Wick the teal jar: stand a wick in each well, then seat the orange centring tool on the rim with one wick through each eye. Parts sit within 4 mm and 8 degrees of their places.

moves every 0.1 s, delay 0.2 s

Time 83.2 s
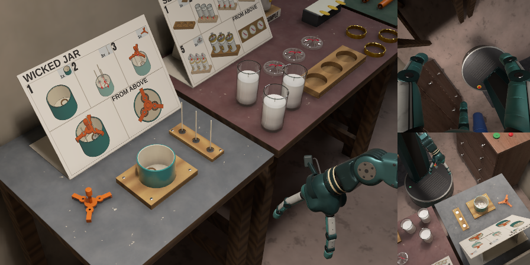C542 R570746446495599509597507476148t500416653i573542653m427542653e639661403

hold
R500498502t500506500i495497500m505497500
R501494506500501500500t500512500i490494500m510494500
R502488513501502501500t500511500i490494500m510494500
R503481520501503501500t500509500i491495500m509495500
R505473529501504501500t500506500i491495500m509495500
R506467536502504501500t500505500i491495500m509495500
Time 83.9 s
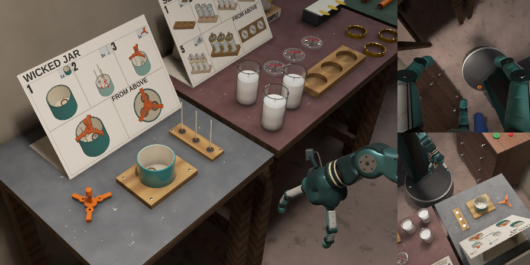C542 R570742450494599510596508475128t500428653i562536653m438536653e639661402

R506463540502505501500t500505500i491495500m509495500
R506462541502506501500t500507500i491495500m509495500
R507462542502506501500t500508500i491495500m509495500
R507462541502505501500t500508500i490494500m510494500
R506461541502505501500t500508500i490494500m510494500
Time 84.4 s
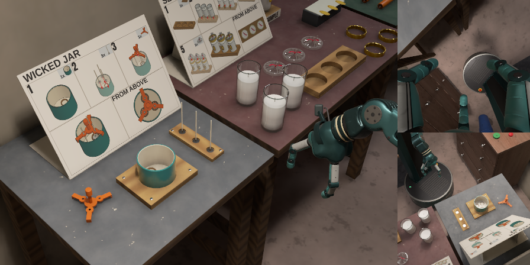C542 R573724469492599513593512466101t500437653i549529653m451529653e631662401

R506461541502506501500t500508500i490494500m510494500
R506461542503506501500t500508500i490494500m510494500
R506462541503506501500t500509500i489494500m511494500
R506462541502506501500t500512500i489494500m511494500
R507462541502505501500t500512500i489493500m511493500
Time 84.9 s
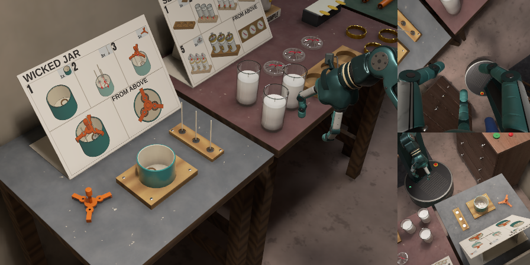C542 R576705489491598517590515459073t500449653i536521653m464521653e622664412

R506465537502505501500t500513500i489493500m511493500
R505471531501504501500t500513499i488493499m512493499
R503479523501503501500t500513499i494497499m506497499
R502487514t500513500i495497500m505497500
R501493506501501500500t500511500
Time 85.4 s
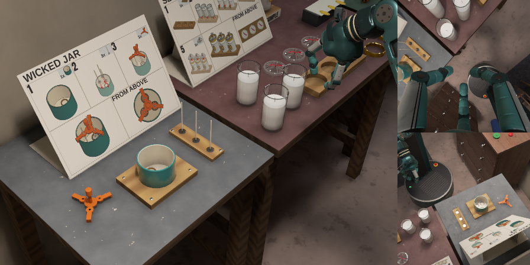C542 R580685511490597521585519451032t500469653i518511653m482511653e616662431

R501497502t500504498i491495496m509495496
Rt500502500i499499500m501499500
Rt500503499i496498498m504498498
Rt500498501i503502502m497502502
Rt500500501i502501501m498501501 B504500502
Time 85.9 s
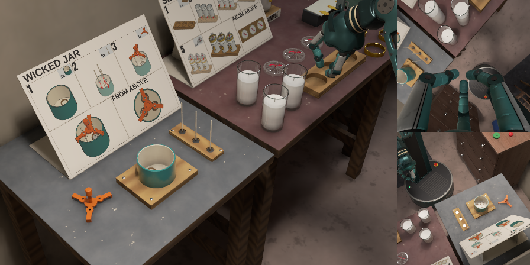C542 R580683513490597522584520450015t500481652i512507651m488507651e616661435

Rt500501501 B514500506
B528500513
B541501519
B551501524
R493502502 B559501526
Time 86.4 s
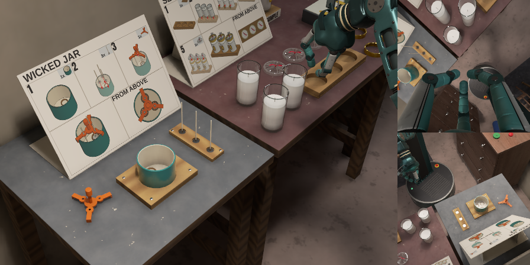C542 R572682514489597522585521452017t500483653i514508652m486508652e610661437

B562502527
R500499499 B562502529
B560502526
B553501523
B543501519
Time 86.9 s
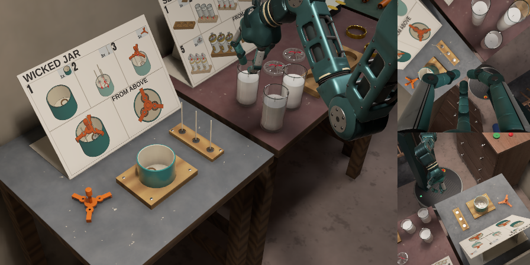C542 R534683518488597521589520460017t500483653i514508652m486508652e578661444

R502500500 B531500514
B517500507
hold
hold
hold
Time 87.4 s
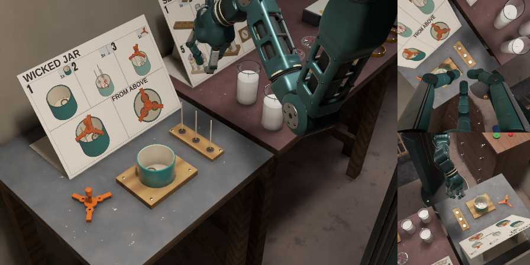C542 R507683518487597520592519465017t500483653i514508652m486508652e557661447

hold
hold
hold
hold
hold
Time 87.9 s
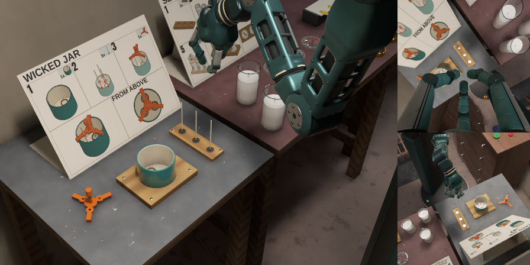C542 R509683518487597520592520465017t500483653i514508652m486508652e557661447

hold
hold
R499501500
R499504500e500504500
R500511500e500511500
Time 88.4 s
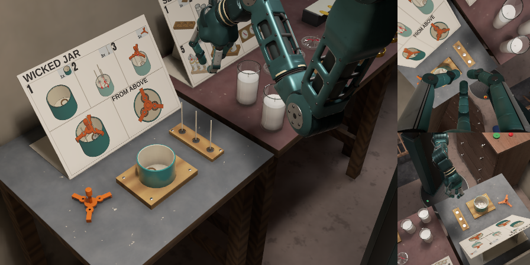C542 R509682517486597520592520465017t500483653i514508652m486508652e557661447

R501518500e500518500
R501523500e500521499
R500526500e501522498
R499526500e501522498
R499523500e500521499
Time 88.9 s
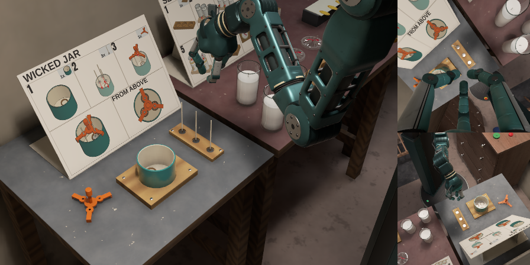C542 R509691518487597520592520465017t500483653i514508652m486508652e558668447

R500520500e500521500
R500519499e500521500
R500520500e500521500
R500520500e500521500
R500520500e500521500
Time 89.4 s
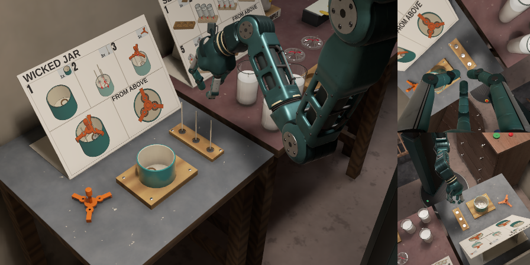C542 R509703517487597520592520465017t500483653i514508652m486508652e558679446

R500519500e500521501
R500515500e499520503
R500508500e499513503
hold
hold
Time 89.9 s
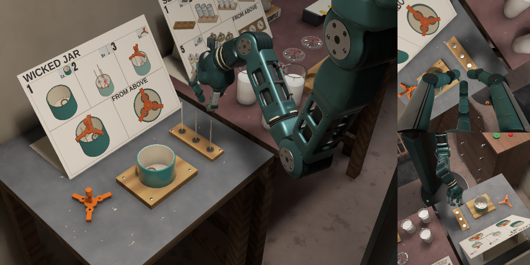C542 R509712517487597520592520465017t500483653i514508652m486508652e558690447

hold
hold
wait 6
R500502500499500499500
R501505500497500498500
R502510499495500497500
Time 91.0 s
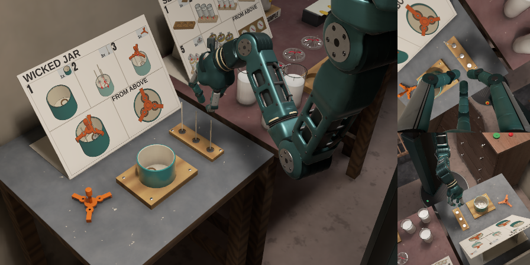C542 R509713517487597520592520465017t500483653i514508652m486508652e557691447

R502514499493500495500
R503518498491500494500
R502519498490501494500
R502519498491501495500
R502518499494500496500
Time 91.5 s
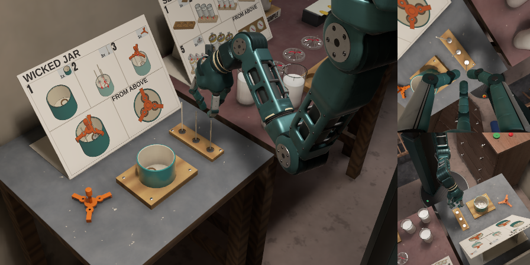C542 R510719517494599510593510464017t500483653i514508652m486508652e556690450

R502519500496500497500
R501519500t500503500i498499500m502499500
R500516500t500505500i496498500m504498500
R500512499t500506500
Rt500506500i496497500m504497500
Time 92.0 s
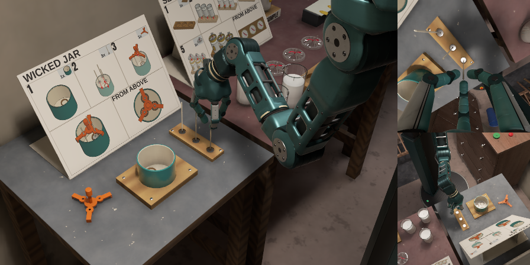C542 R511728516500600499593500462017t500483653i514508652m486508652e554689453

Rt500505500i496497500m504497500
Rt500505500i496497500m504497500
R500500500t500505500i495497500m505497500
Rt500501499i499499499m501499499
Rt500504497i495497496m505497496
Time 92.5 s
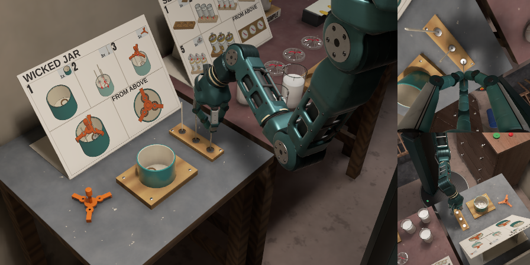C542 R511732516500600500593500462002t500492653i508505653m492505653e555690452

R500500500i494496496m506497496
R500496500
R499489500i495497497
R499479500
R498471499500499500500
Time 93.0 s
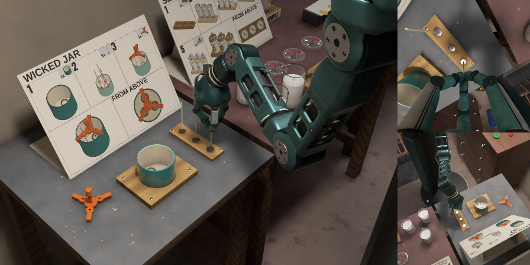C542 R511731516500600500593500462000t500493652i507504652m493504652e555690452

R493464495500498500500
R486461490500496500500
R475467483500493500500
R466478477499490500500
R460489472499488500500
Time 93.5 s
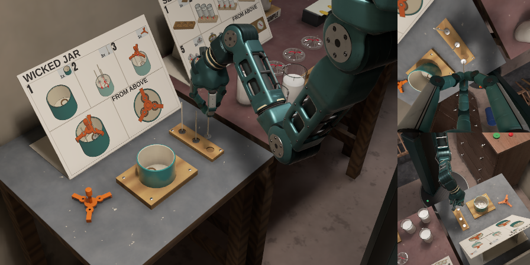C542 R508715514500600500594500465000t500493652i507504652m493504652e552688455

R457496470500487500500
R456501469500487500500
R458501470499488500500
R463500475499489501500
R471501480500491501500
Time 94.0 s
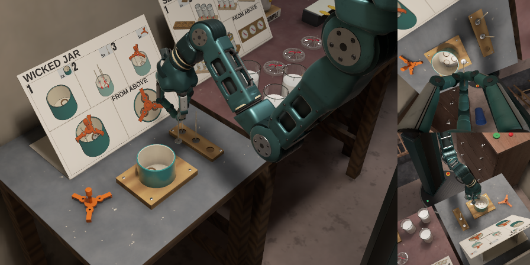C542 R487710499500600500599500486000t500493652i507504652m493504652e542686455

R481501487500494501500
R489500492500497501500
R495500496
R498500499
hold
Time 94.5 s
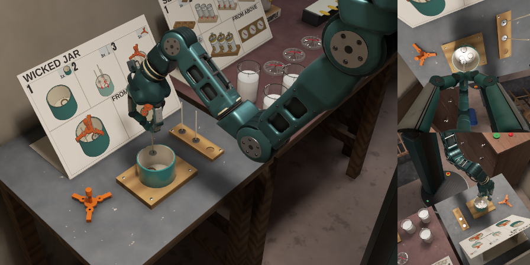C542 R473710490500600500600500500000t500493652i507504652m493504652e536684453

R500500500
hold
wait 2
R500504498500499499500
R501510495
R502520492499500498500
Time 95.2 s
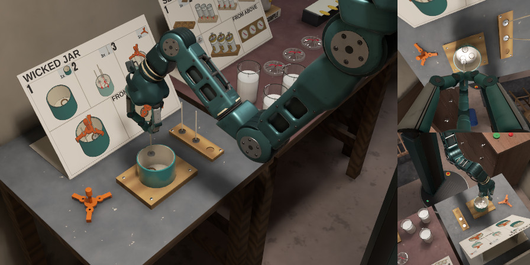C542 R473710489499600500600501500000t500493652i507504652m493504652e536684453

R502529490
R501535492499500499500
R501536495499500499500
R501529498
R500521499
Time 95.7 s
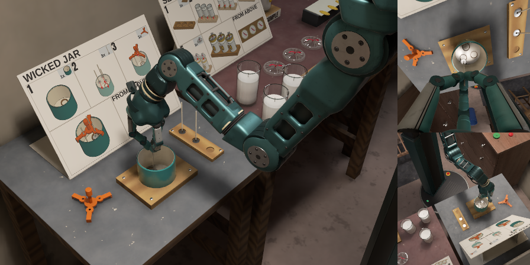C542 R474722486502600499600498501000t500493652i507504652m493504652e539687449

R500513500
R500508500
hold
R500501500
hold
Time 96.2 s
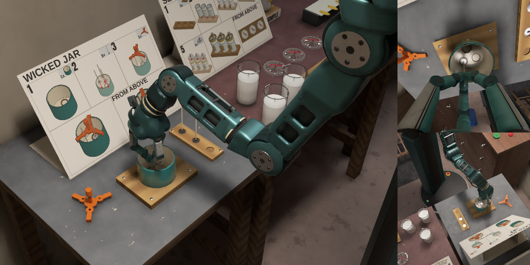C542 R474732485503600498600497501000t500493652i507504652m493504652e541688447

hold
Rt500502499i496498498m504498498
Rt500501499i499499499m502499499
Rt500499500i501500500m499500500
Rt500499500i501501500m499501500
Rt500498500i502501500m498501500
Rt500497500i502501500m498501500
Rt500494500i505503500m495503500
Rt500492500i505503500m494503500
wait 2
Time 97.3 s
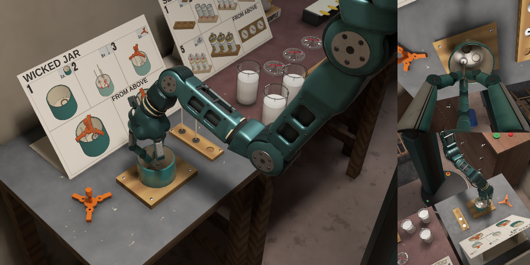C542 R474733485503600498600497501009t500488652i511507652m489507652e541688447

R500499500
R500495500
R500489500
R500480500
R501475501501500500500
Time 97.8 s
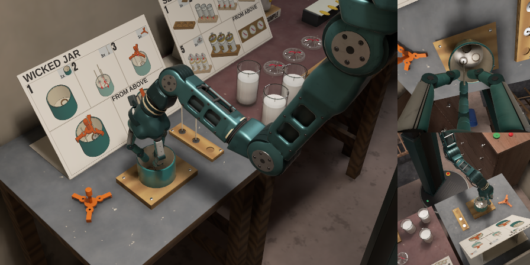C542 R474731485503600498600497501017t500483652i514508652m485509652e541688447

R503478504502501502500
R506485508503501504500i501500500
R511492514506502507500
R514496520509503509500
R518497525510504511500
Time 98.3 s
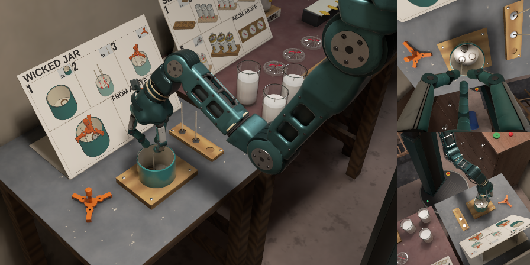C542 R475721488498600502600502500017t500483652i515508652m485509652e541688448

R521497530511504512500
R525497536510505511500
R528498541508506508500
R529499545504506503500
R528500545501506499500
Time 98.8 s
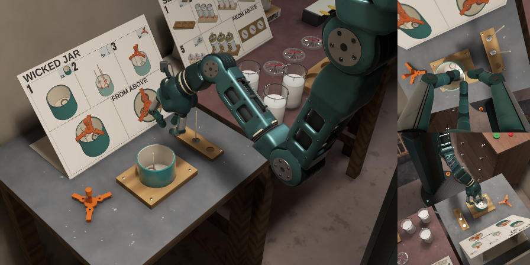C542 R486719504480596521597522494018t500483652i515509652m485509652e553691443

R524499540498505496500
R520500532497505495500
R513500521497503496500
R508500512498502497500
R504500506
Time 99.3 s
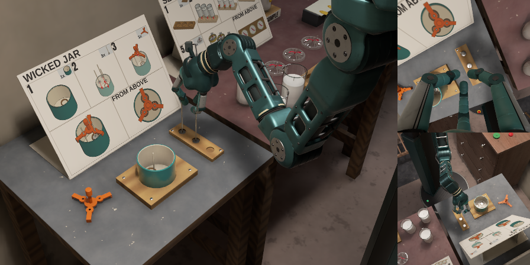C542 R499719525485596521597519484018t500483652i515509652m485509652e553689453

hold
hold
hold
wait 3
R500500500499500499500
R500502500497500498500
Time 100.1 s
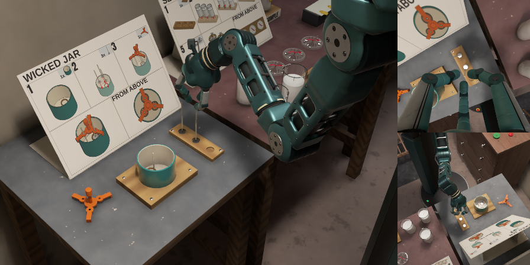C542 R500719527487597520597517483018t500483652i515509652m485509652e552688456

R500504499495500497500
R500506498492500495500
R499507499491500494500
R499508499490500494500
R500510498491500495500
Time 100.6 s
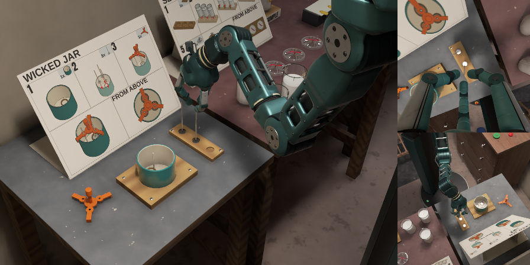C542 R501721526491599513598511482018t500483652i515509652m485509652e551686459

R500511499494500496500
R500515499497500497500
R500517500t500502500i498499500m502499500
R500516500t500504500i496498500m504498500
R500511500
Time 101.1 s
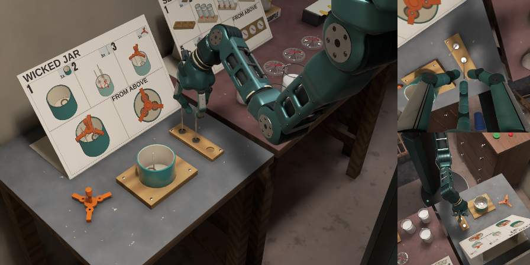C542 R501728525500600500598500481018t500483652i515509652m485509652e547683465

R500506500t500504500i496498500m504497500
Rt500504500i496498500m504497500
Rt500504500i496498500m504497500
Rt500504500i496498500m505497500
Rt500504500i496497500m505497500
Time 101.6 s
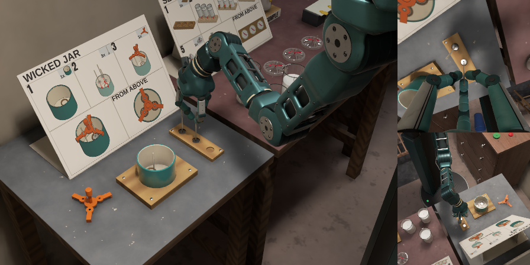C542 R501732525500600500598500481007t500488652i510506652m490506653e548684464

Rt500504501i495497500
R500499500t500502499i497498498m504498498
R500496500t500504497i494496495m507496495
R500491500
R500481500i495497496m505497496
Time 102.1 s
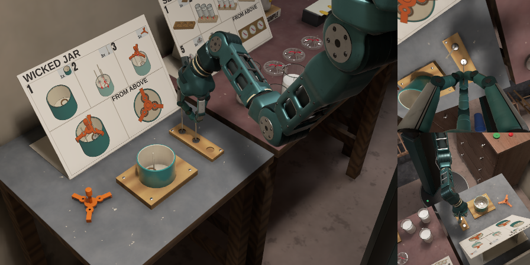C542 R501731525500600500598500481000t500492653i507504653m493504654e548684464

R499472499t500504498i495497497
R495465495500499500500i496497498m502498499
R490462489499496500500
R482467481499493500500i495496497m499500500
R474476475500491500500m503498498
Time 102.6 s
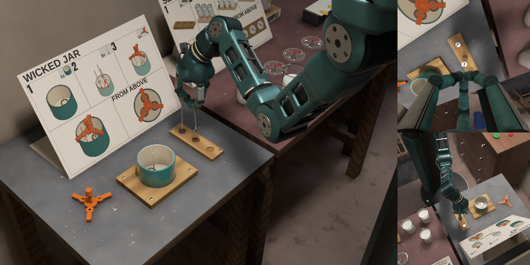C542 R499718524500600501598500482000t500491653i507504652m497502651e547683465

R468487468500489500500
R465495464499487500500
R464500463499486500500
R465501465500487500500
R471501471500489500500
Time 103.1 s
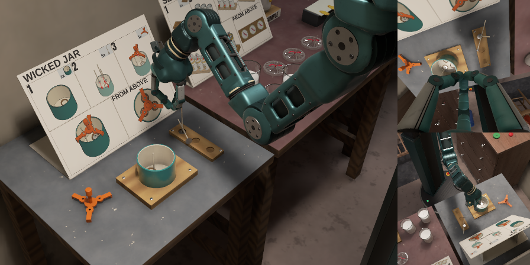C542 R484709508500600500600500502000t500491653i508504652m495503652e539682463

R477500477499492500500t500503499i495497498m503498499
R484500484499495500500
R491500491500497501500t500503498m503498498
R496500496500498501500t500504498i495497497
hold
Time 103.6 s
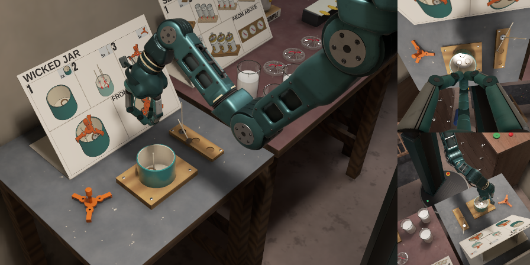C542 R472710496501600500599499517000t500491653i508504653m495503652e533681459

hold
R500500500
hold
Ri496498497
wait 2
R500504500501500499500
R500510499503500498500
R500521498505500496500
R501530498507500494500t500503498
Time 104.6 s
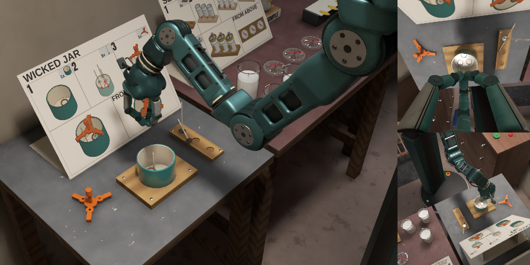C542 R471710495500600500598500519000t500491653i508505652m495503652e532681458

R501536498506500495500
R500536499504500498500i496498498
R500529499m503498498
R500520500
R501513500500500500500
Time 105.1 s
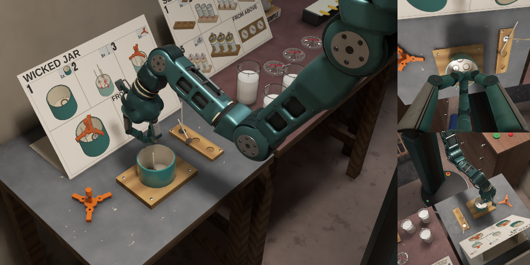C542 R471724495508599509598491518000t500491652i508505652m495503651e534684453

R501508500m502499499
R500503500t500501500i500500501m498501501
Rt500503500i498499500m500500501
Rt500504500
R500500500t500502499i498499498m501500499
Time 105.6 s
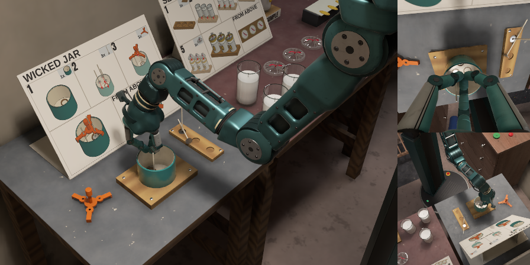C542 R471732495508599510598491518000t500491652i508505652m494503652e535684452

Rt500503497i496497497m503498497
Rt500500498i498499498m500500498
Rt500495500i504502500m495503500
Rt500492500i508505500m491505501
Rt500492500
hold
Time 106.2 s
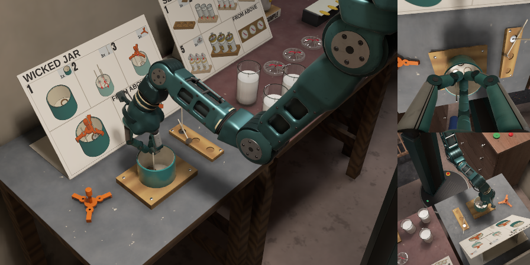C542 R471732495508599510598491518004t500489652i509505652m491505651e536684452

R500499500
R500495500
R500490500
R500481500t500501500
R500475501i499500500
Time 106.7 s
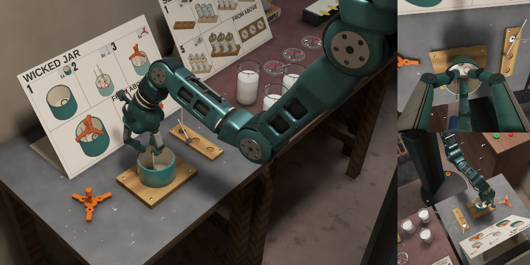C542 R471731495508599510598491518019t500482652i515509652m485509652e535684452

R502477504501500502500
R504484508503500504500
R507491513505501506500
R510495518507501509500
R513497524509501512500
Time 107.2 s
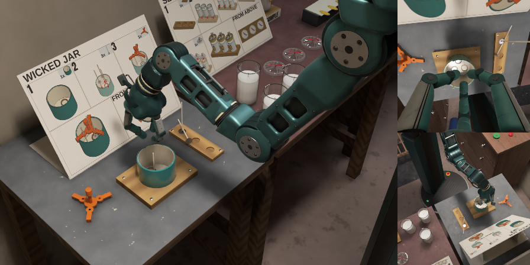C542 R472721497503599513598494518018t500483652i515509652m485509652e535684453

R515497529509501513500
R517497536507502512500
R520498542505503509500
R521499546501503505500m501500500
R520499547498502501500
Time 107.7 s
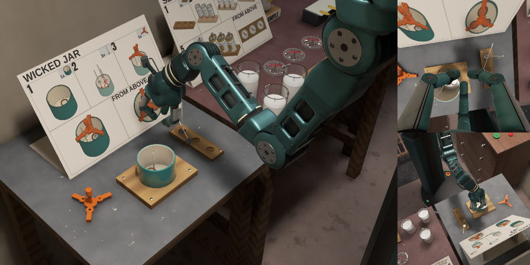C542 R479719513484595526598513515018t500483652i515509652m484509652e545688452

R518499541496502498500
R515500533495502497500
R509500521496501497500
R505499512497500498500
R503499505
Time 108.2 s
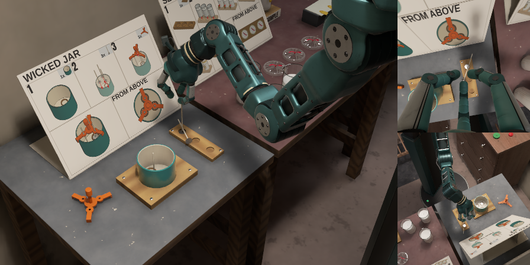C542 R489719534485596522599513511017t500483652i515509652m485509652e546682465

R501500503
hold
hold
hold
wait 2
R500500499499500499500
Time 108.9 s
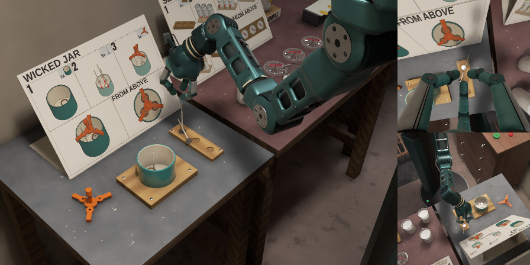C542 R490719536486597520599512511017t500483652i515509652m485509652e545680469

R500502499497500498500
R500504500495500496500
R501506500493501495500
R501507499491501494500
R501508499490500493500
R501509499492500494500
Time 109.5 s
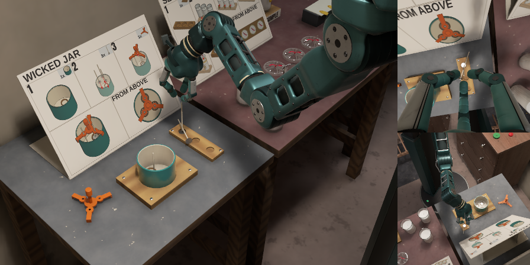C542 R490721536491599513599508510017t500483652i515509652m485509652e543678472

R500511499494500496500
R500515499497500498500
R500517500499500499500t500502500i498499500m502499500
R501516500t500504500i497498500m504498500
R500511500500500500500i496498500m504498500
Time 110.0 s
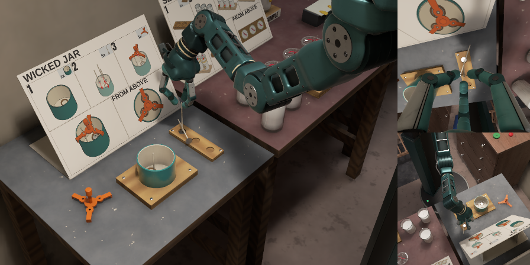C542 R491727535500600500600500509017t500483652i515509652m485509652e539672478

R500506500t500504500i496498500m504497500
Rt500504500i496498500m504497500
Rt500504500i496498500m504497500
Rt500504500i496498500m505497500
Rt500504500i496498500m505497499
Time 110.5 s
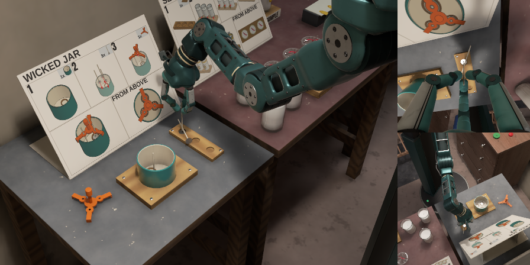C542 R491732535500600500600500509008t500488652i511506652m489506653e539672478

Rt500504500i496498500
Rt500502499i496498498m504498498
R500499500t500503498i494496496m506496496
R500497500t500503497
R499496499
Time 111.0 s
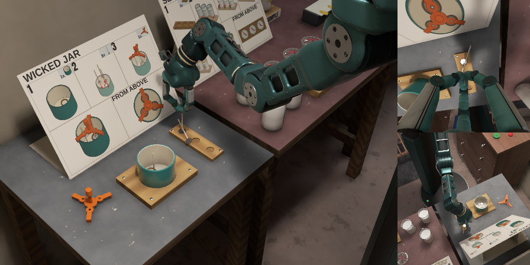C542 R491732535500600500600500509000t500492653i507504653m493504653e539672478

R497496499i495497497m505497497
R494498498
R493498498
R494497498
R495493499
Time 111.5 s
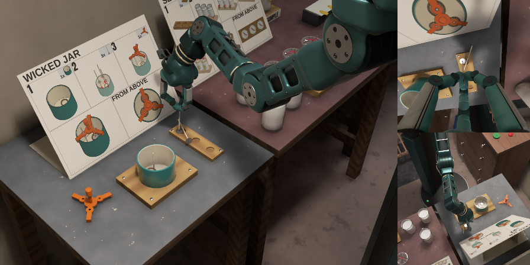C542 R489730534500600500600500509000t500492652i507504652m494504653e539672478

R497484499
R498476498
R497467493
R495464486500499500500
R490468476500498500500
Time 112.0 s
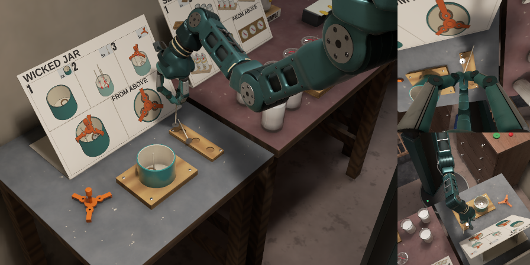C542 R487724534500600500600500509000t500492652i507504652m494504653e538672478

R486476467499498499500
R482487459499497499500
R480496455499497500500
R480500453499497500500
R481500455500497500500
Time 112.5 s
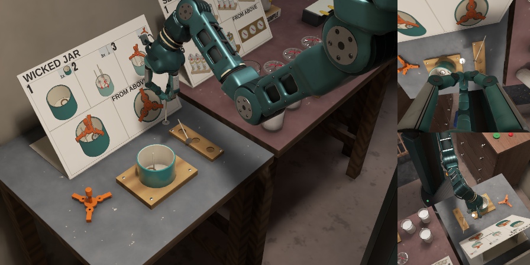C542 R480709517500600500599500513000t500492652i507504652m494504653e535675472

R484501462500497500500
R487501470
R491500481499499500500
R495500489t500503499i495496496
R498500495
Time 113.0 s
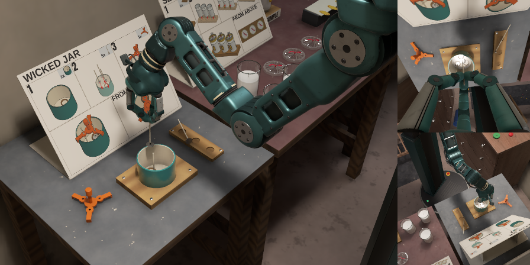C542 R472710497500600500599500517000t500492652i507504652m494504653e533680460

R499500498
Ri495496497m504497497
Ri495496497m504497497
R500500500i496496497m504497497
Ri496496497m504496497
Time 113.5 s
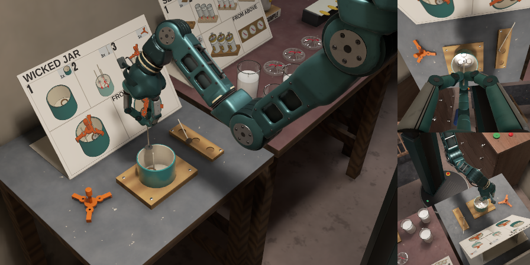C542 R471710495500600500598500518000t500492652i507504652m494504652e532681459

Ri496496497m504496497
Ri496496497
Ri495496497m504497498
Ri495496497m504497498
R500501500i496496497m504497498
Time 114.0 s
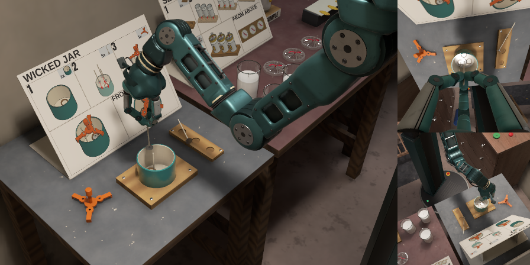C542 R471710495500600500598500518000t500492652i507504652m494504652e532681459

R500505500i496496497m504496497
R500511500i496496497m504496497
R500521500i496496497m504496497
R500530500499500500500i496496498m504497498
R501536499t500504498i496496498m504497498
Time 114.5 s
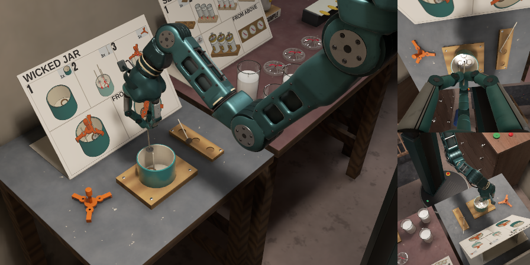C542 R471712495500600500598500518000t500492652i507504652m494504652e533681458

R500535500i496496498m504497498
R500528500500500501500i495496497m504496498
R500520500i495495497m504496497
R500512500i495495497m504496497
R500508500i495496497m504496497
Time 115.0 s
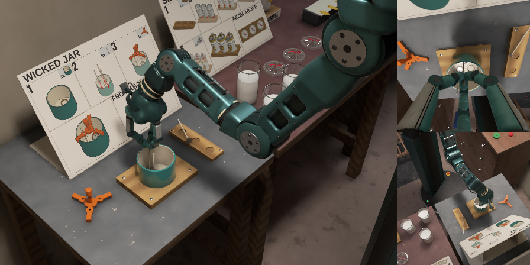C542 R471729495500600498598500518000t500492652i507504652m494504653e536683455

Ri496496497m504497498
Ri496496497m504497498
Ri496496497m504497498
Ri496496497m504496497
Rt500502499i497497498m503497498
Rt500501500i499499500m501499500
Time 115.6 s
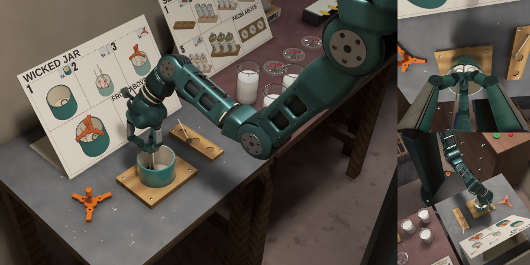C542 R471732495500600499598501518001t500491652i508505652m493504653e537684455

Rt500499500i501500500m499500500
Rt500499500m499501500
Rt500498500i502501500m498501500
Rt500497500i502501500m498501500
Rt500494500i505503500m494504500
Rt500494500i505503500m493504500
Rt500495500
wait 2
R500496500i501501500
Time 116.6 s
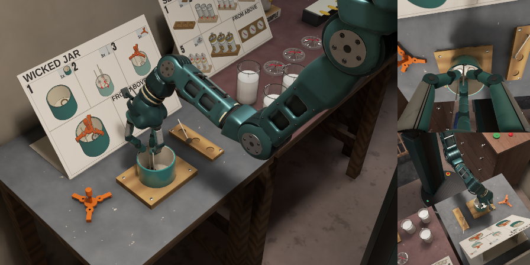C542 R471732495500600499598501518013t500485652i513507652m487508652e537684455

R500491500
R500482500
R501476500
R502476504501499500500
R504481510503499501500
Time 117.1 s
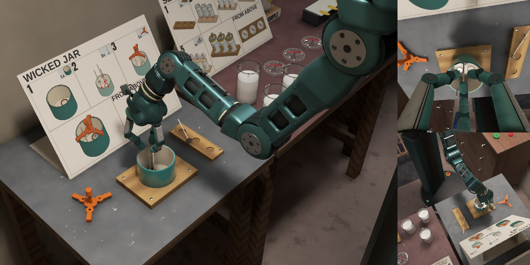C542 R471728495500600499598501518018t500483652i515509652m485509653e536684455

R508489519505499503500
R514496528507498504500
R518500537510497505500
R520502542511496506500
R521505545512496506500
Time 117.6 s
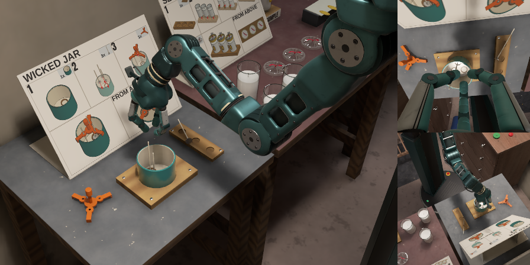C542 R473720501497600504598503519018t500483652i515509652m485509653e538683458

R521507546512496506500
R521508544511497506500
R519509542510497506500
R516509535509497505500
R513508528507498504500
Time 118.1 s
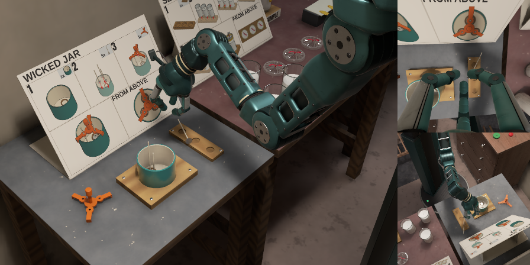C542 R485723527484595525596509528018t500483652i515509652m485509653e545684462

R509506519505499502500
R506504511503499501500
R502502504
hold
hold
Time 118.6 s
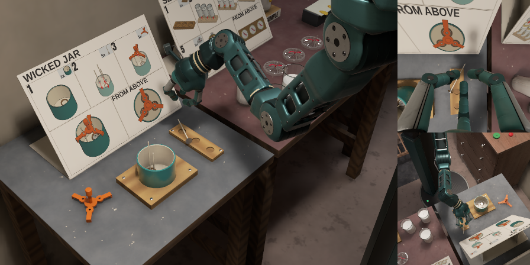C542 R491726540477591535594512532018t500483652i515509652m485509653e548683466

R500500500
Rt500499501
Rt500490504i508505504m492505503
Rt500472506i527516507m473515506
Rt500452504i545526503m455526503
Rt500448498i548528497m452528497
Rt500461494i535520494m465520494
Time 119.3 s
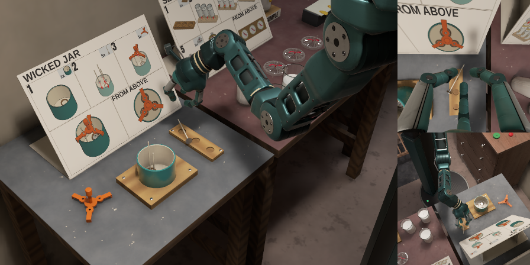C542 R491727541477591535594512533039t500472656i524514656m476514656e548683467

hold
Rt500491497
Rt500497499
hold
Rt500511500i496498499m504498499
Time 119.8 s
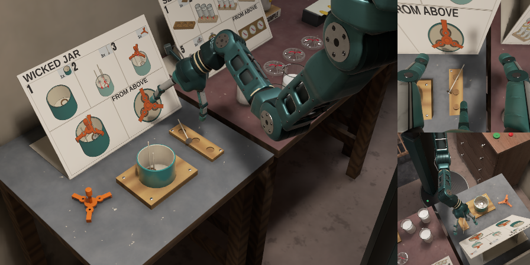C542 R491727541477591535594512533148t500417653i572542653m428542653e548683467

Rt500514500i491495499m509495499
Ri491495499m509495499
Rt500507500i491495500m510494500
Rt500505500i490494500m511494500
Rt500504500i490494500m511494500
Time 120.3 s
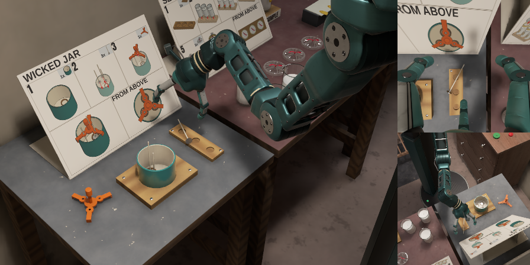C542 R491727541477591535594512533131t500428653i565537653m435537652e548683467

Rt500504500i490494500m510494500
Rt500506500i490494500m511494500
Rt500507500i490494500m511494500
Rt500508500i490494500m511494500
Rt500508500i490494498m510494496
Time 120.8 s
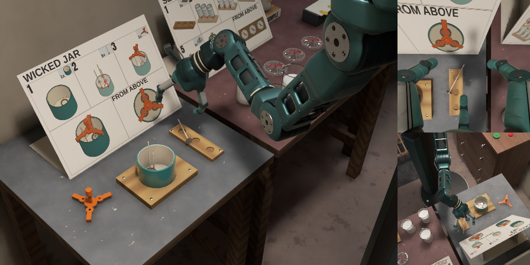C542 R491727541477591535594512533106t500435653i552530653m449530652e548683467

Rt500509499i490494493m510494491
Rt500509500i490494489m510494487
Rt500509500i489494486m510494488
Rt500512493i490494490m510494492
Rt500512489i490494495m509495497
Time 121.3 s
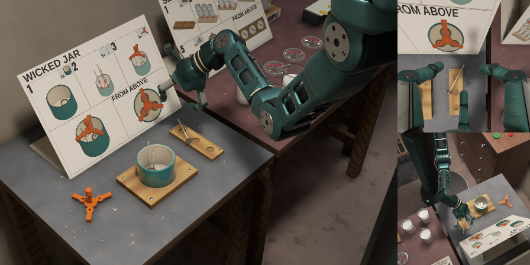C542 R491727541477591535594512533068t500449652i534520646m468519644e548683467

Rt500511486i491495498m509495499
Rt500512490i489494500m510494500
Rt500510495i495497500m505497500
Rt500508498i496497500m504497500
Rt500505499i497499499
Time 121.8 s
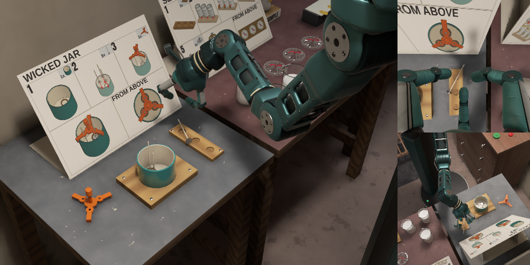C542 R491727541477591535594512533037t500466640i521512636m480512637e548683467

Rt500504500i498499500
Rt500506500
Rt500506500
Rt500506500
Rt500501499i497498498m502499498
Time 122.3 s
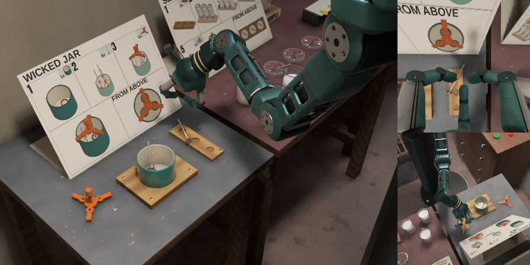C542 R491727541477591535594512533020t500478637i515508637m486508637e548683467

Rt500501500i499500500m500500499
Rt500501500
Rm499500501
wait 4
Re500504499
R500499500e500507500
Re500509500
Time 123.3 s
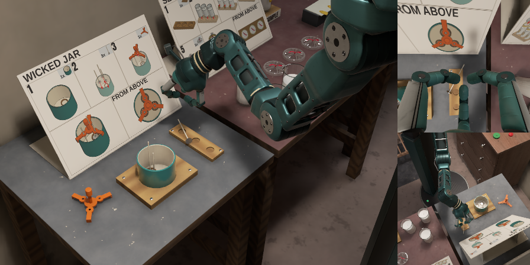C542 R491727541477591535594512533016t500484636i514508637m486508637e548683467

Re500510501
Re499512501
Re499513502
Re499514502
Re499516503
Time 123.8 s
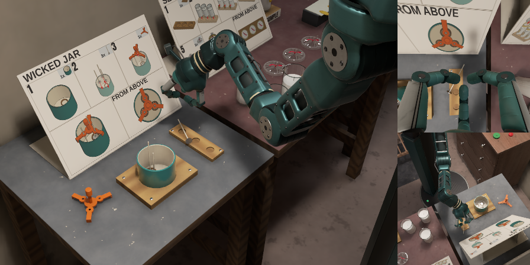C542 R491727541477591535594512533016t500484636i514508637m486508637e548687467

Re498517503
Re498517504
Re498517505
Re497517505
R500499500e497517506
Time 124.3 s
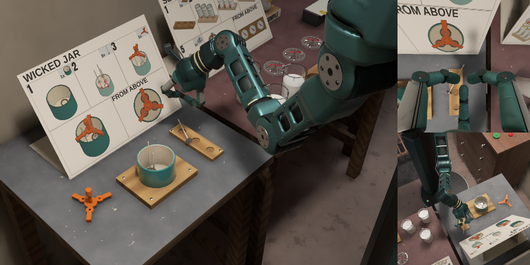C542 R491727541477591535594512533016t500484636i514508637m486508637e547696469

Re497517506
Re497517506
Re497516507
Re497516507
Re496515507
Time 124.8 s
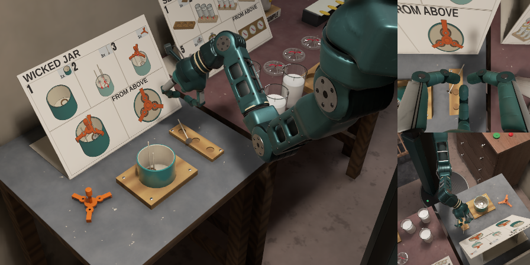C542 R491726541477591535594512533016t500484636i514508637m486508637e546705472

Re496514508
Re496514507
R500500500e496514508
R500501500e496514508
Re496512507
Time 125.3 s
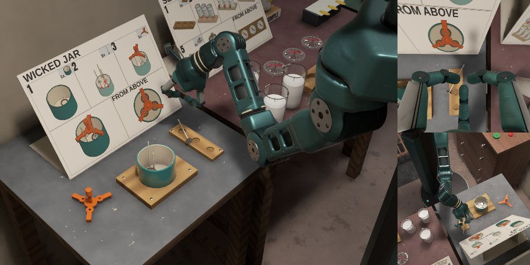C542 R491726541477591535594512533016t500484636i514508637m486508637e544713476

Re497509506
Re498507505
Re498506503
Re499505502
R500501500
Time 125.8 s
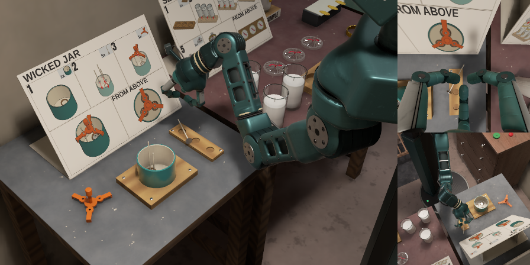C542 R491727541477591535594512533016t500484636i514508637m486508637e542718480

hold
hold
hold
R500502500499500499500
R500503500498500498500
R499505500495500497500
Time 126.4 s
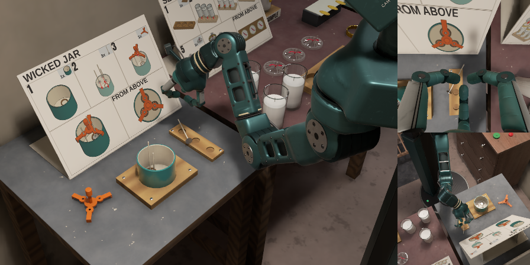C542 R491727541477591535594512533016t500484636i514508637m486508637e542719481

R499507501492500496500
R499510501489500494500
R500511501488500493500
R499512501488500492500
R499512501488500492500
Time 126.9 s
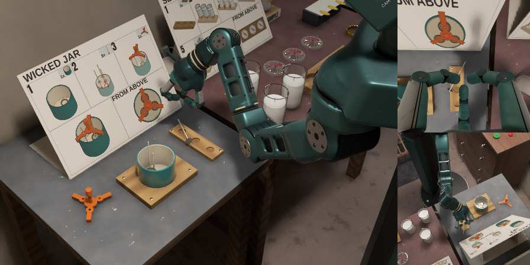C542 R491730541483596524594509532016t500484636i514508637m486508637e540715484

R499512502487500493500
R499512501487500493500
R499511501489500494500
R499510500492500495500
R500513500494500496500
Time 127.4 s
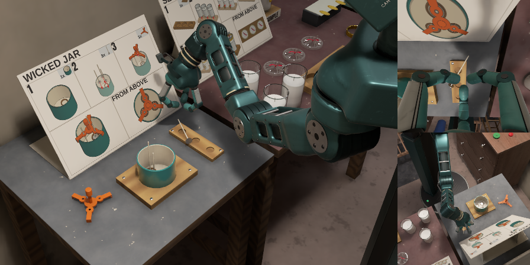C542 R491736541495600503595504530016t500484636i514508637m486508637e536706491

R500517500
R500516501499500499500
R500512500
R499506500
hold
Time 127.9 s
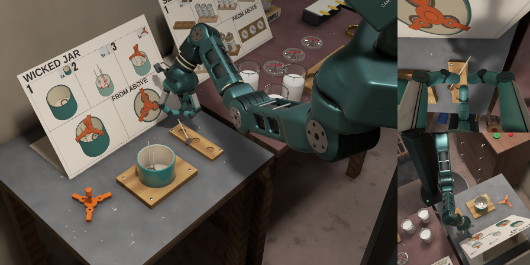C542 R491744541503600491595500530016t500484636i514508637m486508637e534702493

R500500500
hold
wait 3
R500505500
R500510500
R500515500
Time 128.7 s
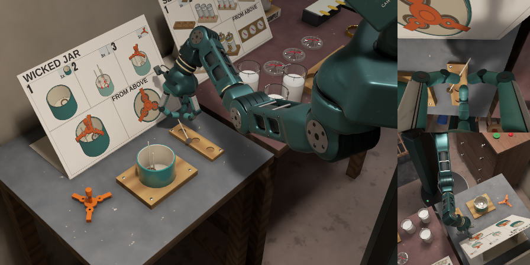C542 R491746541503600491595500530016t500484636i514508637m486508637e534702493

R500518500
R500516500
R500511500
R500506500
R500505500
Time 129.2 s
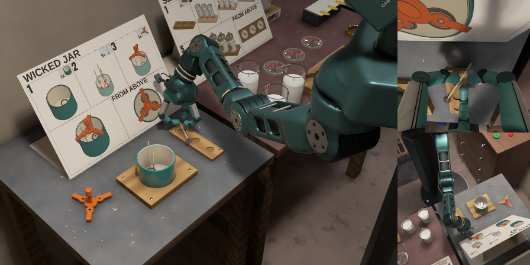C542 R491753541503600491595500530016t500484636i514508637m486508637e535703492

hold
R500501500499500500500
Rt500503500i498499500m503499500
Rt500505500i496498500m504497500
hold
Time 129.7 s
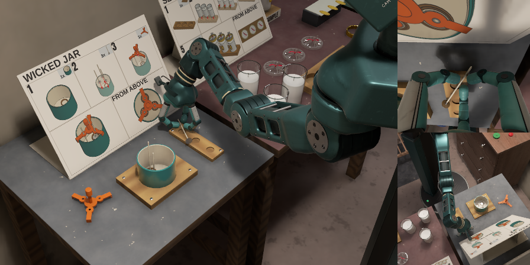C542 R491755541503600491595500530015t500484636i513508636m486508637e535703492

Rt500504500i496498501m505497500
Rt500504500i496498501m505497500
Rt500504500i496498501
Rt500499500i496498500m505497499
Rt500501499i499499499m502499499
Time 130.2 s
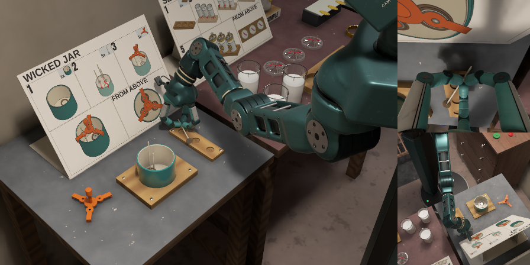C542 R491755541503599490595500530004t500489636i509505636m491505637e535703493

R500502499t500502498i497499497m503498497
hold
Rt500503499
hold
hold
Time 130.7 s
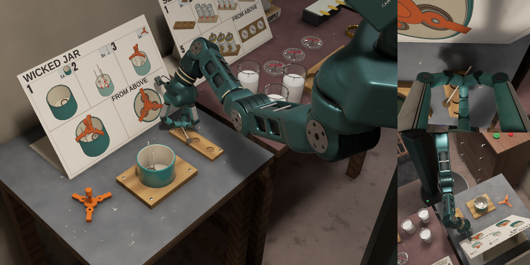C542 R491755541503599490595500530001t500490636i508504636m493504637e535703493

R500498499
R500495499
R500493500
R500491500
R500487500
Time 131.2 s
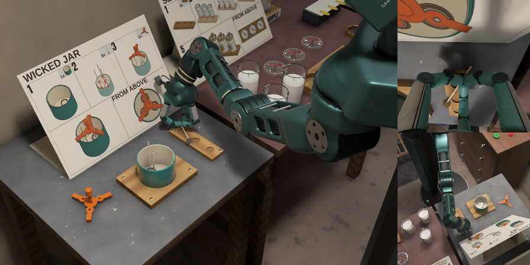C542 R491754541503599490595500530001t500490636i508504636m493504637e535703492

R500485500
R499487500
R500490500
R500494500
R500497500
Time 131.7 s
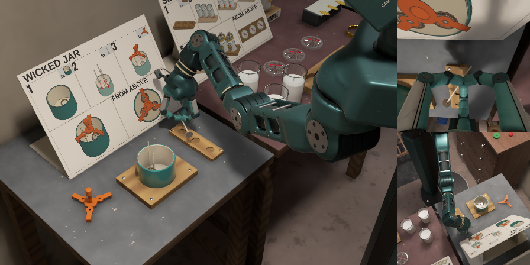C542 R491748541503599490595500530001t500490636i508504636m493504637e534702493

hold
hold
R500500500
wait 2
R500499499502500501500
R501498499504500502500
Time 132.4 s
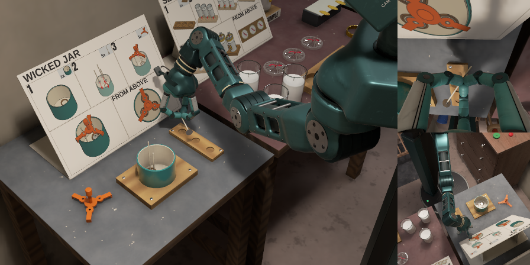C542 R491746541503599490595500530001t500490636i508504636m493504637e534702493

R501496498507500503500
R502494497510500503500
R502492495513499505500
R502491494516499506500
R503490494517499507500
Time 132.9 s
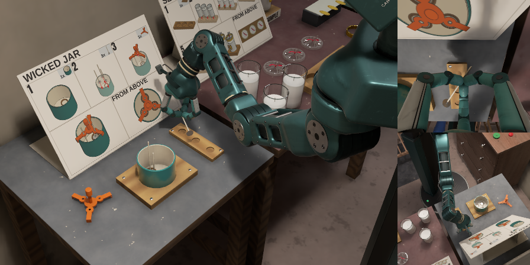C542 R491745540499600500595501530001t500490636i508504636m493504637e536708489

R503489494518499507500
R503490494518499506500
R503491494518499506500
R503491494518499507500
R503492494518499507500
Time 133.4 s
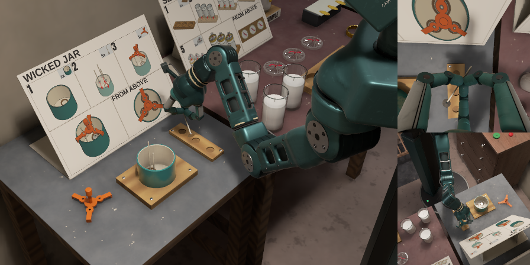C542 R492739538486593534594502533001t500490636i508504636m493504637e541722477

R503493495518499507500
R502495495518499507500
R502497495517499507500
R503498494518499506500
R503498494518499507500
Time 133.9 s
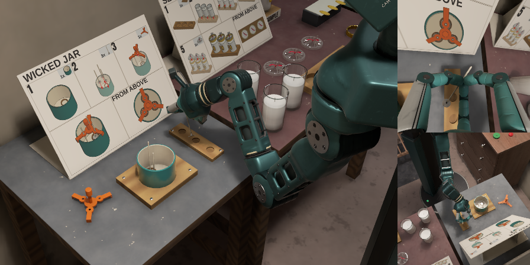C542 R493734536474574562593504535001t500490636i508504636m493504637e548733462

R503499495518499507500
R502500496518499507500
R502501495518499507500
R502500495518499507500
R502500495519499507500
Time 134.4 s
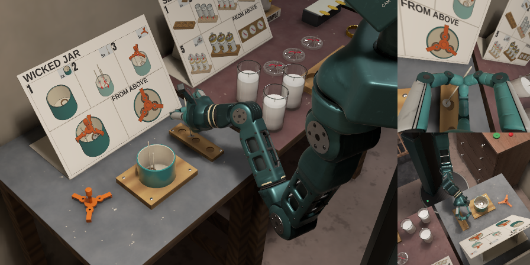C542 R494733534465550580592503538001t500490636i508504636m493504637e557740445

R502500495519499507500
R503500496517499507500
R503500497515499506500
R502500498513499505500
R501500498509499503500
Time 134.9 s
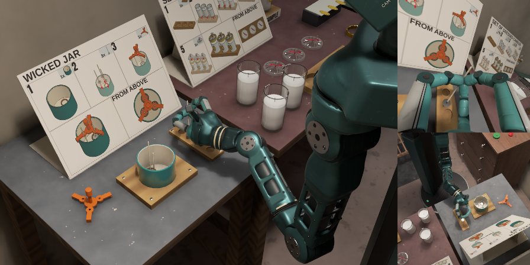C542 R495732532460517590591502541001t500490636i508504636m493504637e565742431

R501500499505500501500
hold
R499500499501500500500
hold
hold
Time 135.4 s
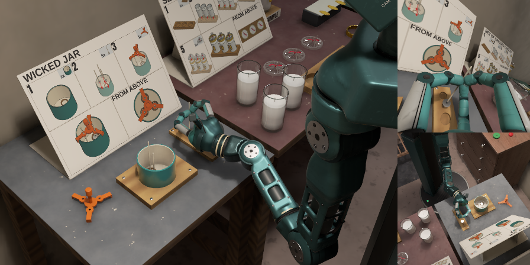C542 R496732531459502591591501541001t500490636i508504636m493504637e566742428

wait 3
R500503501
R500505501
R500506500
R500506500
R500505500
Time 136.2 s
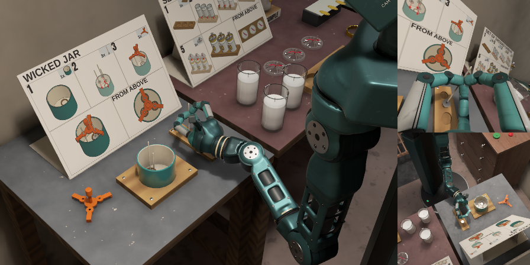C542 R496733531458502591591501542001t500490636i508504636m493504637e566742428

R500503500
R500502500t500499500i501501499m499501499
Rt500491501i508504500m492505500
Rt500487501i512507500m487507500
Rm488507500
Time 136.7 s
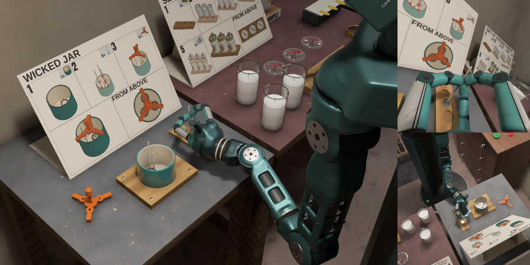C542 R496735531459502591591501541001t500490636i508505636m493504637e566742428

Rt500494499
Rm497502500
hold
hold
hold
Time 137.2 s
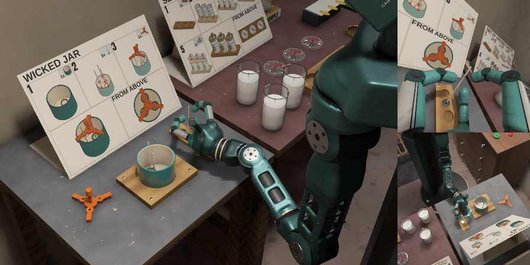C542 R496735531458502591591501542029t500477636i520511636m480512636e566742428

hold
R502500496
R504500491
R507499485
R508497482499500501500
R506493486496500501500
R503489493493501500500
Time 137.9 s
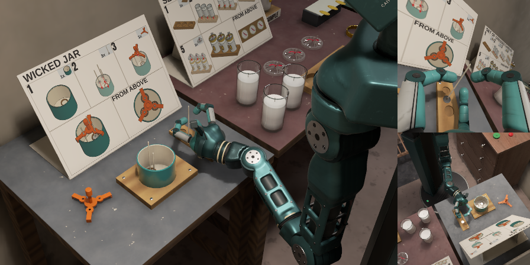C542 R498735528459502591591501541029t500477636i520511636m480512636e568742424

R500483498489502500500
R499477500486503500500
R500472500484503500500
R500470500482504499500
R500471501481504499500
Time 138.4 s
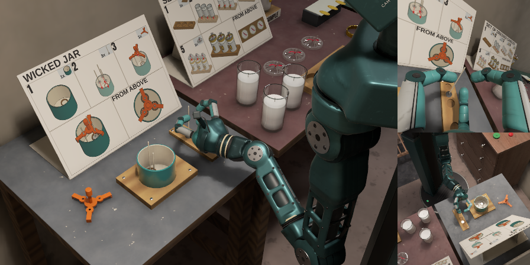C542 R499728524461515591592508539029t500477636i520511636m480512636e569742424

R499475502480504500500
R499480504480504500500
R498485505481505500500
R498491506481505500500
R496496506481504500500
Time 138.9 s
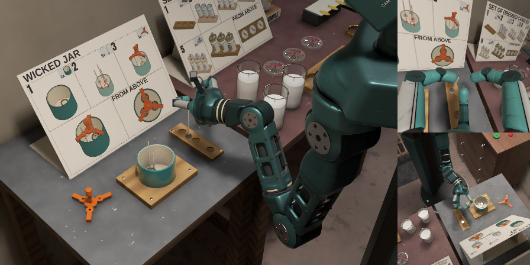C542 R499715524467546583594518528029t500477636i520511636m480512636e558740443

R496499507481503500500
R496499508481503500500
R496499508481504499500
R496499508481504499500
R496500508482504500500
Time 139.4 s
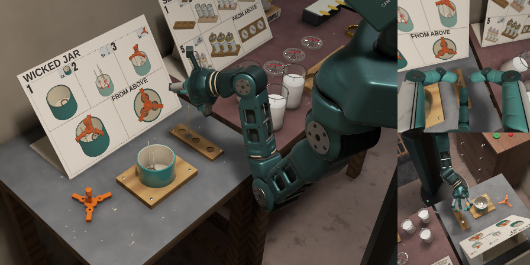C542 R498713527472571564596525513029t500477636i520511636m480512636e547732462

R497500508483503500500
R497499506485503500500
R498499505488502500500
R498500503492502500500
R499500502495501500500
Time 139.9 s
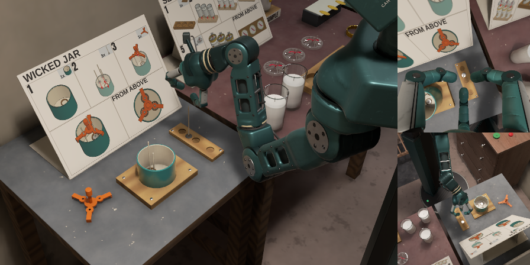C542 R496713530477589540597526499029t500477636i520511636m480512636e542723476

hold
hold
R500500500500500500500
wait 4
Rt500497503i502501503m498501503
Rt500486511i513508511m487508511
Rt500466517i532519518m468519518
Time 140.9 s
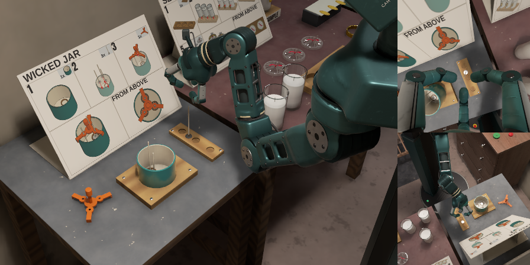C542 R495713531478592532597525495029t500477636i520511636m480512636e541720479

Rt500450514i546526513m455526513
Rt500458505i540523504m460523504
Rt500475499i524514498m476514498
Rt500488498
Rt500494499
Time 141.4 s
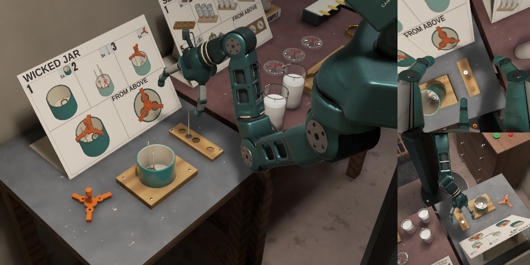C542 R495713531478592532597525495137t500424654i567539654m433539654e541720479

hold
Rt500503500i499499500m501499500
Rt500513500i494497500m506496500
Ri490494500m510494500
Rt500510500i491495500m510494500
Rt500506500i491495500m509495500
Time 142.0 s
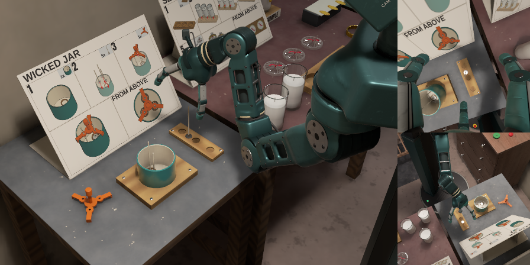C542 R495713531478592532597525495145t500421653i571541653m429541653e541720479

Rt500505500i491495500m509495500
Rt500504500i491495500m509495500
Rt500505500i491495500m509495500
Rt500506500i491495500m509495500
Rt500507500i491495500m510494500
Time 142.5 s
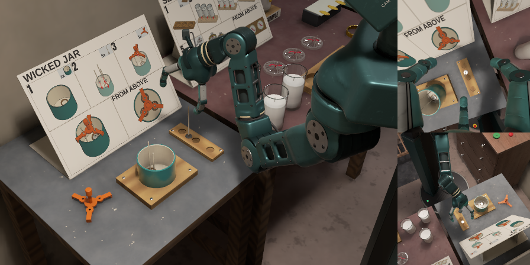C542 R495713531478592532597525495115t500433653i557533653m443533653e541720479

Rt500508500i490494500m510494500
Rt500508500i490494500m510494500
Rt500508500i490494500m510494500
Rt500508500i489494500m511494500
Rt500509500i489494500m511494500
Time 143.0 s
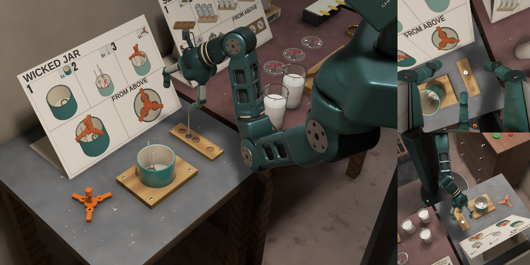C542 R495713531478592532597525495084t500445653i542524653m459524653e541720479

Rt500512500i489494500m511494500
Rt500512500i489493500m511493500
Rt500513500i489493500m511493500
Rt500513499i489493499m511494499
Rt500513499i494497499m506497499
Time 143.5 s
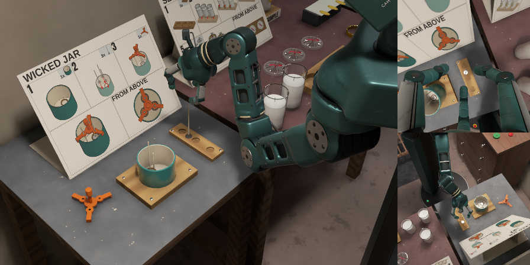C542 R495713531478592532597525495054t500458653i528516653m473516653e541720479

Rt500513500i495497500m504498500
Rt500504500i498499499m502499499
Rt500506497i488493495m512493495
Rt500503500i499499500m501500500
Rt500505499i496498498m504498498
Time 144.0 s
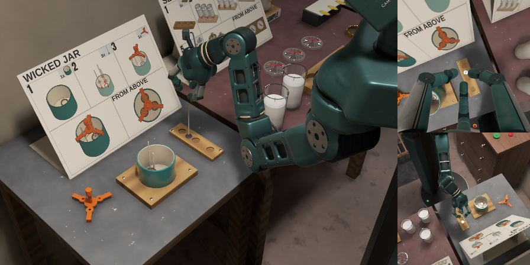C542 R495713531478592533597526495022t500479653i516509653m484509653e541720479

Rt500510497i491495495m509495495
Rt500501501i503502502m497502502
Rt500500501i500500501m499500501
Rt500496503i507504504m492504504
Rt500498501
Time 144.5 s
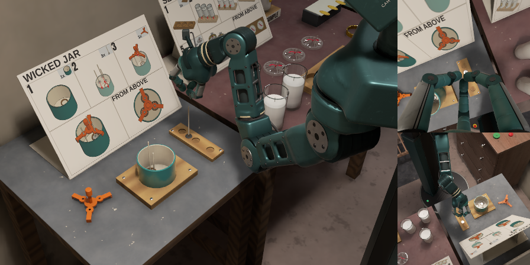C542 R495713531478592532597525495003t500487650i508504649m493504649e541720479

hold
hold
R500501500i501501500
hold
hold
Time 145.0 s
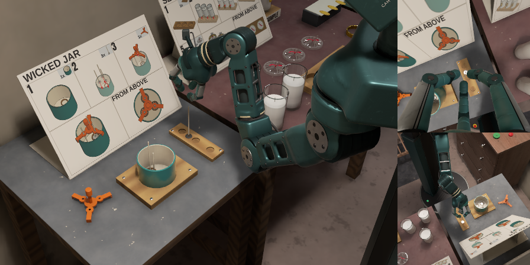C542 R495713531478592532597525495017t500483652i514508653m485508653e541720479

Re502497496
Re503495493
Re504494492
R500502499e504494491
Re504493491
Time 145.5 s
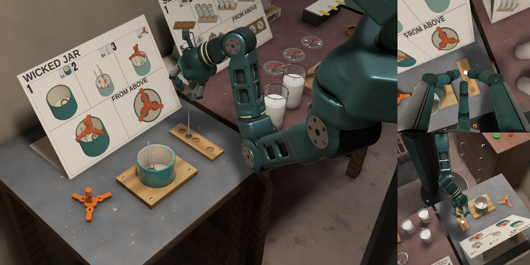C542 R495714531478592533597526495017t500483652i515509653m485509653e542719478

Re505492490
Re505490489
Re506489488
R500500500e506488488
Re506487488
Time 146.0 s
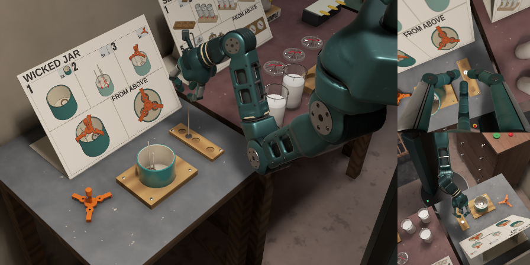C542 R495714531478592532597525495017t500483652i515509653m485509653e544715473

Re506486488
Re506486488
Re505486489
Re505486490
Re505486490
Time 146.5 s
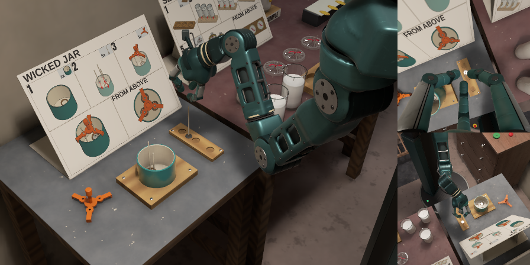C542 R495714531478592532597525495017t500483652i515509653m485509653e547708467

Re505485490
Re505484490
Re504483491
Re504483491
Re504483492
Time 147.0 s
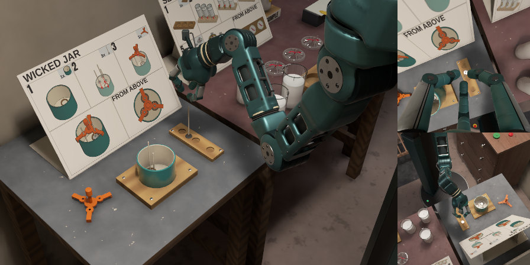C542 R495714531478592532597525495017t500483652i515509653m485509653e550700461

R500499500e504484493
Re503486494
Re502488495
Re502491496
hold
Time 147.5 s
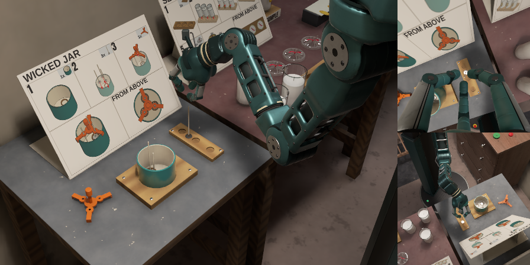C542 R495714531478592532597525495017t500483652i515509653m485509653e552692457

Re501495498
hold
hold
hold
hold
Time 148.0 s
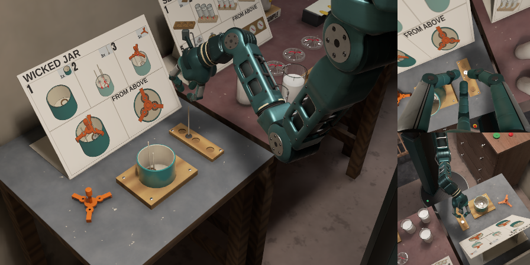C542 R495714531478592532597525495017t500483652i515509653m485509653e552688456

R500500500499500499500
R500501499497500498500
R500504499494500496500
R500508499492500494500
R499510499489500492500
R499512498487500491500
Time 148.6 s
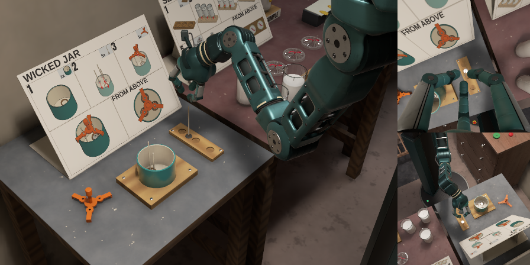C542 R495714531479593530597523494017t500483652i515509653m485509653e551687458

R499512499487500491500
R500511499488500492500
R500510499490500494500
R500510498493500495500
R500514499496500497500
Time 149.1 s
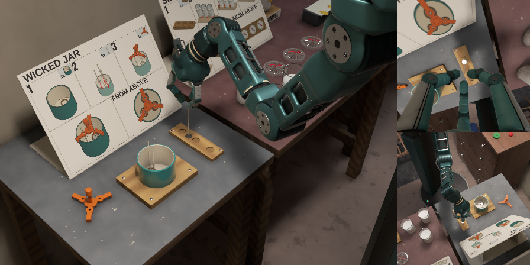C542 R496721530495600507599505491017t500483652i515509653m485509653e546682467

R500518499t500503500i497498500m503498500
R500517500t500505500i495497500m505497500
R500512500t500505500
R500506500t500505500i495497500m505497500
Rt500505500i495497500m505497500
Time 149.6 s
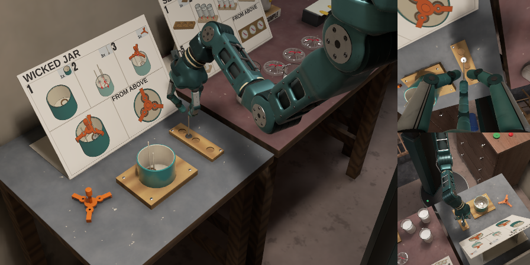C542 R496729529500600500600500490013t500485653i513507653m487507653e544680470

Rt500505500i495497500m505497500
Rt500505500i495497500m505497500
Rt500502499i497498498m504498498
Rt500504497i493496495m507496495
R500500500
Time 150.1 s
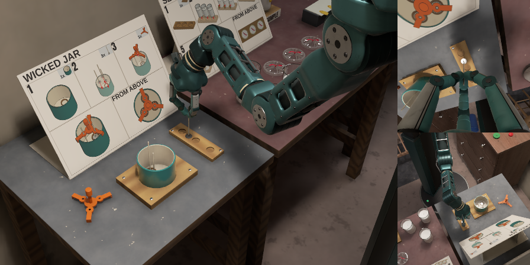C542 R496731529500600500600500490001t500491653i507504653m493504654e544680469

R500495500i494497496m506497496
R500488500
R500478499
R499469497500499500500
R495462489500497500500
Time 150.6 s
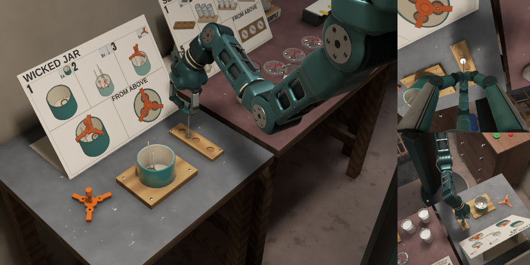C542 R496728529500600500600500490000t500492652i507504652m493504653e544680470

R491461480500496500500
R486471467499493499500
R482483456499491499500
R480493450499490500500
R480499450500490500500
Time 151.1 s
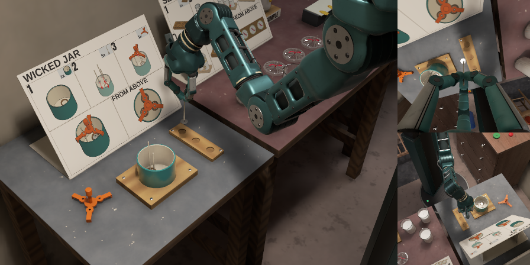C542 R493712523500600501600501495000t500492652i507504652m493504653e541680468

R483501456499491500500
R486501464499492500500
R490500476499495500500
R494500486499497500500
R497500494
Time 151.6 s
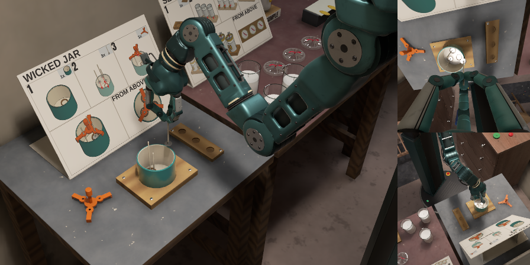C542 R483709498500600500599500512000t500492652i507504652m493504653e539684457

hold
R500500499
hold
R500500500
hold
hold
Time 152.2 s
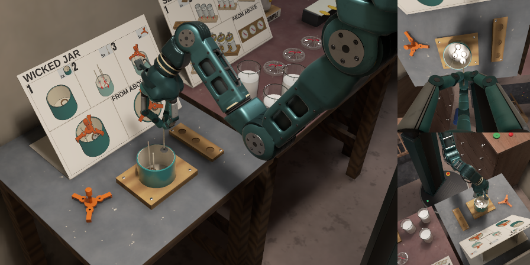C542 R481709493500600500599500516000t500492652i507504652m493504653e539685455

hold
R500505500
R500511500500500499500
R500521500500500498500
R500530500500500498500
R500536500500500498500
R500535500
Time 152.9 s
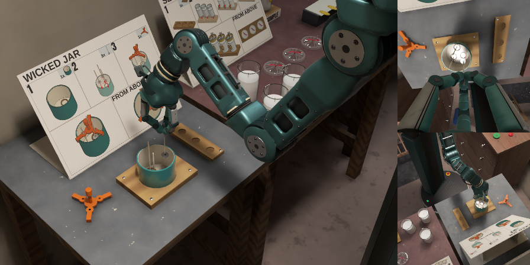C542 R481716493502600499599498516000t500492652i507504652m493504653e540685454

R500528500
R500520500
R500512500
R500508500
Ri495496497m505496497
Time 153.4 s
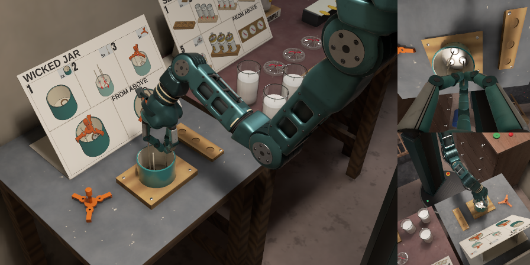C542 R481731493503600499599497516000t500492652i507504652m493504653e542687451

hold
hold
Rt500502499i498498499m503498499
Rt500499500i499500500m501500500
Ri501500500m499500500
Rt500498500i501501500m499501500
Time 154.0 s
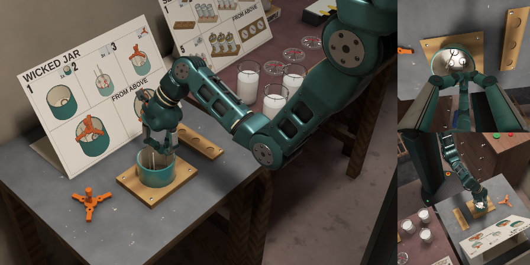C542 R481732493503600500599497516000t500492652i507504653m493504653e543688451

Rt500498499i502501499m498501499
Rt500497500i503502500m497502500
Rt500493500i507504500m493504500
hold
hold
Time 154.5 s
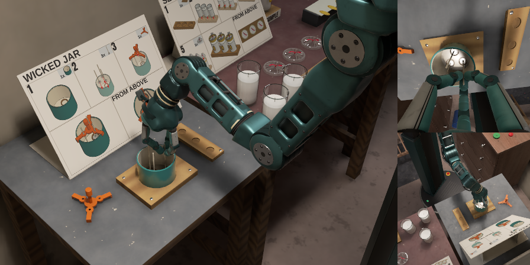C542 R481732493503600500599497516004t500489652i509505652m491505653e543688451

Rm498501500
R500498500
R500493500
R500485500
R500476500
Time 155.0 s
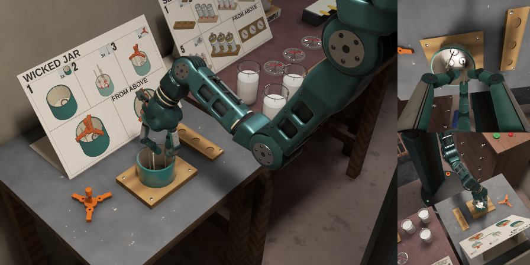C542 R481732493503600499599497516018t500483652i515509653m485509653e543688451

R497475498501499501500t500494501i505503500m495503500
R491481495501497502500
R484489490502495505500t500495500
R477495486504493508500
R470499482505490510500
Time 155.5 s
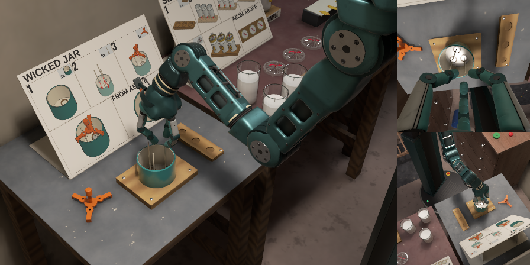C542 R480722492501600501598498518025t500478653i518510653m482510653e541687452

R463501478506488511500
R458505475506488512500
R456510474506488513500
R456515474506488513500
R457519476505490511500
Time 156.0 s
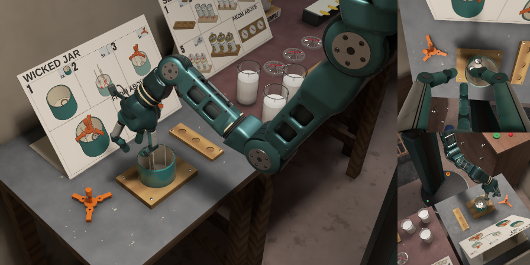C542 R462721482483598509592513536029t500477652i520512653m480511653e539687447

R462520478504491510500
R467518482504493508500
R477514487503495506500
R486509492502497504500
R493505496501498503500
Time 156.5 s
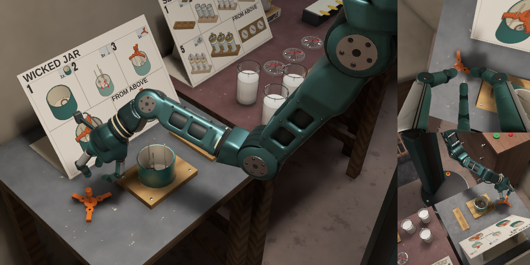C542 R440730470464592512581525553029t500477652i520512653m480511653e535687443

R496501498
hold
R499500500
hold
hold
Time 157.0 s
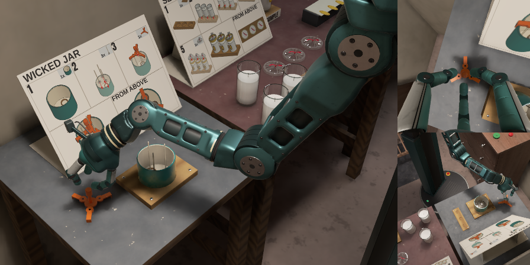C542 R436733468460591513578527557029t500477652i520512653m480511653e533686443

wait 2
R500503500
R500507500
R500513499499500500500
R500517499
R500519500
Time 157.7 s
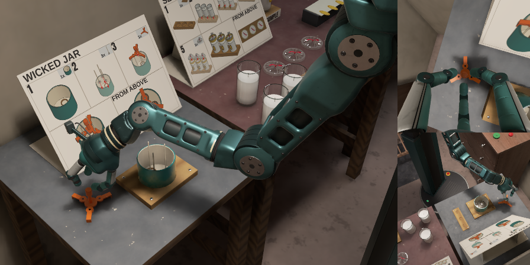C542 R436734468460591513578527557029t500477652i520512653m480511653e533686443

R500518500t500503500i497498500m503498500
R500514500t500505500i495497500m505497500
R500510500
R500505500t500505500i495497499m505497499
Rt500505500i495497499m505497499
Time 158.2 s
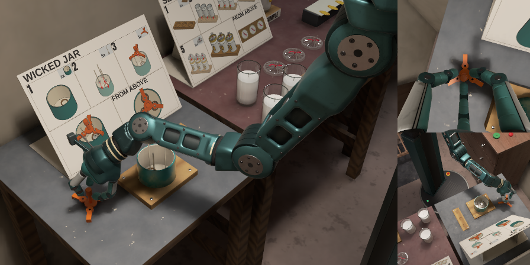C542 R436743467460591512578527556025t500479652i518510653m482510653e532686443

Rt500505500i495497500m505497500
Rt500501500i499500500m501500500
Rt500503498i496498497m504497497
Rt500506496i492495494m508495494
R500500500t500509495i489494493m511494493
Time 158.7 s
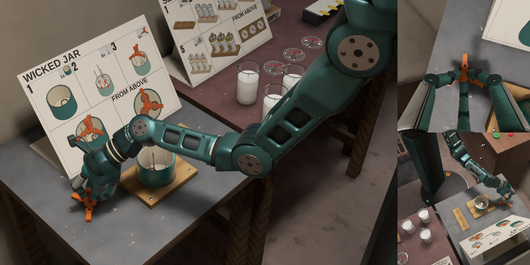C542 R436744467459591512578527556014t500484653i513508653m487508653e532685444

R500496500i490494495m510494495
R500490500t500507497
R501481500500501500500
R503473501500502500500
R505463502500503500500
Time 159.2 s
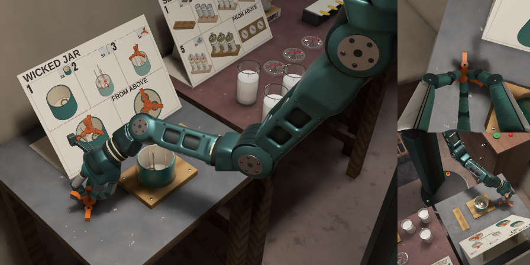C542 R436743467460591512578527556012t500485651i513507651m488507652e532686443

R507456504500505500500
R512454507500506500500
R518456511500507500500
R526463516500507500500
R534473520500507499500
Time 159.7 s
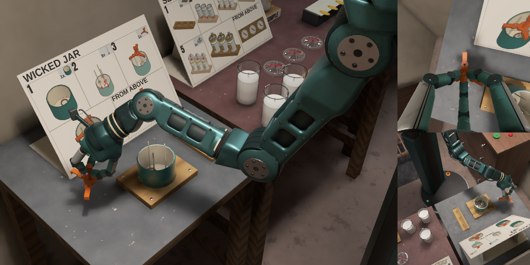C542 R439723469460590515582528551012t500485652i512507652m488507652e536687442

R541485523500506499500
R543494525500506500500
R543499526500506500500
R541501524500505499500
R535502520500504499500
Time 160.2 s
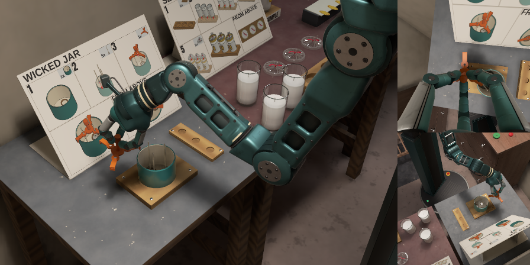C542 R458710480462590520587528541012t500485652i512507652m488507652e545690442

R527502516500503500500
R518501511500502500500
R511501506
R505500503501501499500
hold
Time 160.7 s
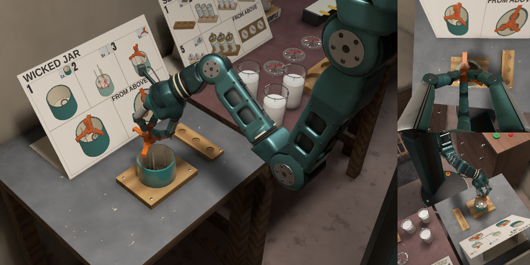C542 R474711490463590522589528535012t500485652i512507652m488507652e553692441

hold
R500500500
hold
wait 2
R500501500499500499500
R500503501497500498500
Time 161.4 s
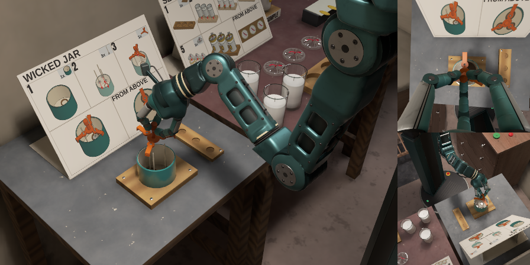C542 R476711491464591523590527534012t500485652i512507652m488507652e554692441

R500506501496501496500
R500508501496501494500
R499509501497501496500
R499510500498500498500
R500510500
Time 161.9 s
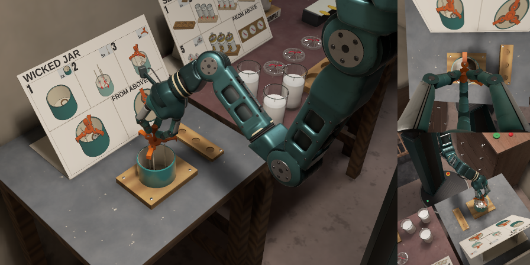C542 R476714491470594518592523532012t500485652i512507652m488507652e552691443

R501510500
R501513500
R500517500
R500517500
R500514499
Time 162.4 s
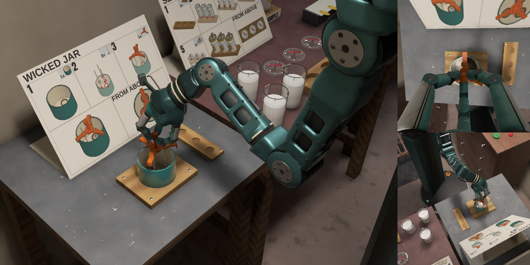C542 R476720491471594517592522532012t500485652i512507652m488507652e552692443

R500511500
R500508500t500505498i493495496m508496496
Rt500502499i498498499m503499499
Rt500499500i501500500m499500500
R500500500t500499500i501501500m499501500
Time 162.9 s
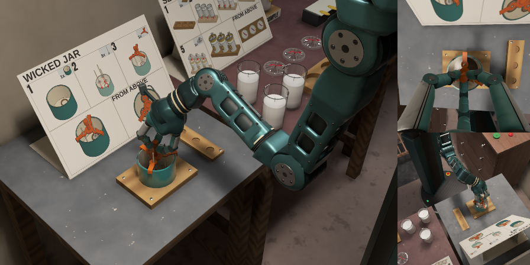C542 R476726491471594517592522532012t500485652i513507652m488507652e553692441

Rt500498500i502501500m498501500
Rt500498500i502501500m498501500
Rt500495500i504502500m495503500
Rt500496500i504502500
Rm496502500
hold
Rt500499500
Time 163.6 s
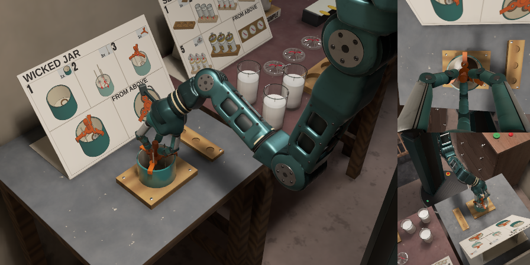C542 R476726491471594517592523532023t500479652i517510652m483510652e554692441

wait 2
R500496500i501500500
R500491500
R502483499
R505476497501500501500t500497500i503502500m497502500
R513473491502500502500t500491500i508505500m492505500
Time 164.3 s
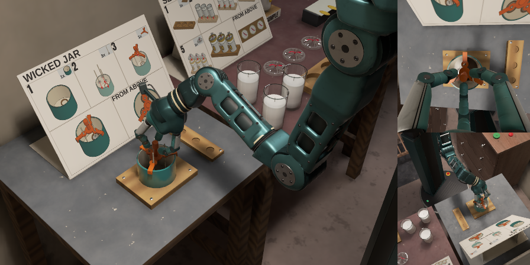C542 R476725491471594517592523532027t500478652i519511652m481511652e553692441

R520474485503501503500t500486500i512507500m487507500
R522477484504501503500t500487500i512507500m488507500
R519481486504500503500
R513488491
R507493495501500501500
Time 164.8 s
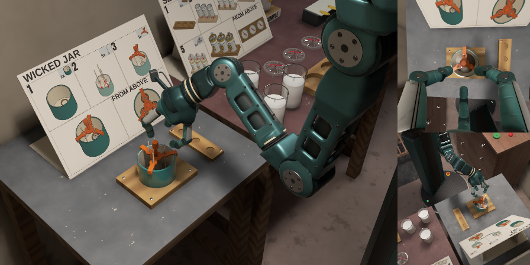C542 R483711486467592522591525532052t500465652i529517652m470517652e558693436

R503497498
R501499499
hold
hold
hold
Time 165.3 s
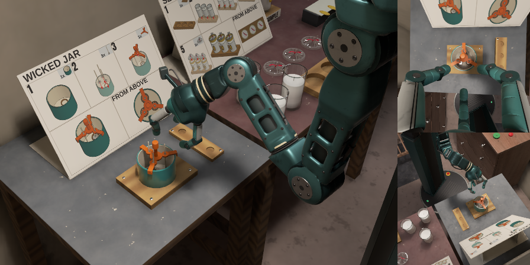C542 R487708483465591524591526533060t500461652i534519652m467519652e561694433

hold
hold
hold
hold
hold
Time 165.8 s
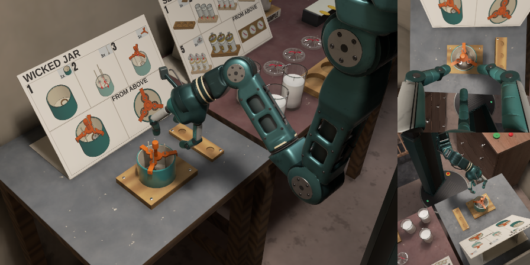C542 R487708483465591524591526533061t500461652i534519652m467519652e561694433

hold
hold
hold
hold
hold
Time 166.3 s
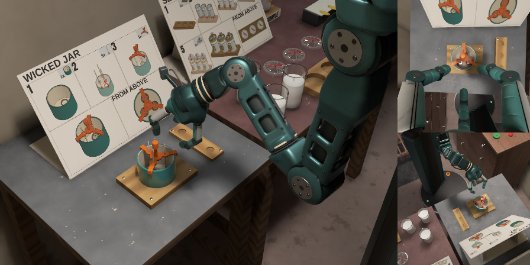C542 R487708483465591524591526533061t500461652i534519652m467519652e561694433

done
